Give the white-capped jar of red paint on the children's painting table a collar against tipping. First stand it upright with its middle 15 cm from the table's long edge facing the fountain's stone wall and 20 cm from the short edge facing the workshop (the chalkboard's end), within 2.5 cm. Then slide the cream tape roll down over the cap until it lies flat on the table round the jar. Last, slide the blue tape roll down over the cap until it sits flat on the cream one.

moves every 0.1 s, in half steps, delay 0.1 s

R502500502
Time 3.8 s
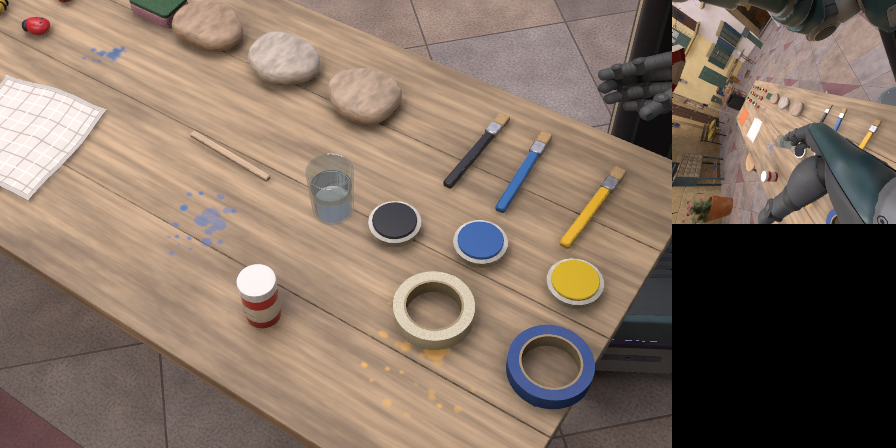C552 R575703446404515476484542589096t515488623i521606624m504606625r487607622l472604602e586642486

R493502503498498498500t500506501i500494501m500494500r500494500l500496502
R479506501495492493500t500511501i500489501m500488500r500488500l500491504e466500507
R460512503491486486500t500511501i500488501m500488500r500488500e427502512
R442518503488482481500t500506500i500495500m500495500r500495500e406502526
R428522502489478477500r500496500l501497502
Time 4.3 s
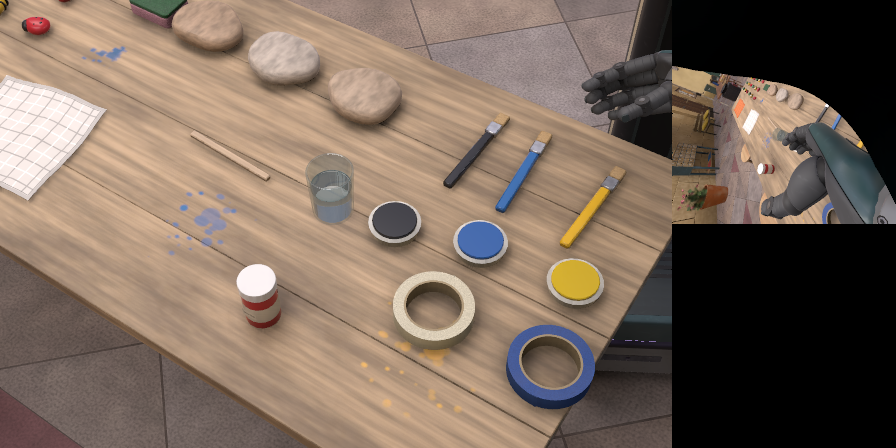C552 R569705446408521468481547586080t515499624i521594626m504595625r488595622l472596606e578642487

R420526502489476475500t500513501i500494501m500496500
R413528503492476473500t500502500i500498500m500497500r500498500
R407530502496474474500t500511500i500495500m500497500r500499500e361550563
R403534501500474473500t500496499i500501499e342588565
R398536499504474474500e348612572
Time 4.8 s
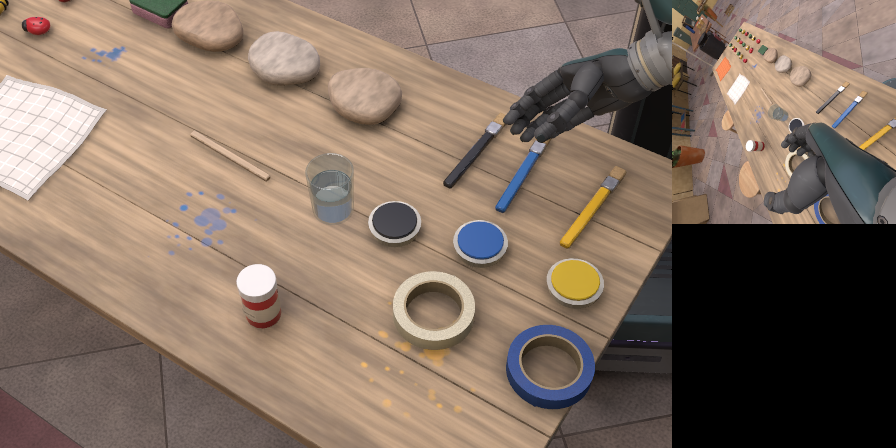C552 R545714445425539446475558577067t515508625i521589626m504592625r488592622l473594608e546646502

R396536499507476479500e372624576
R396536499510476482500t500497500i500501500e400628572
R396538499515476487500e426618565
R396538499519474490500e448606558
R396538497522474493500e465588547
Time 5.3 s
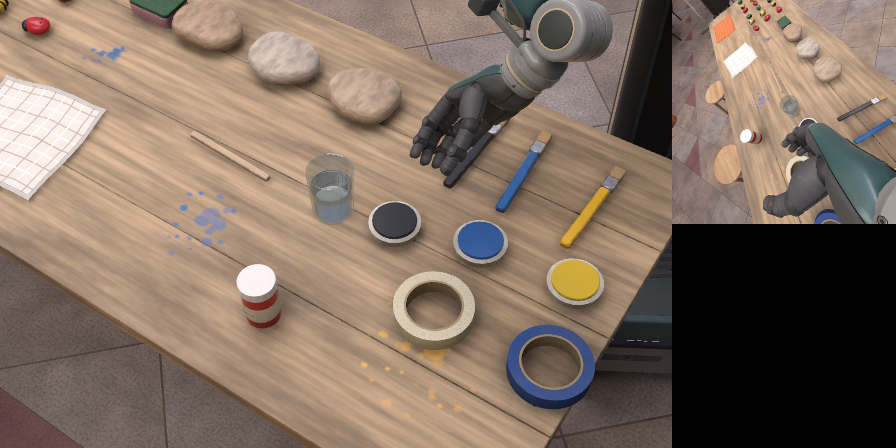C552 R517725443448557437468556577074t515502624i521591625m504591625r488592622l473594608e515678521

R398540495523474497500e478568536
R403540494524474501500e486550526
R409538496524472503500e492536519
R415536495523472505500e495526513
R421536494523472507500e497522505
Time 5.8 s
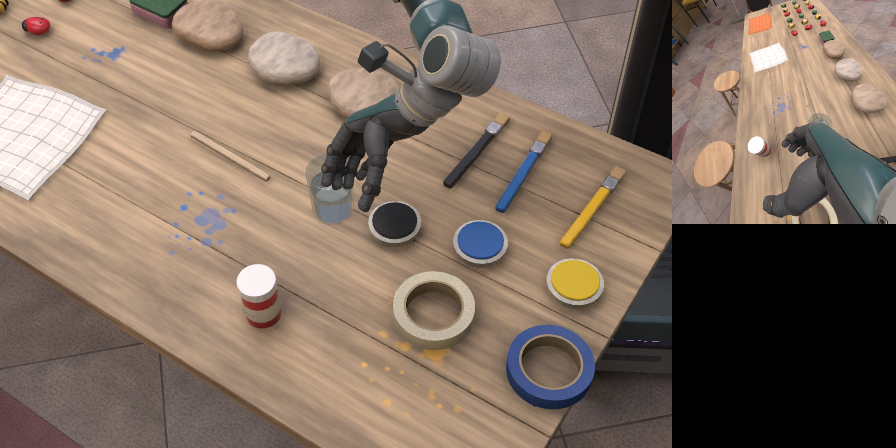C552 R490736441464571440449539577074t515502624i521591625m504591625r488592622l473594608e509694530

R428534494524470510500e498518500
R434534493522470511500
R440534493520470513500
R446534492518470512500
R450536493518470512500
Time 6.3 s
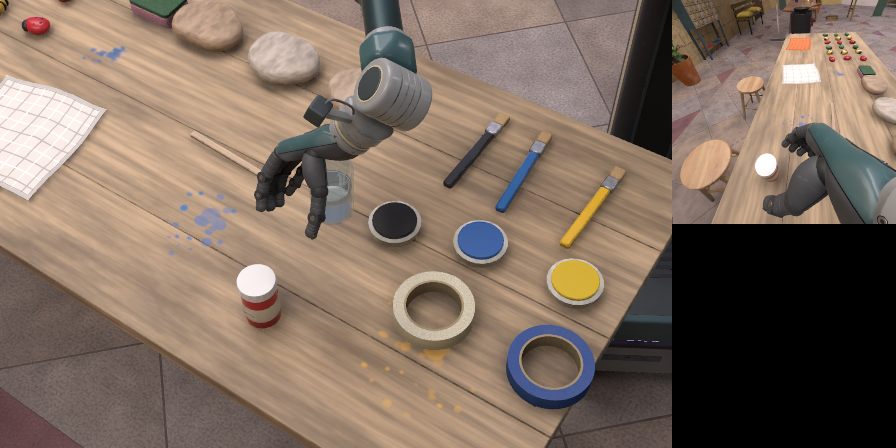C552 R471746440473580447426518565074t515502624i521591625m504591625r488592622l473594608e508699531

R455536492516468512500
R465536492514468511500
R473536494512468511500
R483532494508472508500
R491524496505480505500
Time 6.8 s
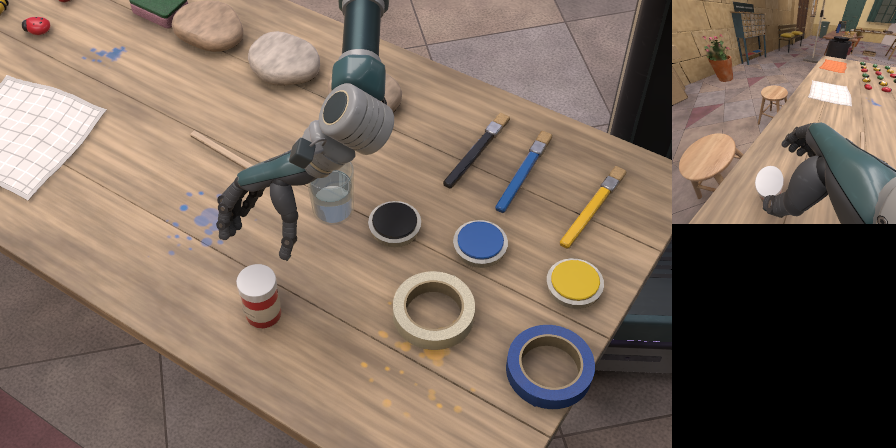C552 R460757438479585451409502542074t515502624i521591625m504591625r488592622l473594608e508701532

R497512497503488503500
R500504500
hold
hold
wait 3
R503496503
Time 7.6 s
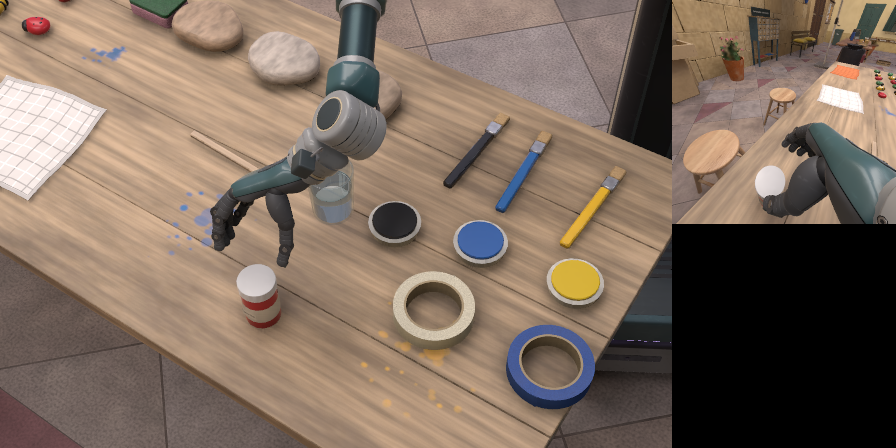C552 R459760437482586452407500536074t515502624i521591625m504591625r488592622l473594608e508702532

R505494503
hold
hold
R502502500
R501514488
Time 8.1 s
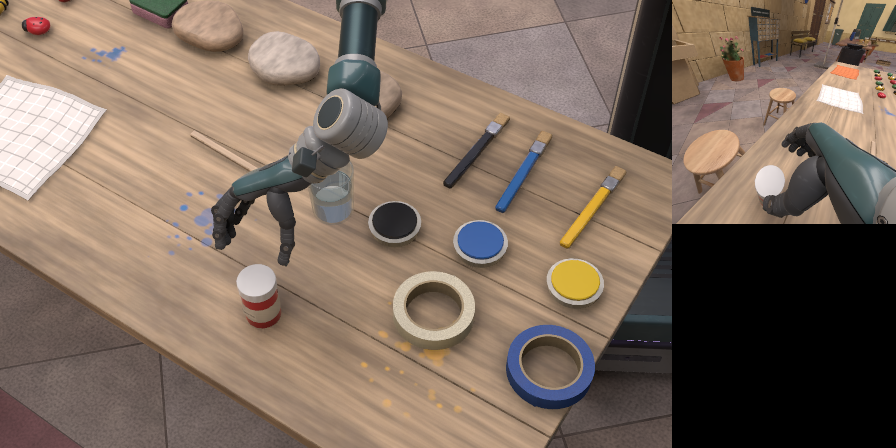C552 R460759438481586452407500536074t515502624i521591625m504591625r488592622l473594608e508702533

R501530478e503506468
R501550476
R500564484
R502558492
R502550500t500503500i500497500m500497500r500497500l500498501
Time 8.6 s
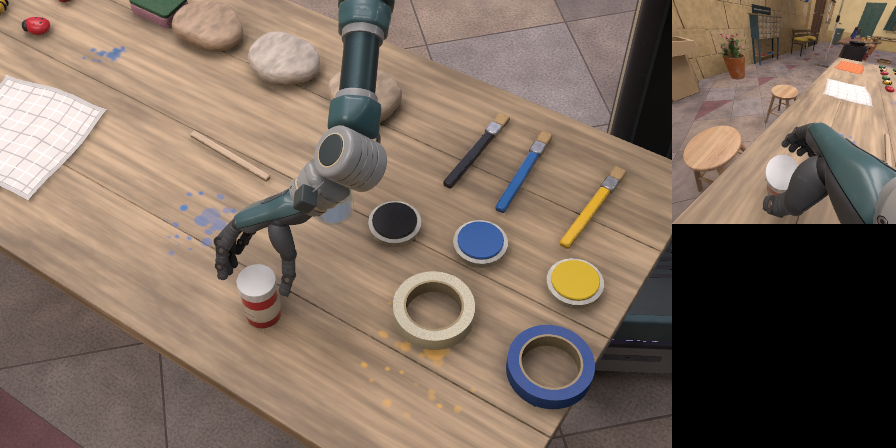C552 R459772432482586452407500536074t515502624i521591625m504591625r488592622l473594608e509704525

R503540503t500506500m500499500r500496500l500496501
R503530503t501521499i500490500m500495499
R502516502t500503500i500498500m500499500
Rt500496500m500498500
hold
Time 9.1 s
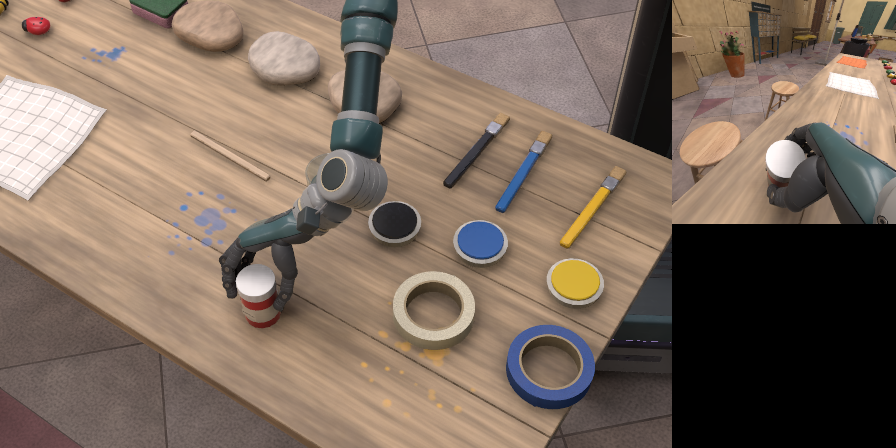C552 R459781432482586452407500536058t515513624i521585625m504588625r488588622l473589609e510706521

hold
Rt500503500i500497500m500497500r500497500l500495501
Rt500510500i500491500m500492500r500492500l500490501
Rt500512500i500488500m500488500r500488500l500487500
Rt500511500i500488500m500488500r500488500l500489500
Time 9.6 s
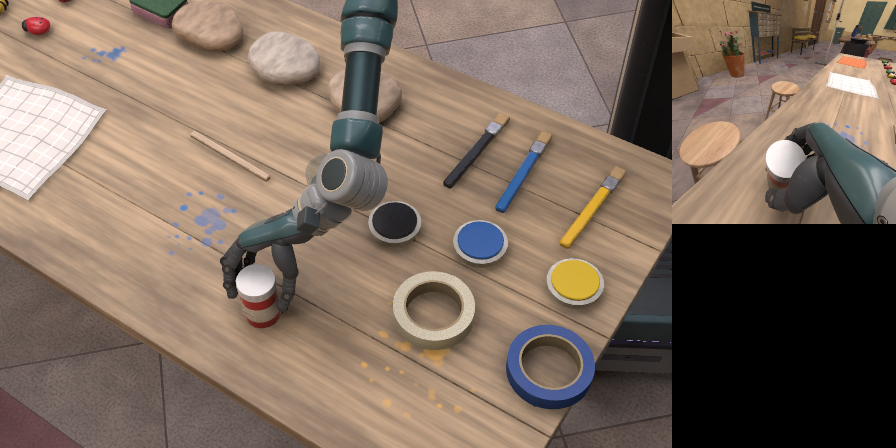C552 R459780432482586452407500536054t515513624i521581625m504582625r488583622l473582610e510706521

Rt500510500i500495500m500489500r500489500l500496500
Rt500502500i500499500m500499500r500495500l500498500
Rt501511498i500496499m500499499
Rt501519496i500492498m500497498
Rt501522495i500490498m500494498
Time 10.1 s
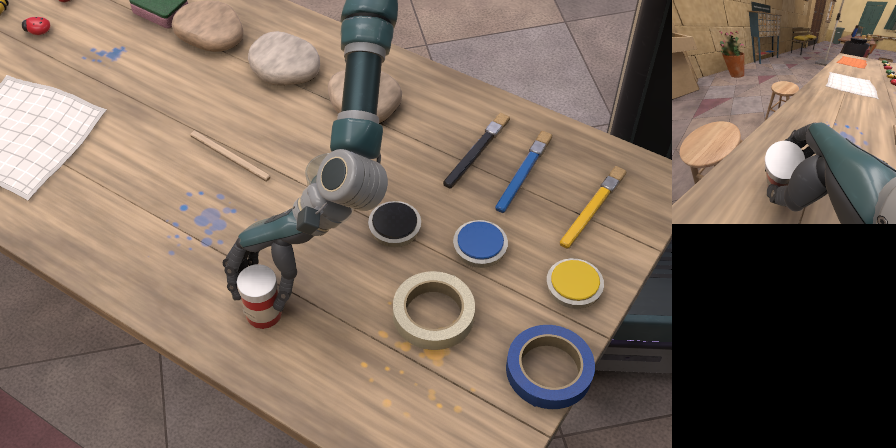C552 R459780432482586452407500536045t516517625i521575625m504578626r488572622l473574609e510706521

Rt501522495i499487498m500491498r500496499l500499500
Rt501520496l500497500
hold
hold
R506482501500498500500
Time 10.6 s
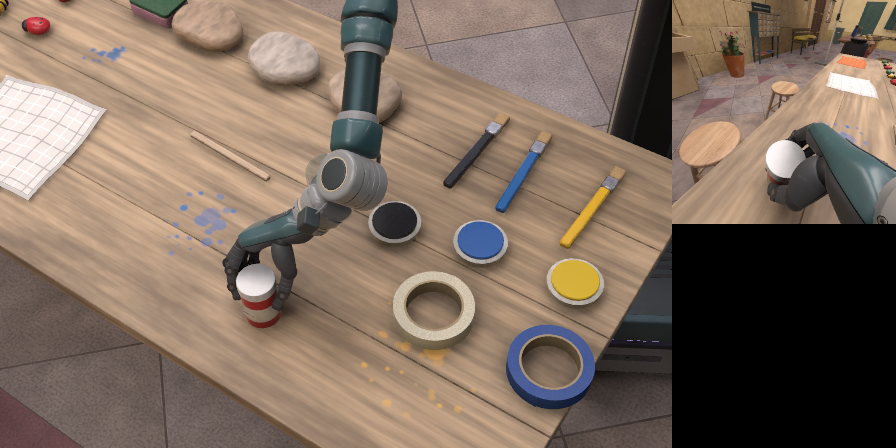C552 R459780432481586452407500536043t516518624i521575625m504577625r487571621l473571609e510706521

R513466497500494500500
R530456486498492500500t500521495
R550456477500488500500
R572464463500486502500
R588478456500488502500
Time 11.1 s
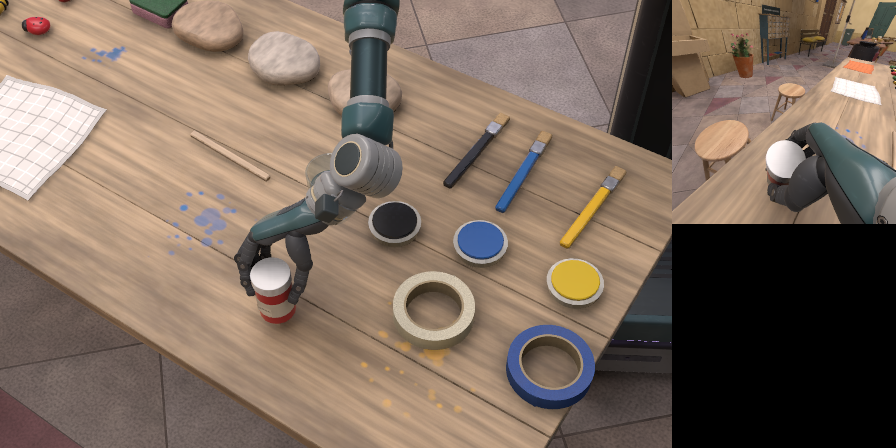C552 R467772428485586450404500529043t515518624i521575625m503577625r487571621l473571609e509704524

R595490452500488500500e509490459
R595496450500488500500e513490454
R595500452500490500500e515492450
R595504454500490500500e518496449
R595504454498490498500e520498447
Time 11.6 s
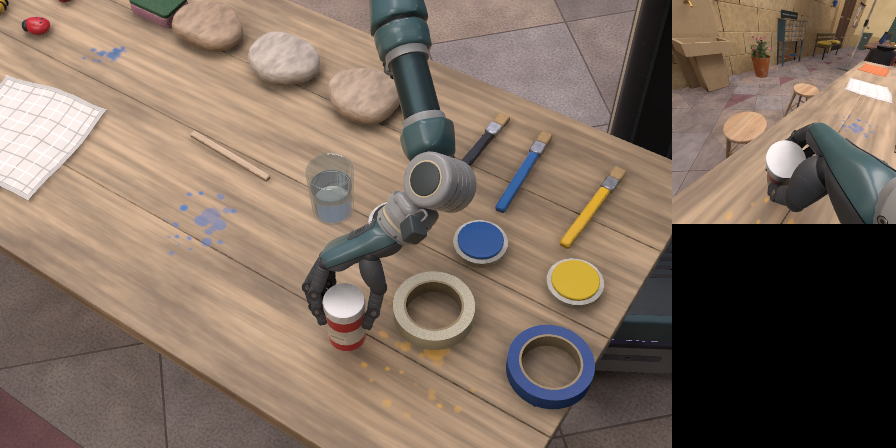C552 R492770415490585449402499519043t515518624i521575625m503577625r487571621l473571609e512702514

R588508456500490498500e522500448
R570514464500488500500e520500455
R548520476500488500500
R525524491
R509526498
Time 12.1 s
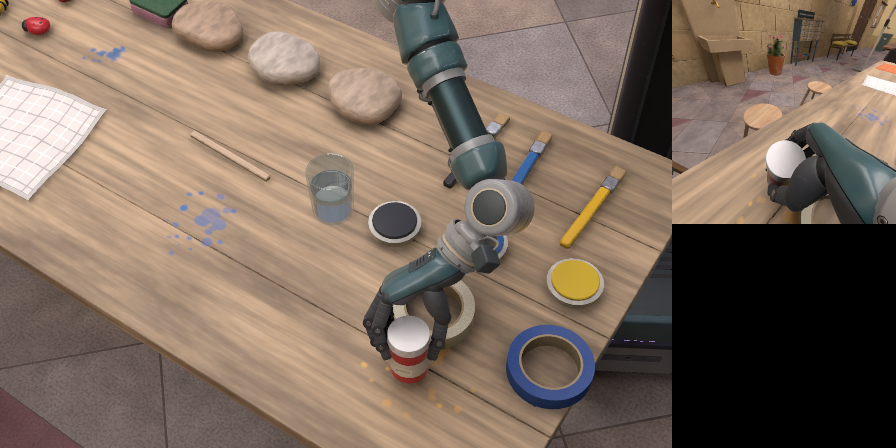C552 R511775405495586449400500509043t515518624i521575625m503577625r487570621l473571609e517701502

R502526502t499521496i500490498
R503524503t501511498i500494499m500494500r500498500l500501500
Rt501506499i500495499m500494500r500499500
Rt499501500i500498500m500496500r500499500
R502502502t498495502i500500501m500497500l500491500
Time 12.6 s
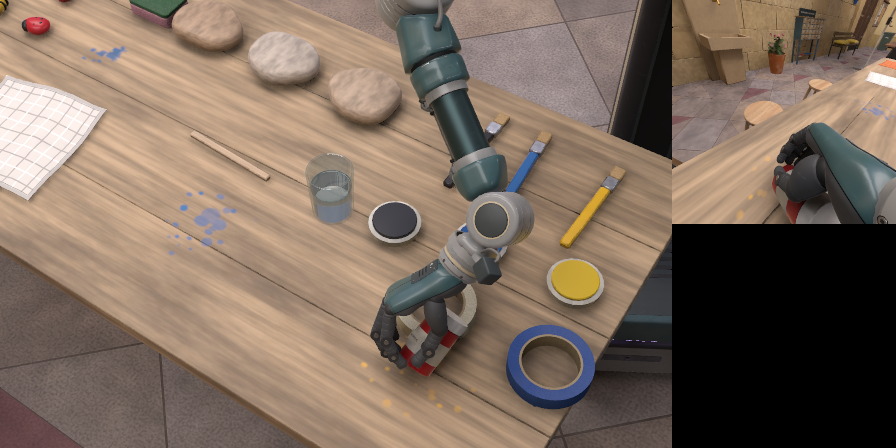C552 R511780405496586448400500509007t518541620i520559623m504566624r487568621l473572609e518704500

R502500502t498492503i500502501l500490500
R502500502i500501501m500499501l500492500
Rt498491502i500505501m500503501r500503501l500502500
Rt498485502i501512502m500510501r500507501l500512501
Rt498482502i501516501m500513500r500510500l500513501
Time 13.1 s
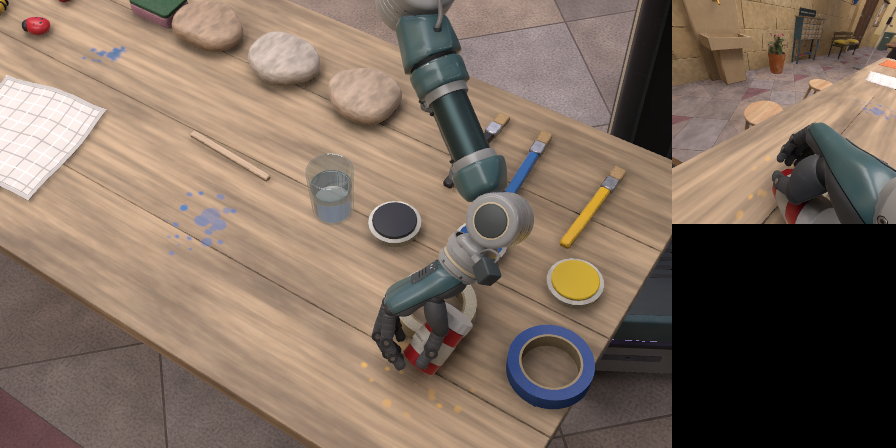C552 R511780405496586448400500509017t517533623i521563625m504566625r487570622l472565610e518704500

Rt499484501m500511500r500508500l501512500
Rt499488501i500507500l500508499
Rt500496500
Rt500500501
Rt500502500
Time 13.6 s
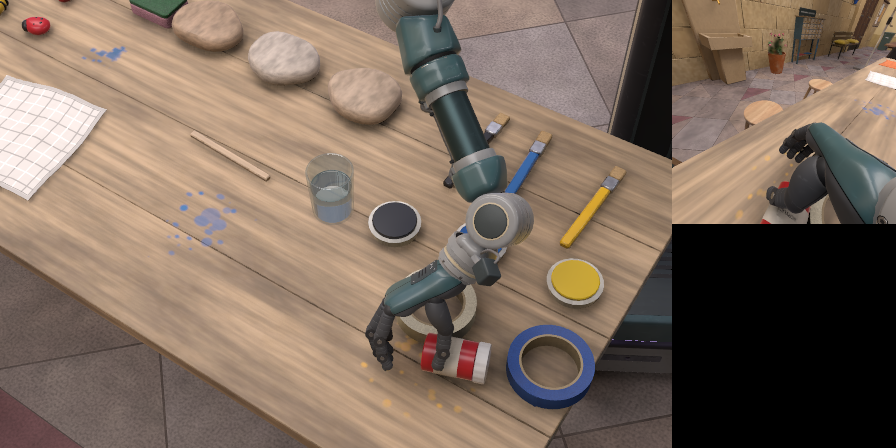C552 R511781405496586449400500509050t515513624i521578626m504578625r487579622l472580609e518704500

hold
hold
R504478501t500495500i500505500m500505500r500505500l501505500
R506460501500498502500t500490500i500510500m500510500r500510500l500509499
R508458502508490508500
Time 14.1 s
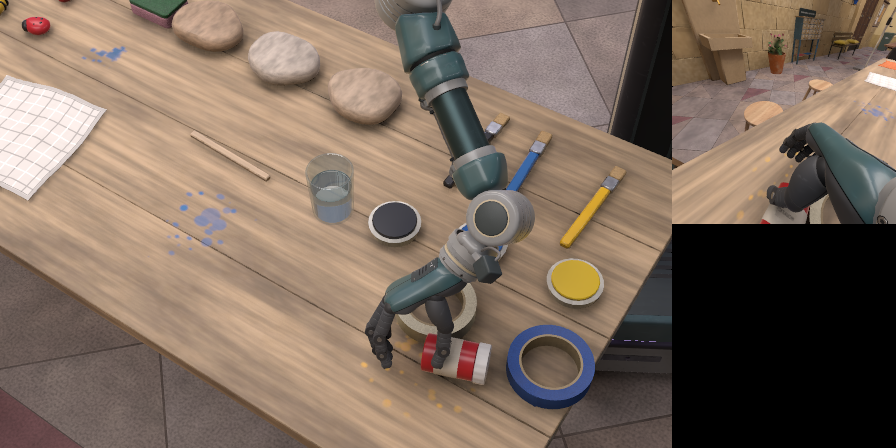C552 R512778405496586449400500508053t515513625i521581626m504581625r487581622l472584609e518703500

R510470502518482512500
R511476498521480515500
R511480498523478515500
R511484498525476516500
R510488500525478516500
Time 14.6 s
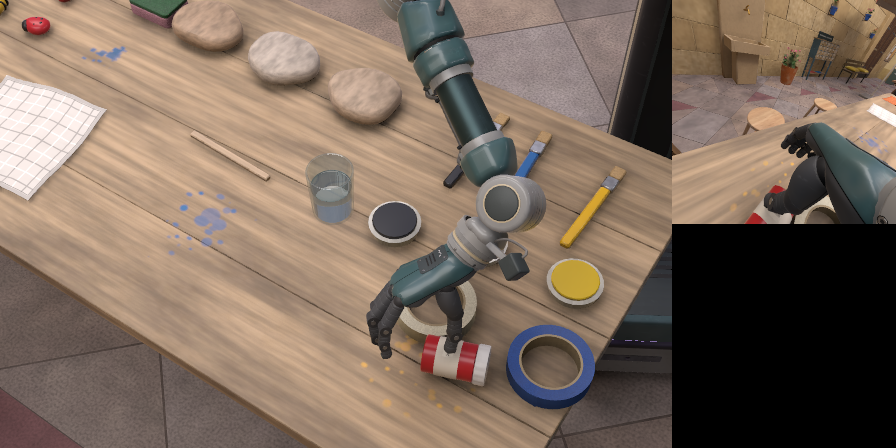C552 R514771405493593463401488490068t515505625i521588626m504588625r487589622l472590608e518699500

R510490500523478517500
R510492500523476517500
R510492500523476515500
R510492500523478515500e507502487
R512494501523478515500e507504487
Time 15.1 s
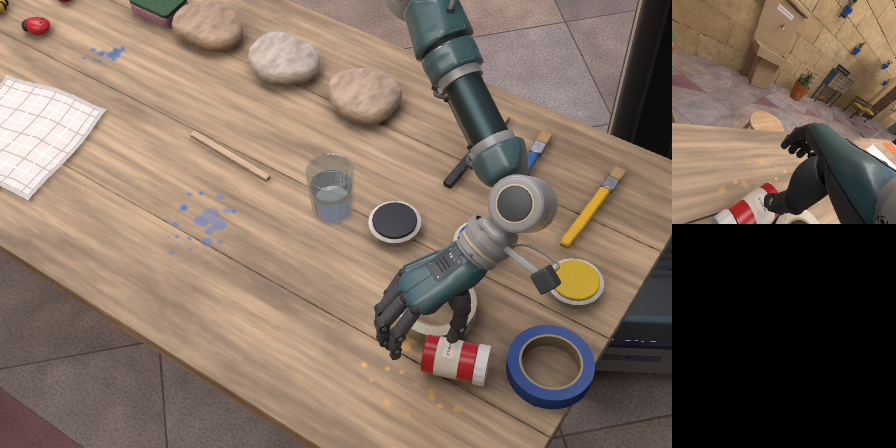C552 R515769406484597482409478465068t515505625i521588626m504588625r487589622l472590608e520696497

R514496501523478515500
R515496499523478517500
R515496499523476517500
R514498501523476515500
R516498502523478515500e507504489
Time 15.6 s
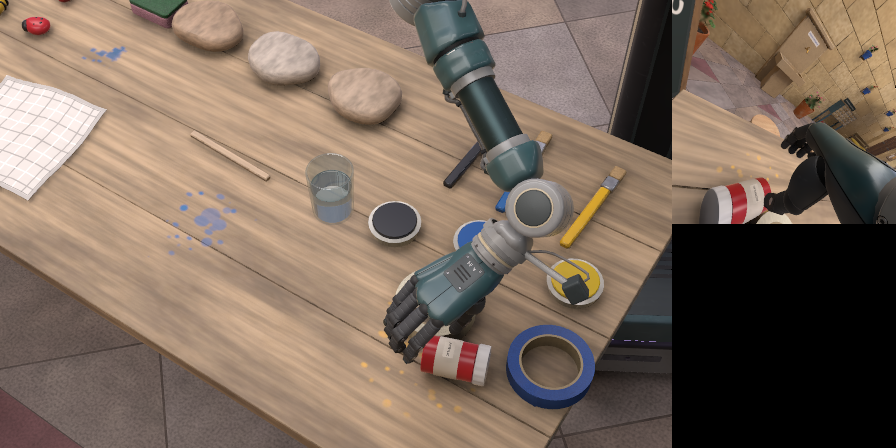C552 R518769406471596498423475441068t515505625i521588626m504588625r487589622l472590608e522695494

R518498502523478515500e507510487
R518500502525478518500e509506486
R520500502523476517500
R520502501523476515500
R522502503523478515500
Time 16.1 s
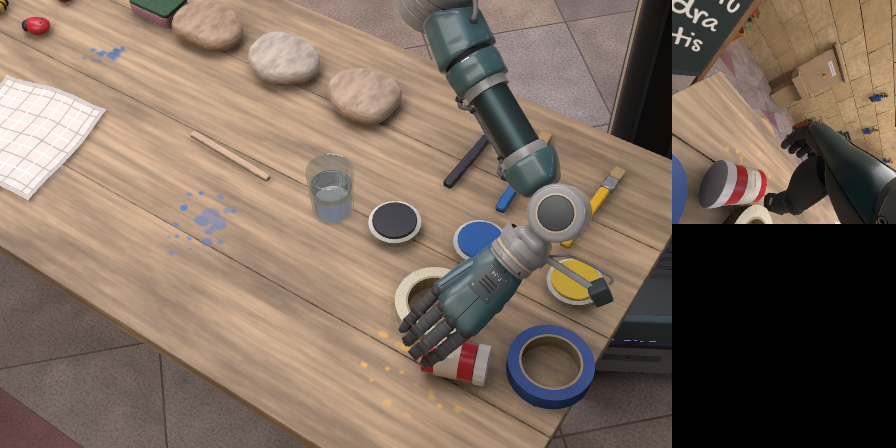C552 R522769407455589511442480421068t515505625i521588626m504588625r487589622l472590608e525695491

R524504503523478515500
R526504504523478515500e512504484
R526506504523478515500e509512486
R525508506523478515500e509510488
R526506504521478515500
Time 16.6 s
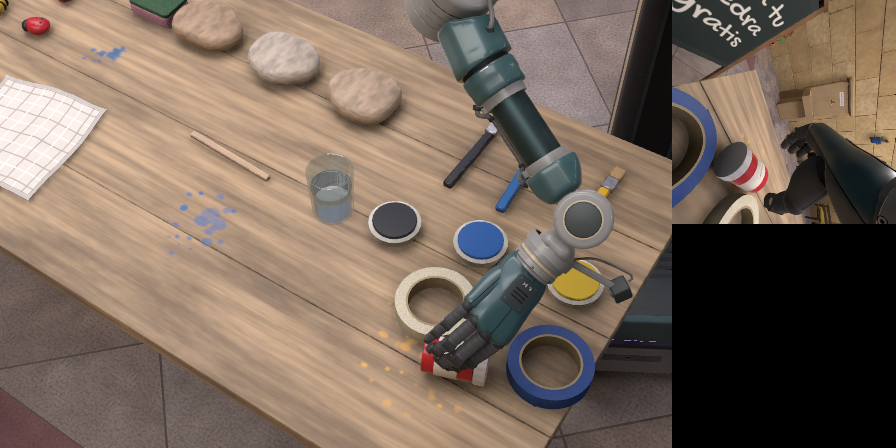C552 R527770407440578518462492408068t515505625i521588626m504588625r487589622l472590608e528695487

R520504504516484512500
R514502503510490509500
hold
R505500503502498500500
hold
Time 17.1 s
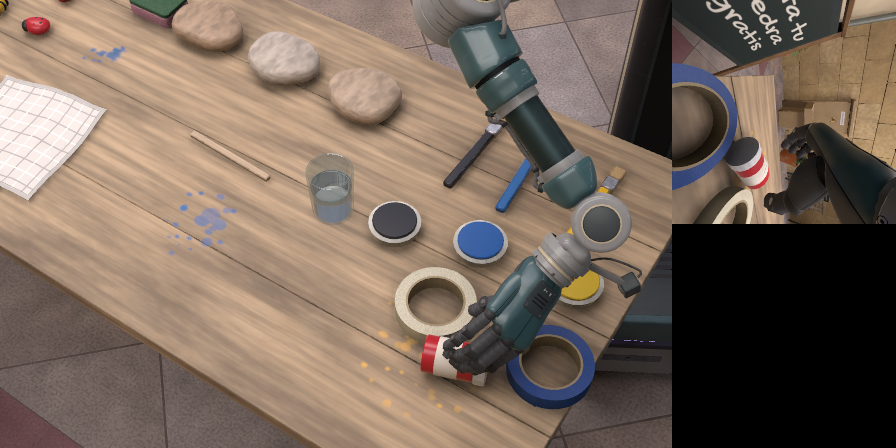C552 R530771408432571519473500404068t515505625i521588626m504588625r487589622l472590608e530695484

hold
hold
R500512500
R498528500
R498542500
R500544500t500502500i500498500m500498500r500498500l500499501
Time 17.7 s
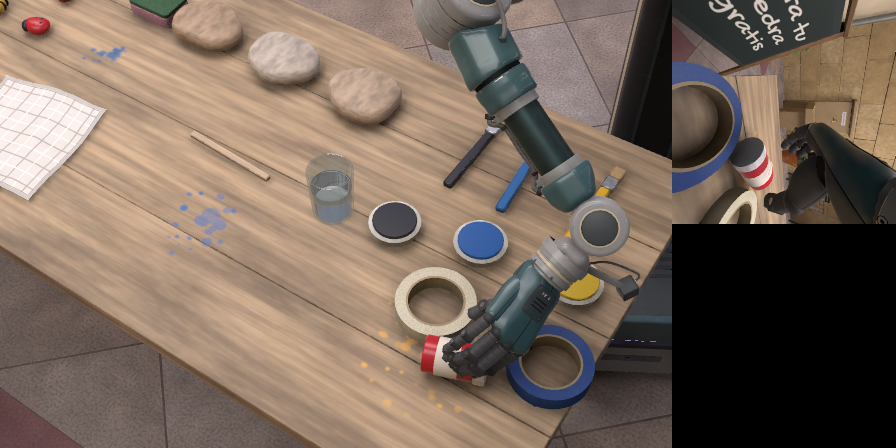C552 R530774408432571519473500404068t515505625i521588626m504588625r487589622l472590608e531697483

R502542502t500503500m500499500
R502536502t501512500i500494500m500497500
R502528500t500502500i500499500m500499500
R502522500t500498500i500501500
R502512502
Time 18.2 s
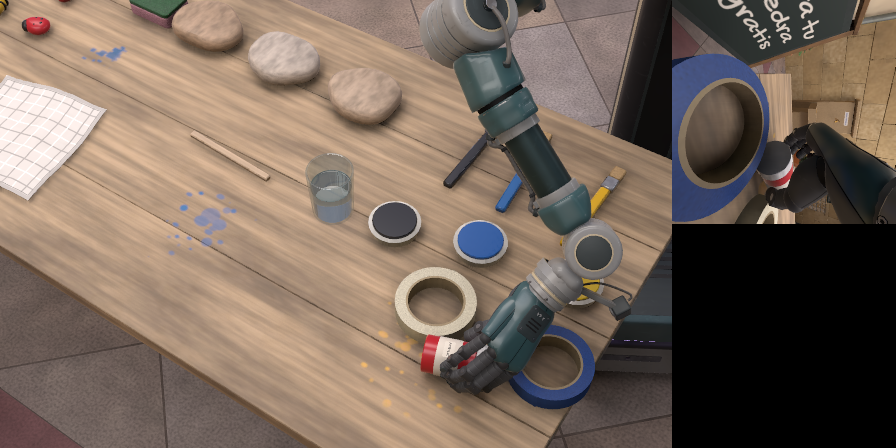C552 R530785408432571519473500404057t516513625i521584626m504586625r487587622l472589609e533702481

hold
hold
Rt500501500i500498500m500497500r500497500
Rt500507500i500492500m500492500r500492500l500494500
Rt500511500i500489500m500488500r500488500l500490500
Rt500510500i500488500m500488500r500488500l500491499
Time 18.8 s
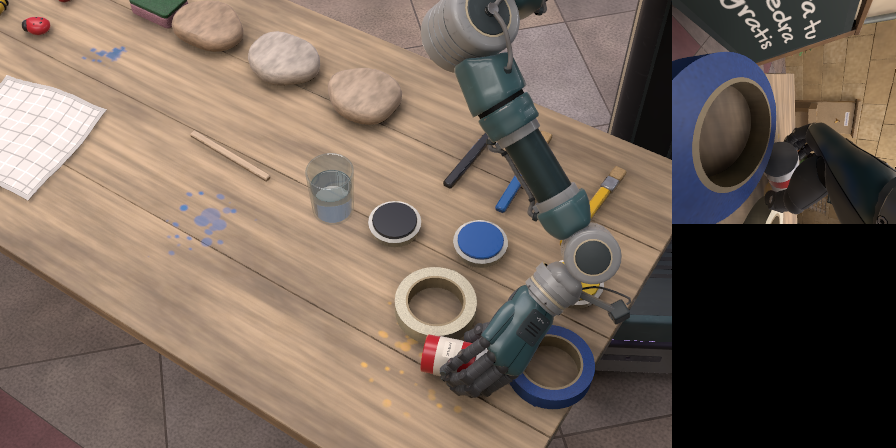C552 R530787408432571519473500404059t515509625i521584626m504583625r487584622l472587610e533703480

Rt500510500i500489500m500490500r500490500l500491499
Rt500507499i500497499m500499499r500497500l500496500
Rt501519496i499495498m500499498
Rt502528494i499491498m501496498
Rt501524495i499488498
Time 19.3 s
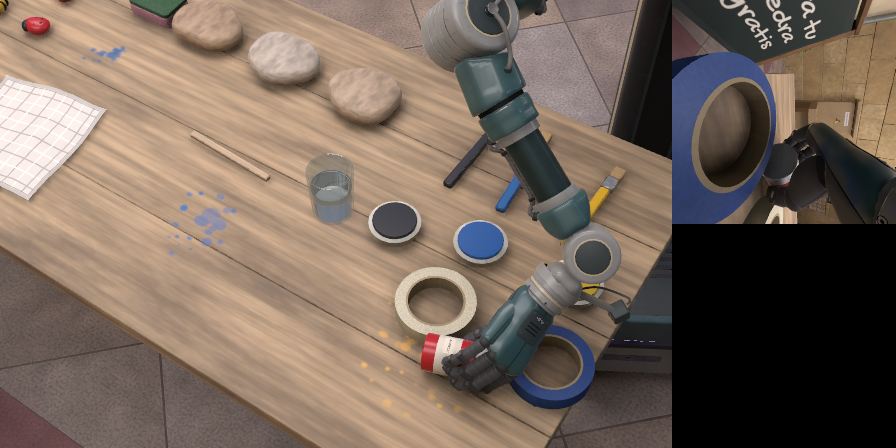C552 R530787408432571519473500404046t515516625i521576625m504577625r487572622l472575609e533703480

Rt501524494i500483497m501489498r500495499l500496500
Ri500482497m500488498
hold
Rt500525494i499484497m500490498
R502496500
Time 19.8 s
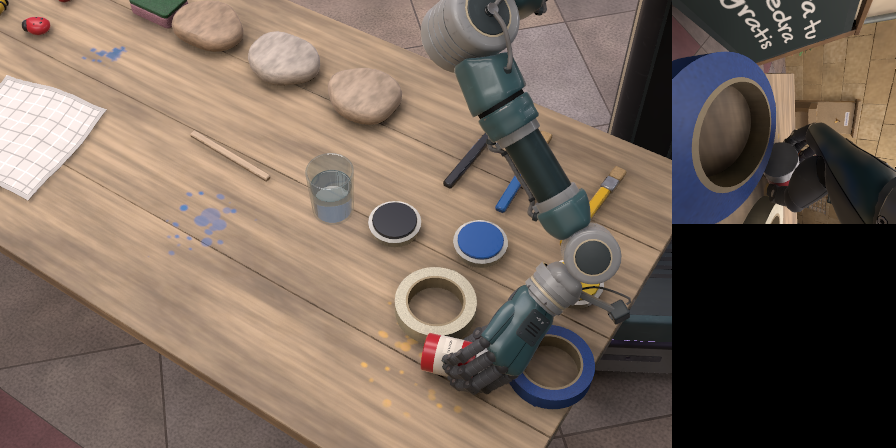C552 R530787408432571519473500404044t516516624i522575626m504576625r487570621l472571609e533703480

R500482498
R499466496
R495460497495504497500
R490462500488510491500
R487470501481514485500
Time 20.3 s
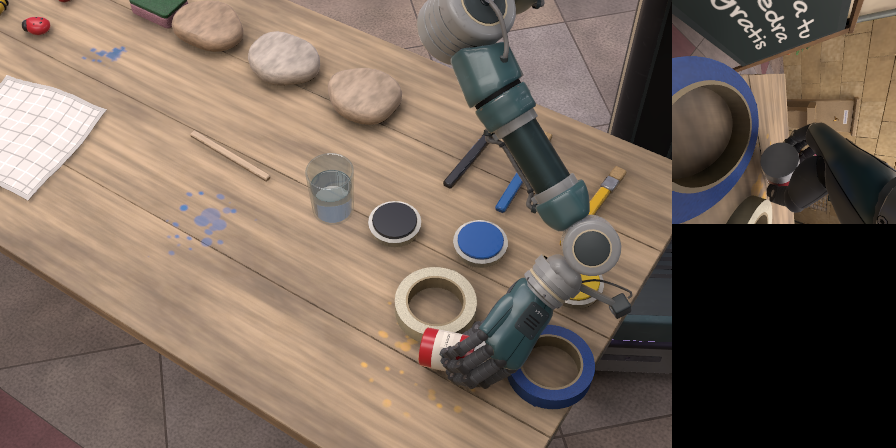C552 R529781407434573519471498404044t516516624i521575625m504576625r487570621l472571609e532701482

R487476503476516480500
R487480503474518480500
R487482505476518480500
R489484504476518480500
R487484503476518480500t499526494i499486497
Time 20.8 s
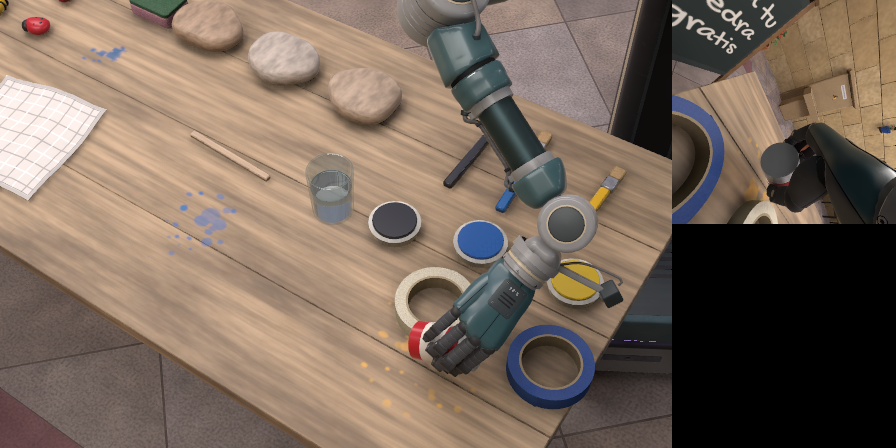C552 R526776407451587511454485412044t516516624i521575625m504576625r487570621l472571609e525699489

R488484506476518480500
R488486506474518480500
R488488506474518480500
R488490506476518480500
R491488504476518480500
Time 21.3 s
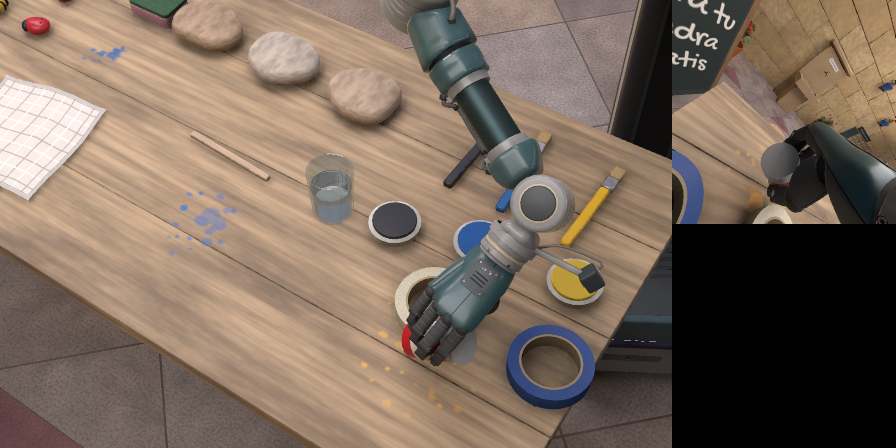C552 R522773407470595496436476427044t515516624i521575625m504576625r487570621l472571609e520701497

R491490504476518480500
R488492506475518482500
R488494506475518482500
R490496506474518480500
R490496506474518480500
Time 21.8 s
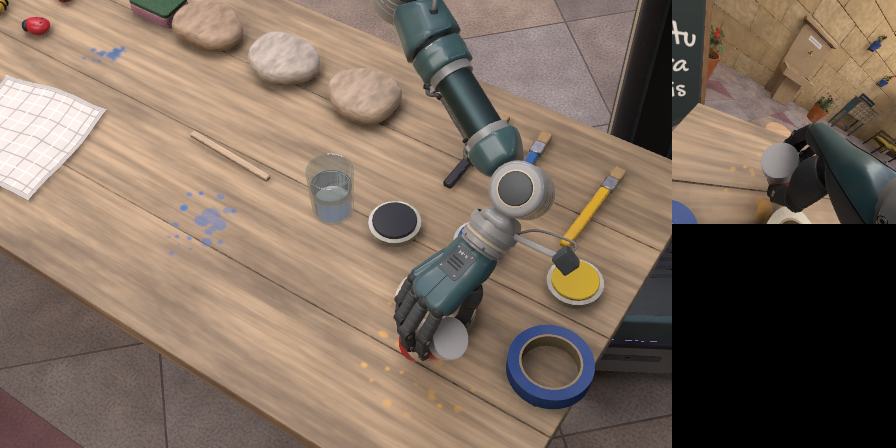C552 R520771407485596477421475445044t515516624i521575625m503576625r487570621l472571609e516703504

R488498506476518480500
R488498506476516480500
R488498506474518480500
R488500506474518480500
R488504506476518480500
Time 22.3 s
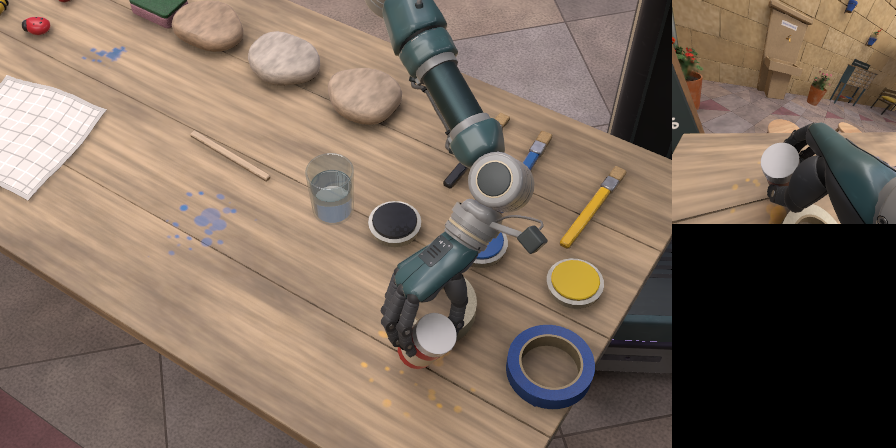C552 R517771407498590456408481465044t515516624i521575625m503576625r487570621l472571609e513706511

R488506506476518480500
R487506503476518480500
R487506505476516480500
R487508505477516483500
R489508504481514485500
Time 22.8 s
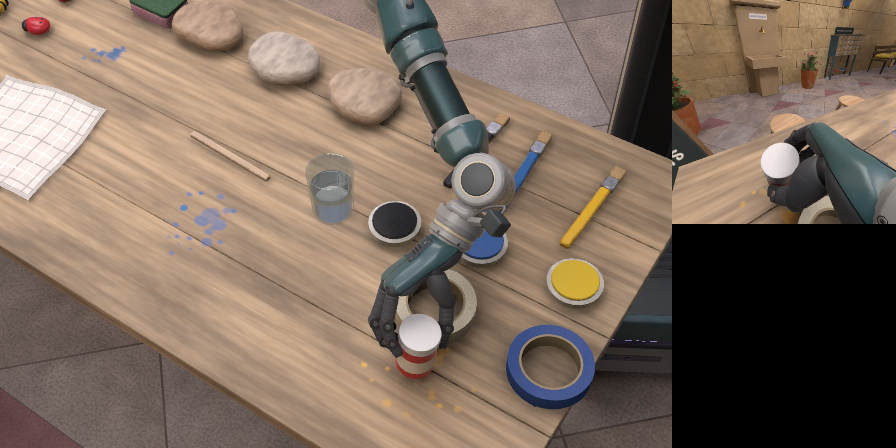C552 R513773407506578437402494483044t515516624i521575625m503576625r487570621l472571609e511709516

R491508502486510489500
R495504503491506494500
R497502503495504497500
hold
hold
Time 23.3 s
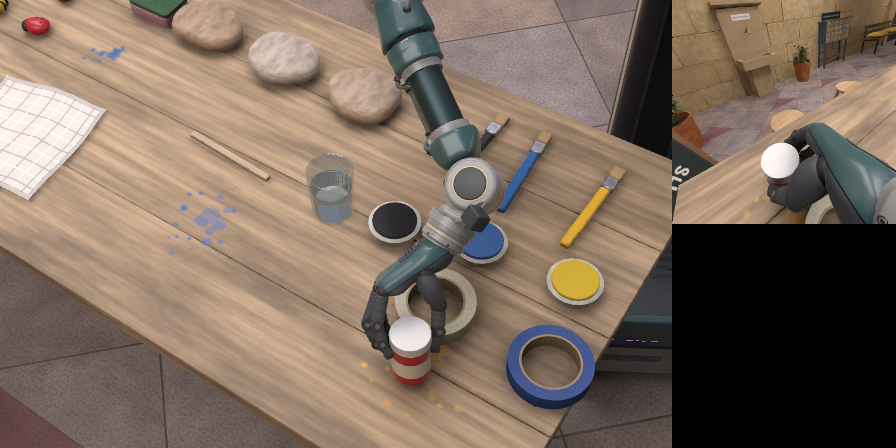C552 R511774407506571429400500491044t515516624i521575625m503576625r487570621l472571609e511711517

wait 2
R502506498504500501500
R502514498506500501500e504496484
R502518498506500501500
R500514498503500503500
R502508500
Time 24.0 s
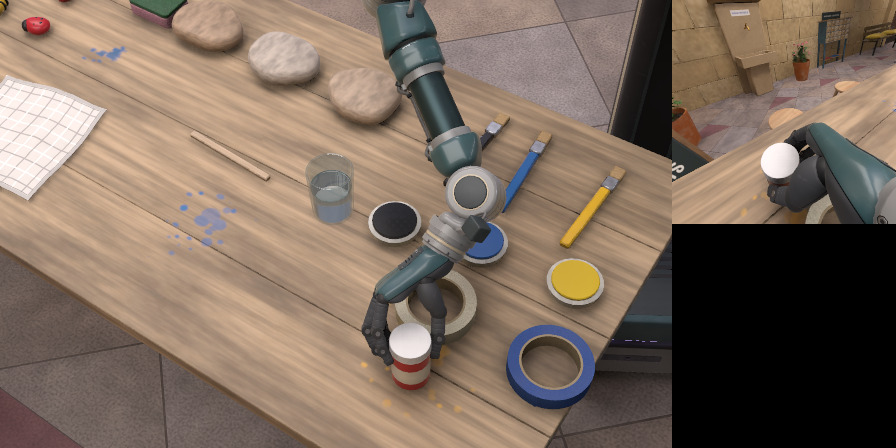C552 R511778406506573432400500491044t515516624i521575625m503576625r487570621l472571609e512711515

R502502500502500500500
R502498502
hold
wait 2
Rt499524496i500490498m501492498r501497500
Rt499507501i500507499m501501499r501502500l500501500
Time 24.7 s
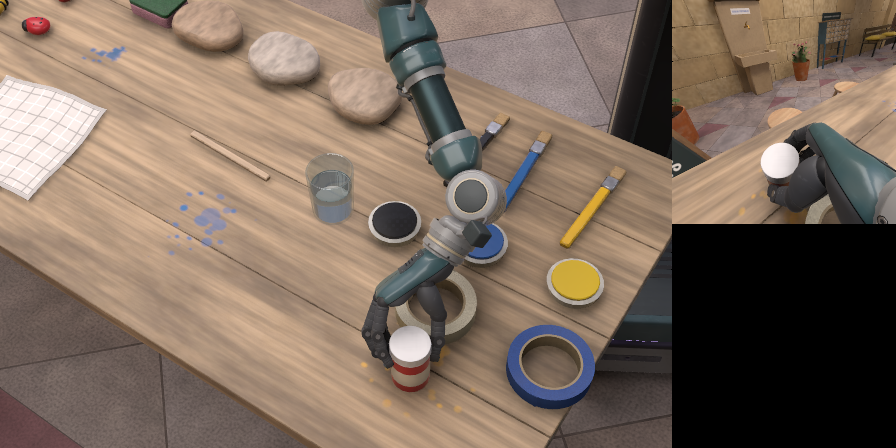C552 R511779406506574433400499491044t515516624i521575625m503576625r487570621l472571609e512711514

Rt499479500i500532494m501517498r500513501l499511499
Rt504456489i500544488m500543489r499541494l497531493
Rt500451483i500541485m500546486r500551486l494543483
Rr500544482l497536480
Rt498486489i500512492l501520485
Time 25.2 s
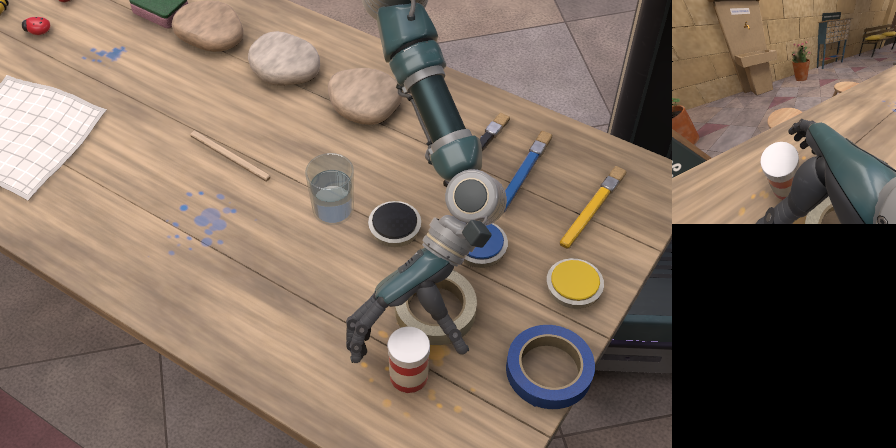C552 R511779406506574433400499491096t516472614i521621613m504620615r487616614l467608599e512711514

Rt500495495i500506496m500507495l503509491
Rt500497497l502505495
R506498510t500506505i500496504m500496504r501496504l502498502
R512496527503502503500t500505505i500494505m500495504l501498503
R521494552509506504500i500494505m500495504r500496504l501497504
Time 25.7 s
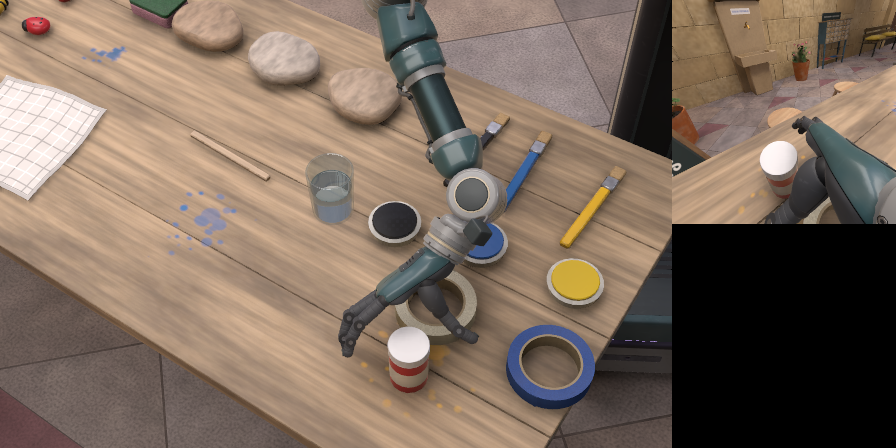C552 R511779408505574433400499491096t515467610i521627610m504627611r487628607l470621588e512711514

R533490573515508505500t500503502i500495503m500496503r500495504l501498502
R536490584519510506500i500497502
R538492586519512508500i500499500m500501500
R532494575517510508500t500503501i500497502m500499500
R524496557511506505500t500499500i500500501
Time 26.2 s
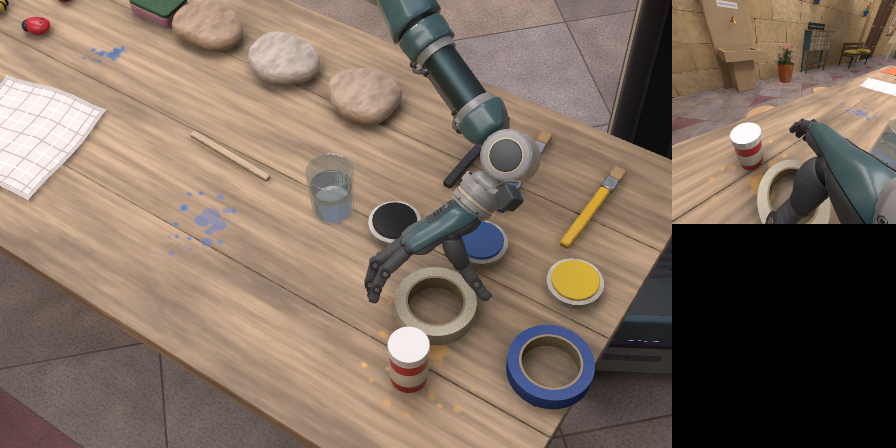C552 R519777428495583445400494500096t515471613i521621614m504623615r488622612l472616593e510710522

R515496534506502501500t500502501i500499500m500498501
R507498516t500509505i500496501m500497501
Rt501519509i500491504m500494503
Rt501518508i500491504m500494502
Rt500492495i500505498m500503499
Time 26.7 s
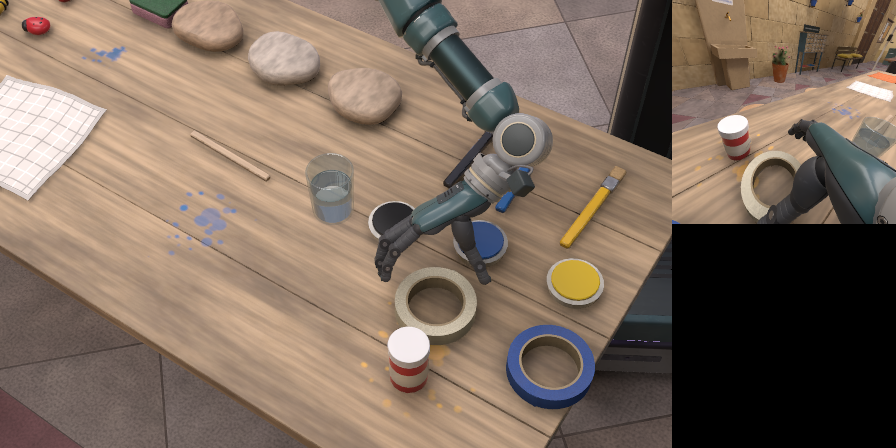C552 R521777435493585448400492501096t515484620i521614617m504618617r488622612l472616593e509710525

hold
Rt499485493
hold
hold
R503512495
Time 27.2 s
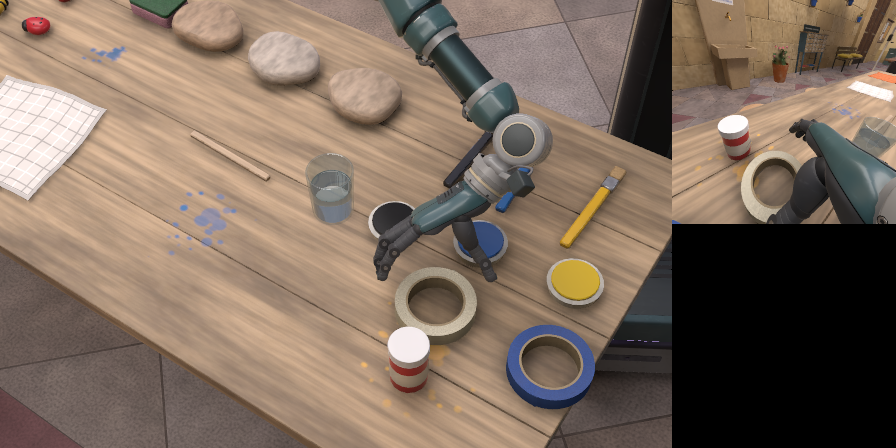C552 R521777435493585448400492501096t515472614i521621614m504622615r488622612l472617593e509710525

R503526488
R502538484e507502469
R501542486t500503502i500498502m500498502r500498502l500499501e509508467
R502536492t500503501i500499500m499500500r500497502e508508475
R502528500t501510505i500496502m500498501e505508485
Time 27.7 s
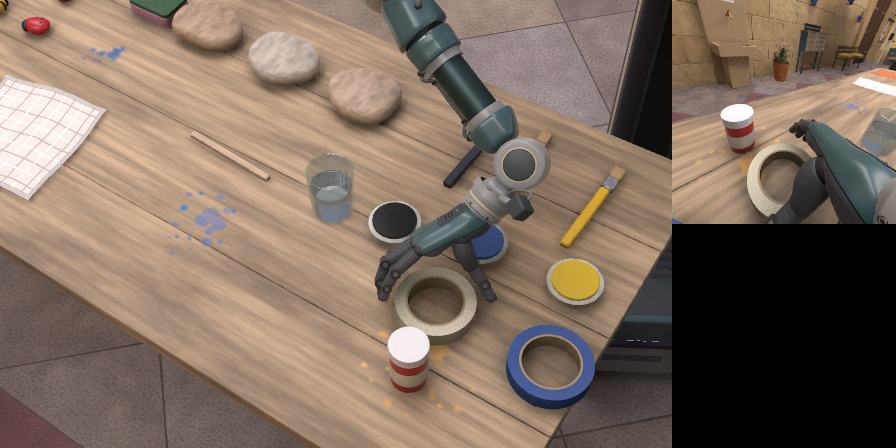C552 R521786431493585448400492501096t515473615i521620615m504621616r488621613l472616593e510711519

R502514502t500501500i500499500m500499500e501504496
Rt500507503i500496502m500497501e500502500
Rt500497498i500501500m500499501
Rt500502501i500501500
Rt500497499m500500501r500499501l500498502
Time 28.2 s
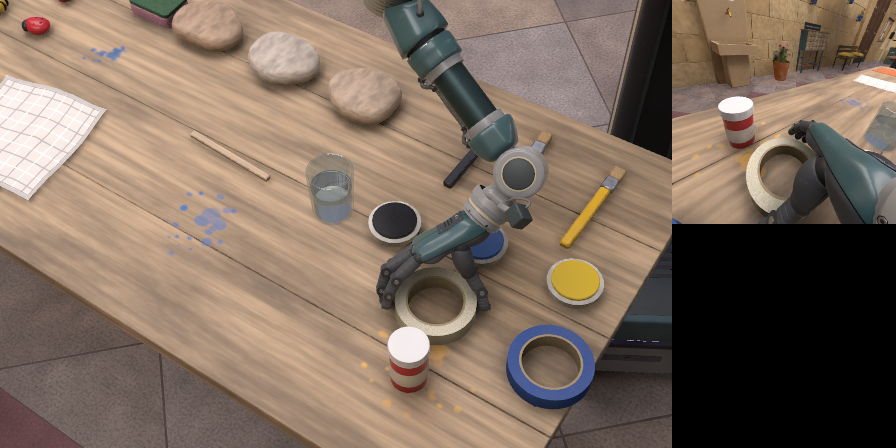C552 R521788431493585448400492501096t515478617i521618616m504619617r488619613l472616594e511712517

Rt500504504i500495504m500494505r500493505l500493506
Rt500509506i500490507m500489507r500489507l500489508
Ri500489507m500488507r500488507l500489507
Rt500502501i500487506m500487504r500488504l500493504
Rt500503501i500498500m500499500r500496501l500499501
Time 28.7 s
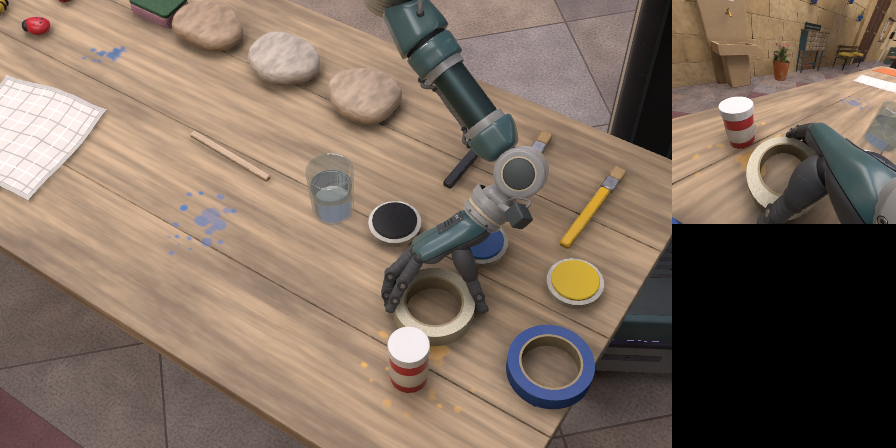C552 R521788431493585448400492501096t515482621i521610622m504611624r488608621l472604602e511712517

Rt500512504i500499500m500500499
Rt500517506i499499500m500501499
Rm500498500
Rt499512504i499495502m500495501r500497501
Rt498511503r501500500
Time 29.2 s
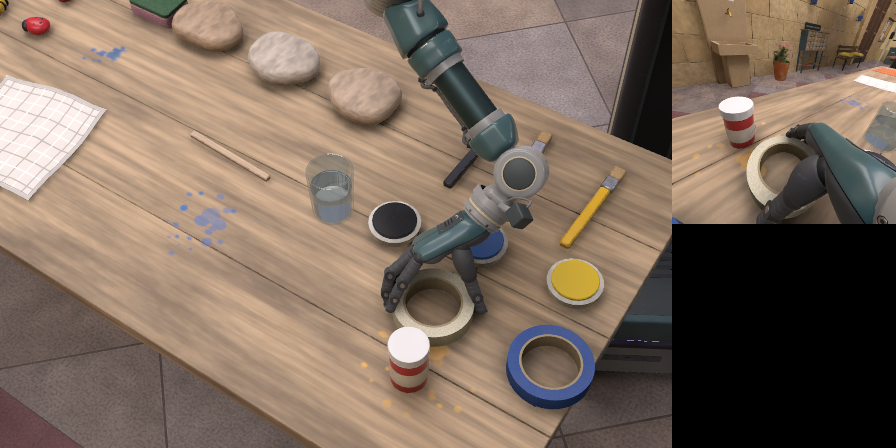C552 R521788431493585448400492501096t516485622i521612621m504613622r487608620l472604602e511712517

Rt498510503
Rm501494501r500499500
hold
hold
R502484502
R502468502
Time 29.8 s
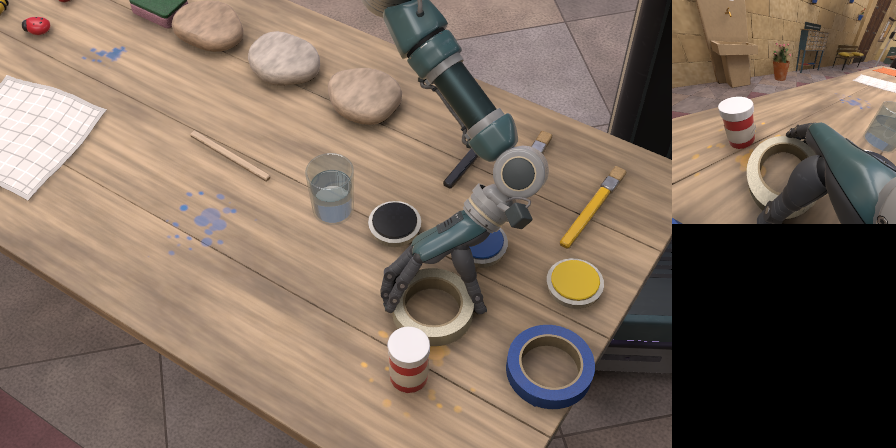C552 R521788431493585448400493501096t515485622i521611622m504613622r487608620l472604602e511712517

R502446500
R502432500
R502416500
R500408498
R493412478
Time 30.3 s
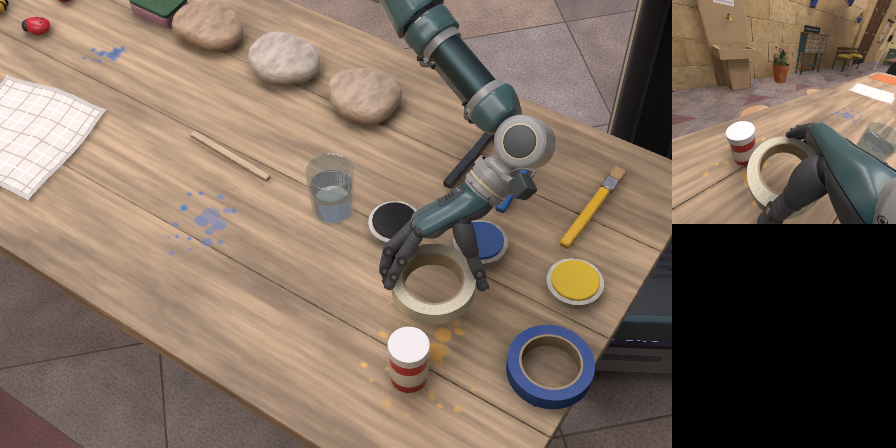C552 R521771431493585448400492501096t515485622i521611622m504613622r487609620l472604602e509708522

R484428453
R477458429
R473486418t499509502r501498501
R474500424e520492441
R477504439500502502500
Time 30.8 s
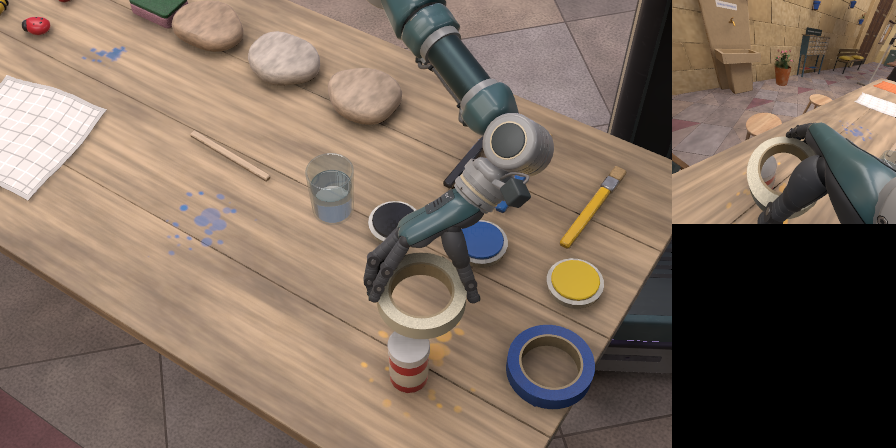C552 R515759414493585448400493501096t514486622i521611622m504612622r488608620l472604602e511705516

R485506460
R491510475t500508503i499496501r501497501
R496506489
hold
hold
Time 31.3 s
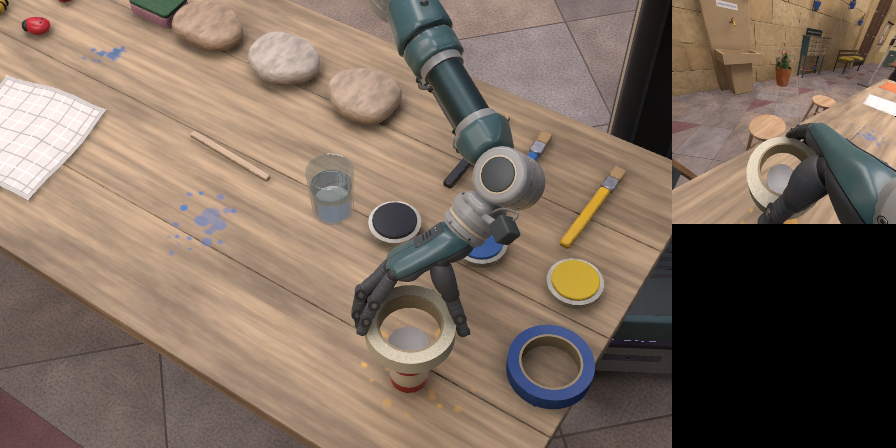C552 R512761406492585448400492502096t514484622i521610622m504612622r488607621l472604602e514705507

hold
hold
R500512500
R498526498500500498500
R500538498t501510503m500496501r500498501
R502542502
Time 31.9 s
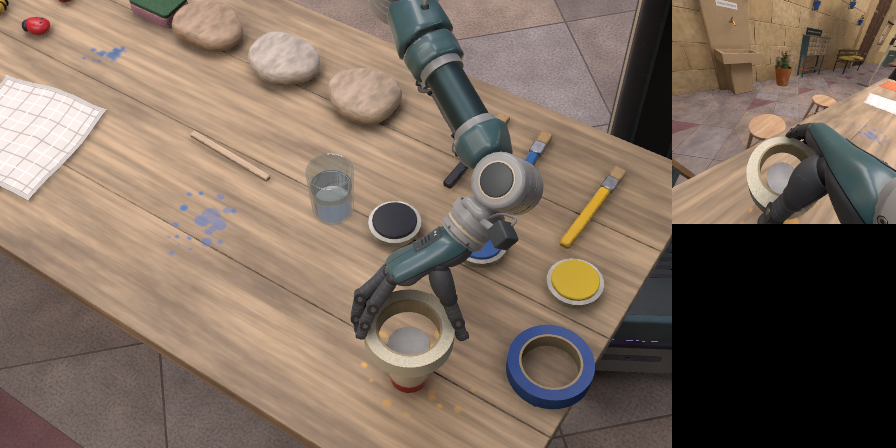C552 R511764405493585448400492502096t514484622i521611622m504612622r488607621l472604602e515706507

R501546504
R502548502m501495501r500496501
R502548502
R499548504
R498544508
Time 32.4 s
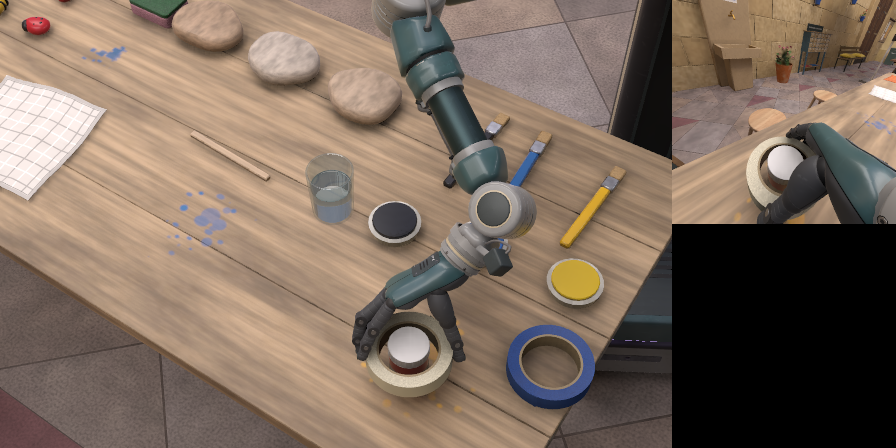C552 R511778405493585448400493502096t516485622i521610622m504612623r487607621l472604602e516710504

R498540508
R499532506
R502522502t499506502i500497501m501497501
R504510501t500502500i500499500m500499500r500499500
R502502500t500500499i500501500m500501500r500501500
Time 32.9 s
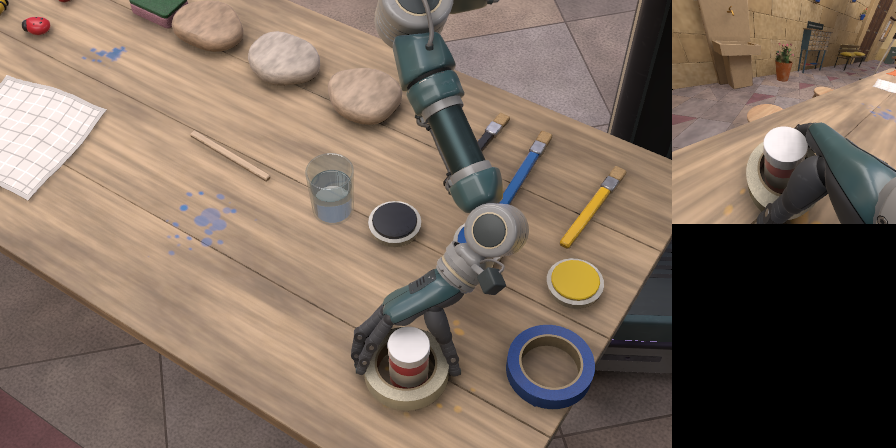C552 R510788406493585448400493502096t516485622i521610622m504612623r487607621l472604602e517714503

R502500502t500499499i500502499m500502499r500502500l500501499
Rt500498499i500502498m500502498r500502499l500502498
Rt500497499i500503498m500503498r500503498l500503498
Rt500494496i500506496m500505496r500508495l499509493
Rt503489494i500510494m500509494r500513492l499514489
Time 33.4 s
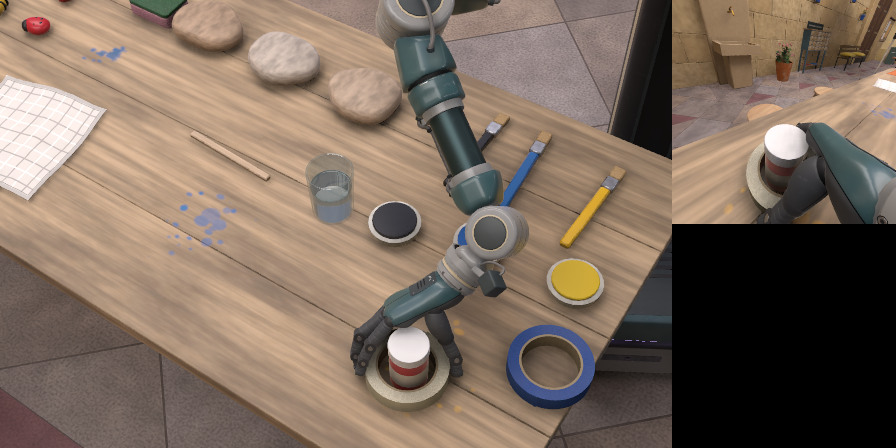C552 R510789406493585448400493502096t515483620i521613620m504614621r487609620l473603603e517714502

Rt501491494i500507495m500506495r500511493
Rt498495496
R502494502t498499498l499506495
R502478502500498500500l499504497
R506456501l499504497e493480511
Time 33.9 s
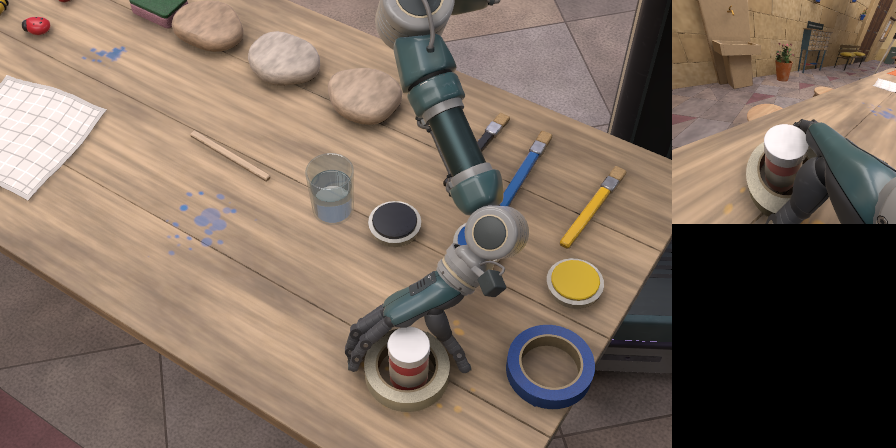C552 R510788406493585448400493502096t515473614i521622614m503622615r487622612l472615594e517714503

R516430502502496500500e491468514
R528414504502492500500
R552416506502490500500l500501499
R577432505504488501500
R595462505504488501500
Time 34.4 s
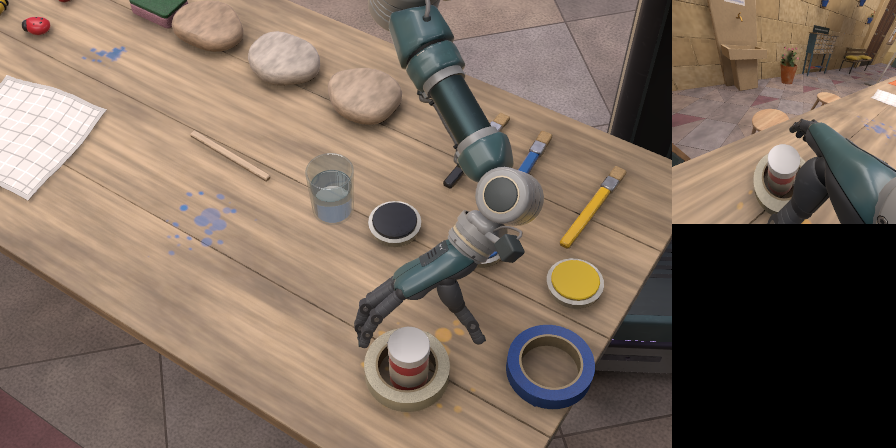C552 R516771407496586449400493496096t513473614i521622614m503622615r487622612l471617592e515707506

R605488505504488501500
R609508506502490500500
R607520508502492500500
R599530506502492500500e528508449
R587536505502492500500e531508452
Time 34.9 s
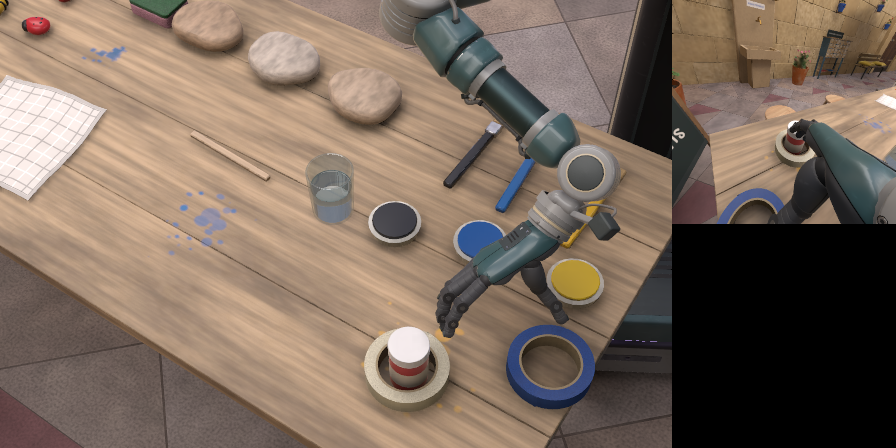C552 R544768409500587451401492486096t513473614i521622614m504622615r487622612l471618591e519707498

R558536505502494500500
R532536505502494500500
R512520503
R504506501
hold
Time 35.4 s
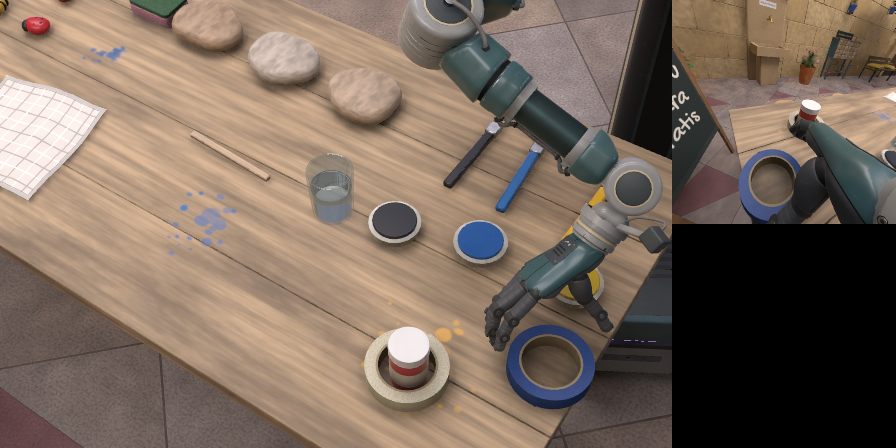C552 R557777410502588453402492481096t513473614i521622614m504622615r487622612l471618591e525709490

hold
R502498502
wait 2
R503512495
R503526486
R504538484
R505544487t502502502i500497502m500498502r500497502l500498502
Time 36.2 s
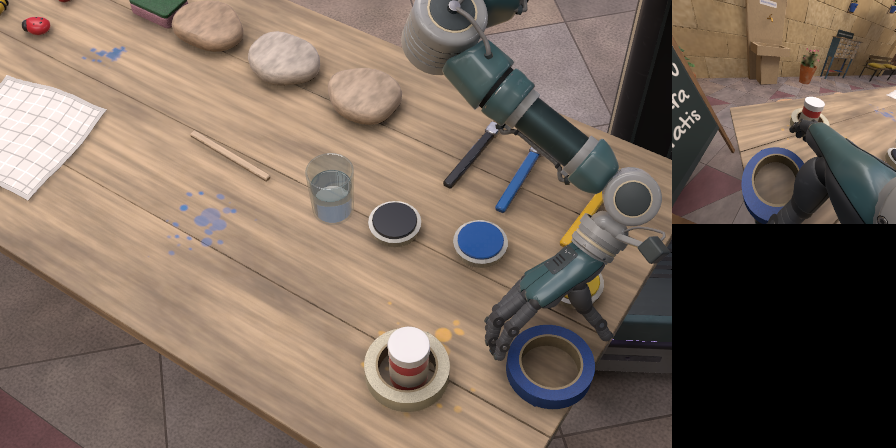C552 R558781407502588453402492481096t513473614i521622614m504622615r487622612l471618591e526711489

R504538493t502502501i500499501m501500500
R502528498t501506503i500497501m500499500
Rt500500499i500499500m500499500
R502502502t500502501i500498501m500498501
Rt500504502i500497502m500498502
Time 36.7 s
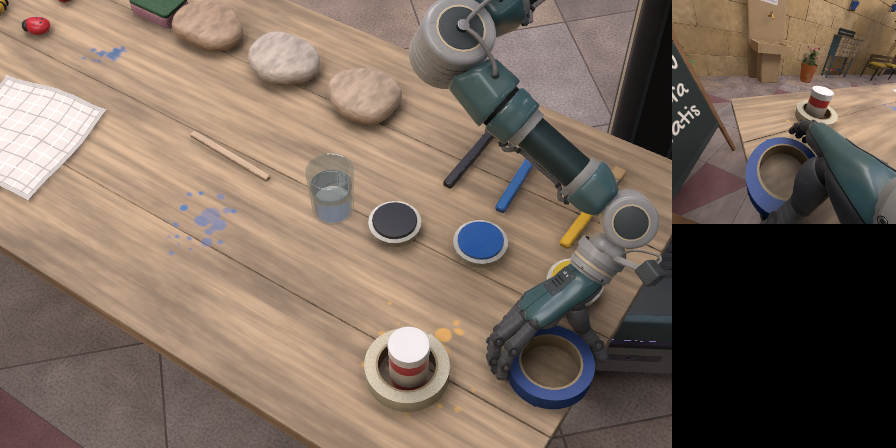C552 R558789406502588453402492481096t514476616i521619615m504620616r487619614l471616593e528715486

hold
Rt500499501i500498502m500497503r500497502l500497502
Rt500504504i500494505m500492506r500492505l500492506
Rt500508505i500491506m500488507r500488507l500489508
Ri500488506m500488505r500488505l500490508
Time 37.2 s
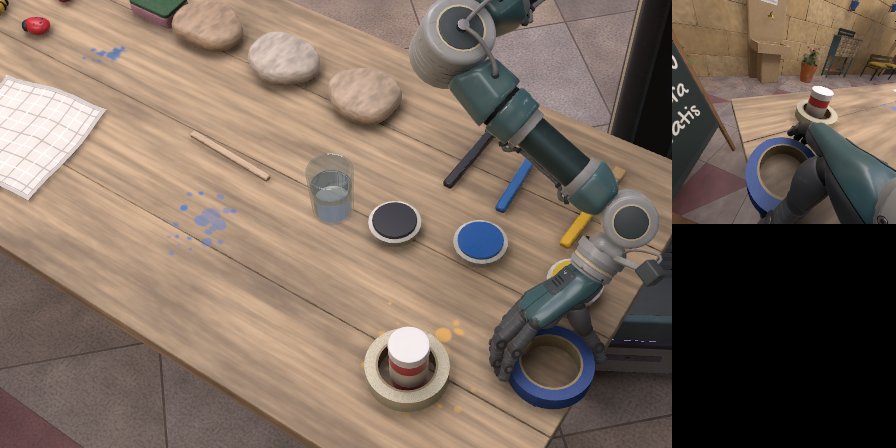C552 R558789406502588453402492481096t515480620i521614620m504614621r487614617l471611597e528715486

Rt500505502r500491503l501494504
Rt501508503i500499500m500500499r500498501l501498501
Rt500514504i500498500
Ri500499500
Rt499511503i500496501m500497500r500497501
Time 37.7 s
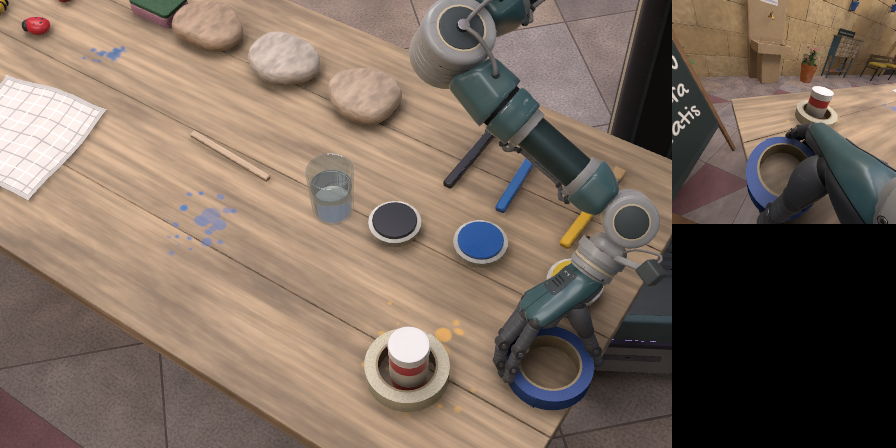C552 R558789406502588453402492481096t516486622i521610622m504612623r487607621l473601604e528715486

Rt499508502i499494502m500495501r501498501
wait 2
R502484500
R502468502500502500500
R496448501500504500500
R487434501500506500500
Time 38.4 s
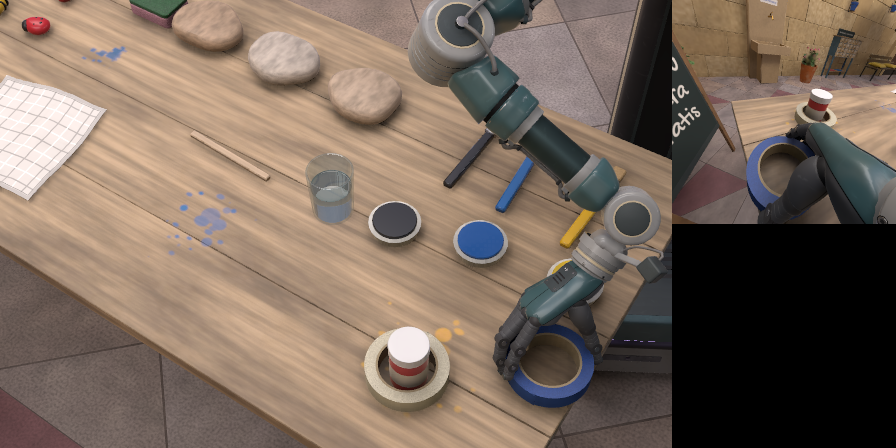C552 R558786406502588453402492481096t515486622i521610622m504611623r488607622l473601604e528714486

R473422502498508500500
R456420502500510500500t499507502i500495502r500497501
R436428502500510500500
R421442503500510500500
R411458502500510500500e474478543
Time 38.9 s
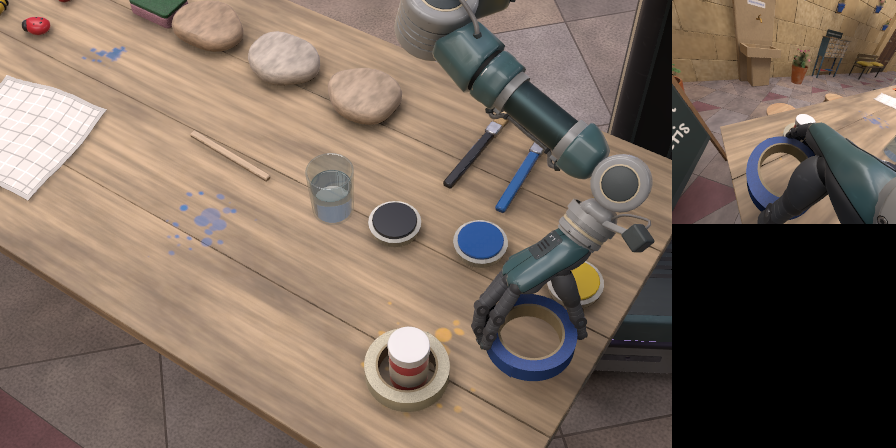C552 R548767406498588453401492489096t515486622i521610622m504611623r487606622l473601604e522706493

R409468502500510500500
R407476502500508502500
R409482502500506502500
R420492502500506500500
R434500501500508500500
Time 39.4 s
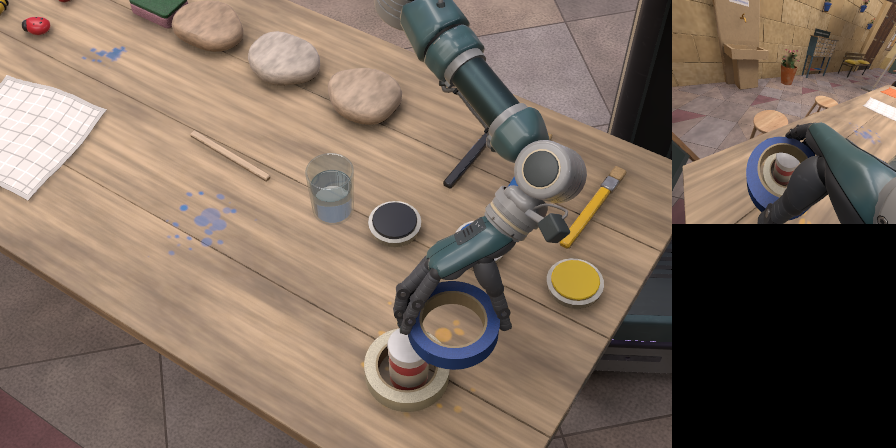C552 R522759406495588453400492496096t515485622i521610622m504611623r487606622l473601604e516703503

R458508503500508502500
R479514501
R493510503
R500504502500502500500
hold
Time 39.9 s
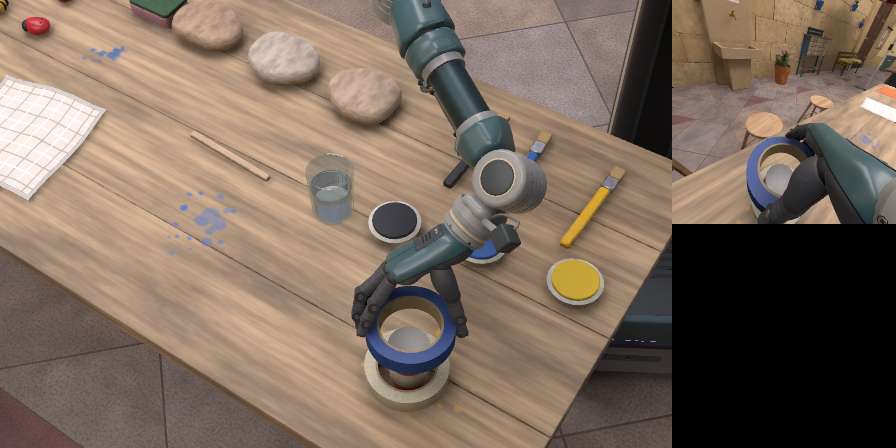C552 R511761405492588454400492501096t515485622i521610622m504611623r487606622l473601604e515704505

hold
hold
R502510502
R500522500502500500500
R500534500t499507502m501496501r501499500l499502499
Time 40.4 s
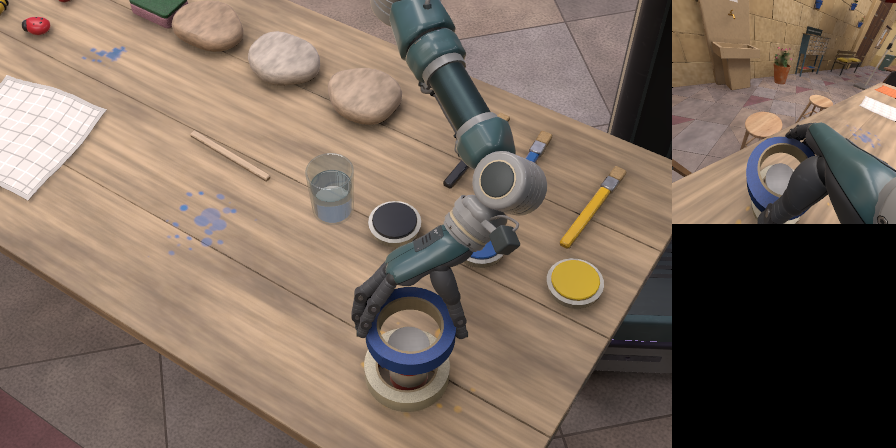C552 R511763405492588454400492502096t515485622i521610622m504611623r487606622l473601604e515705505

R502542500
R501546504
R501546504
R501542506
R501536506
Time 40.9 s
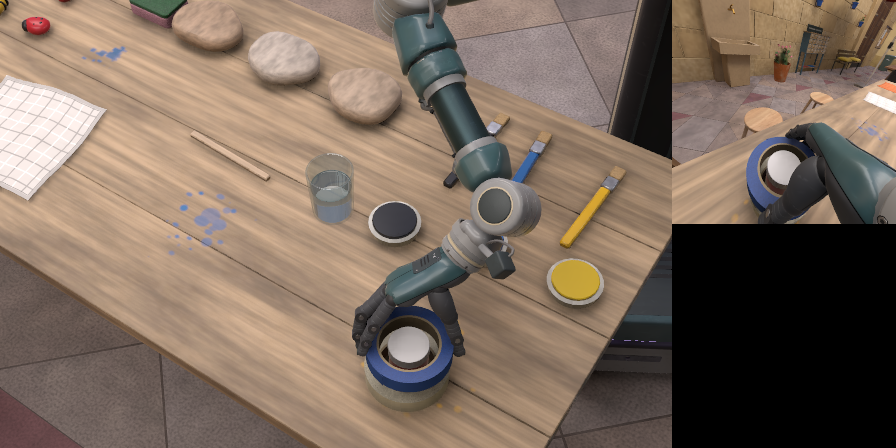C552 R511774405492589455400492502096t514485622i521609622m504611623r488607622l472603603e516709503

R501528504
R502520502t501506502i500497501m500497501r500499500e503502495
R502512502t500502500i500499500m500499500
Rt500499500i500501500m500501500r500501500
Rt500499499i500502499m500502499r500502499l500501499
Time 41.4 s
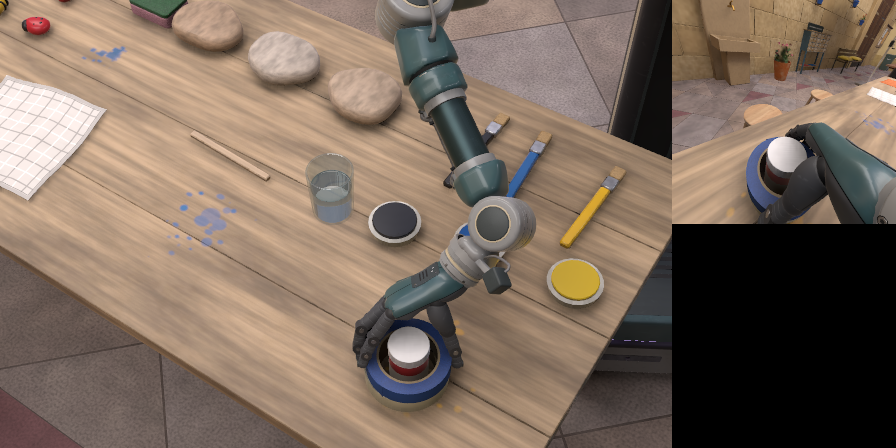C552 R511782406492589454400492501096t514485622i521609622m504611623r488606622l472603603e517711502

R502498502t500498499i500502499m500502499r500503499l500502499
Rt500498498i500502498m500503498r500503498l500503498
Rt500494496i500506496m500505496r500507496l499509494
Rt500490494i500510493m500510493r500513491l500512491
Rt501491495m500507495
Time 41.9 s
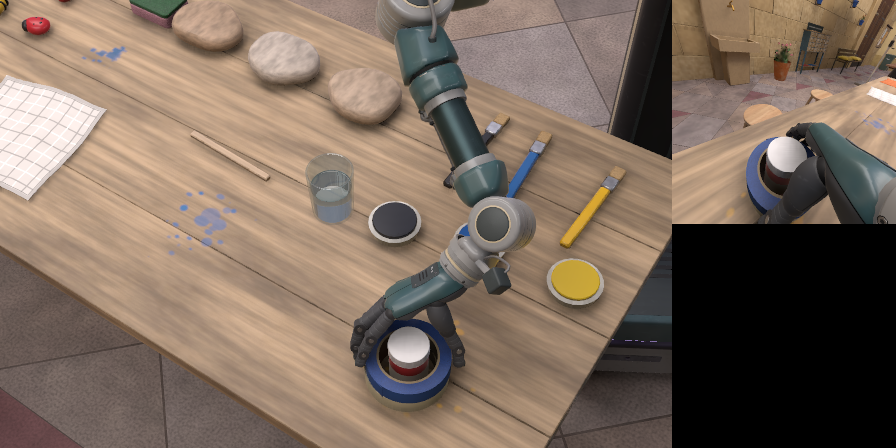C552 R511782406492589455400492502096t514481619i521613620m504615621r487611619l472605602e517711501

Rt498494497
R503496503t500498498m500501499l499505496
R503484507l499504496
R501466515
R502446525
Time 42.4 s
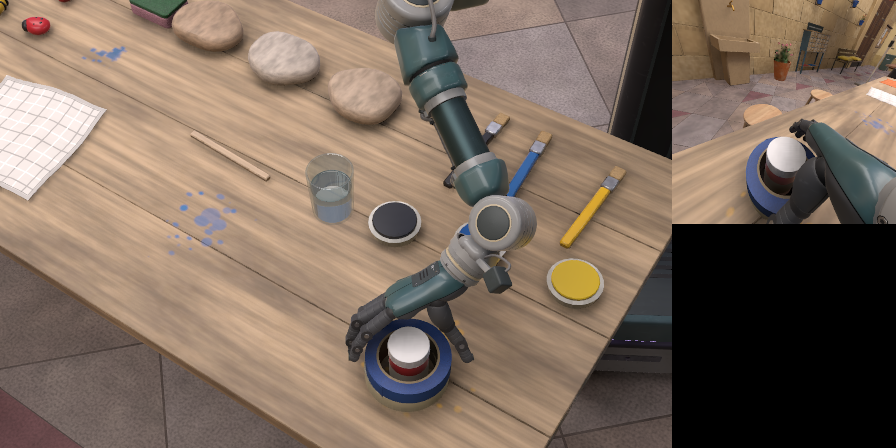C552 R511781406492589455400492502096t514472614i522622614m504622616r487622612l472617592e517710502

R504432536
R503426548
R504428556
R503436560
R503448558
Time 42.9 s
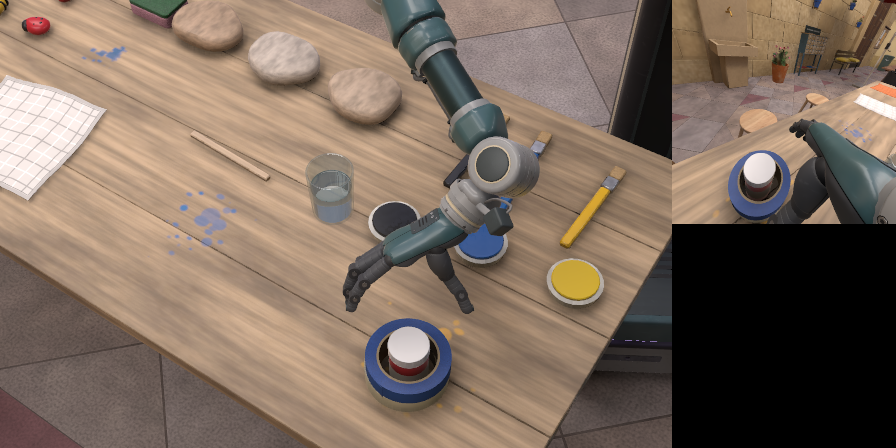C552 R511764417492589454400492502096t514473614i522622614m504622615r487622611l471618591e512706515

R504462546
R503474531
R502486517
hold
hold
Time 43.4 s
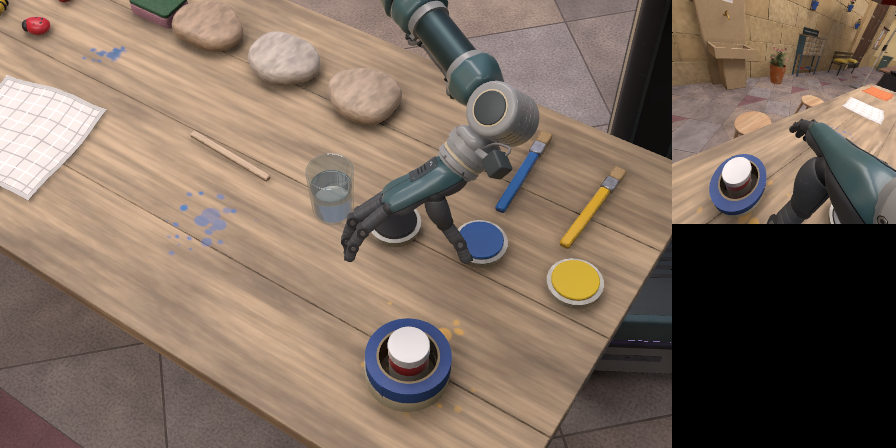C552 R511755427492589455400492501096t514473614i521622614m504622615r487622611l471618591e509705525

hold
hold
hold
hold
hold
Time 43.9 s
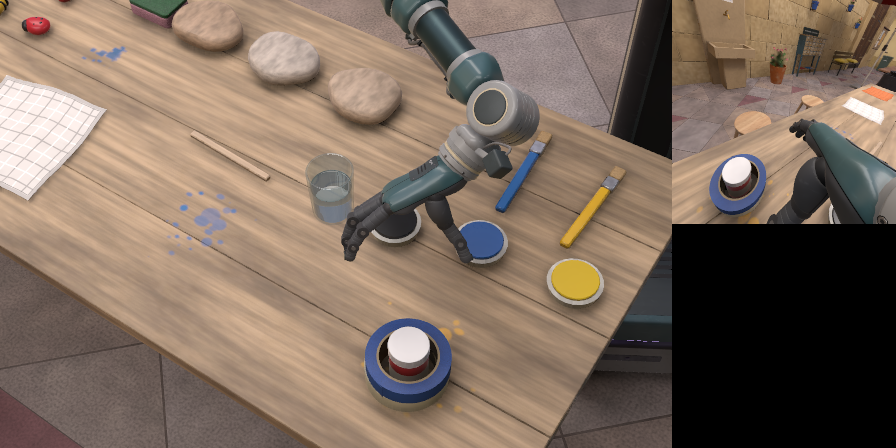C552 R511755427492589455400492501096t514473614i521622614m504622615r487622611l471618591e509705525

hold
hold
hold
hold
hold
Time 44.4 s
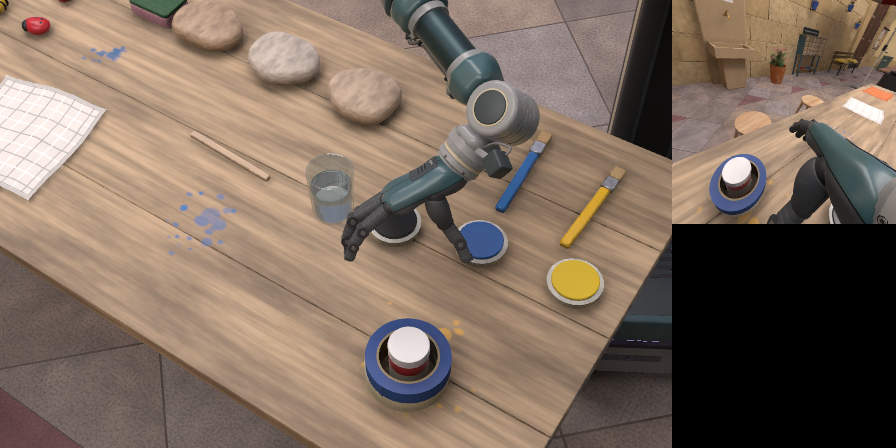C552 R511755427492589455400492501096t514473614i521622614m504622615r487622611l471618591e509705525

done
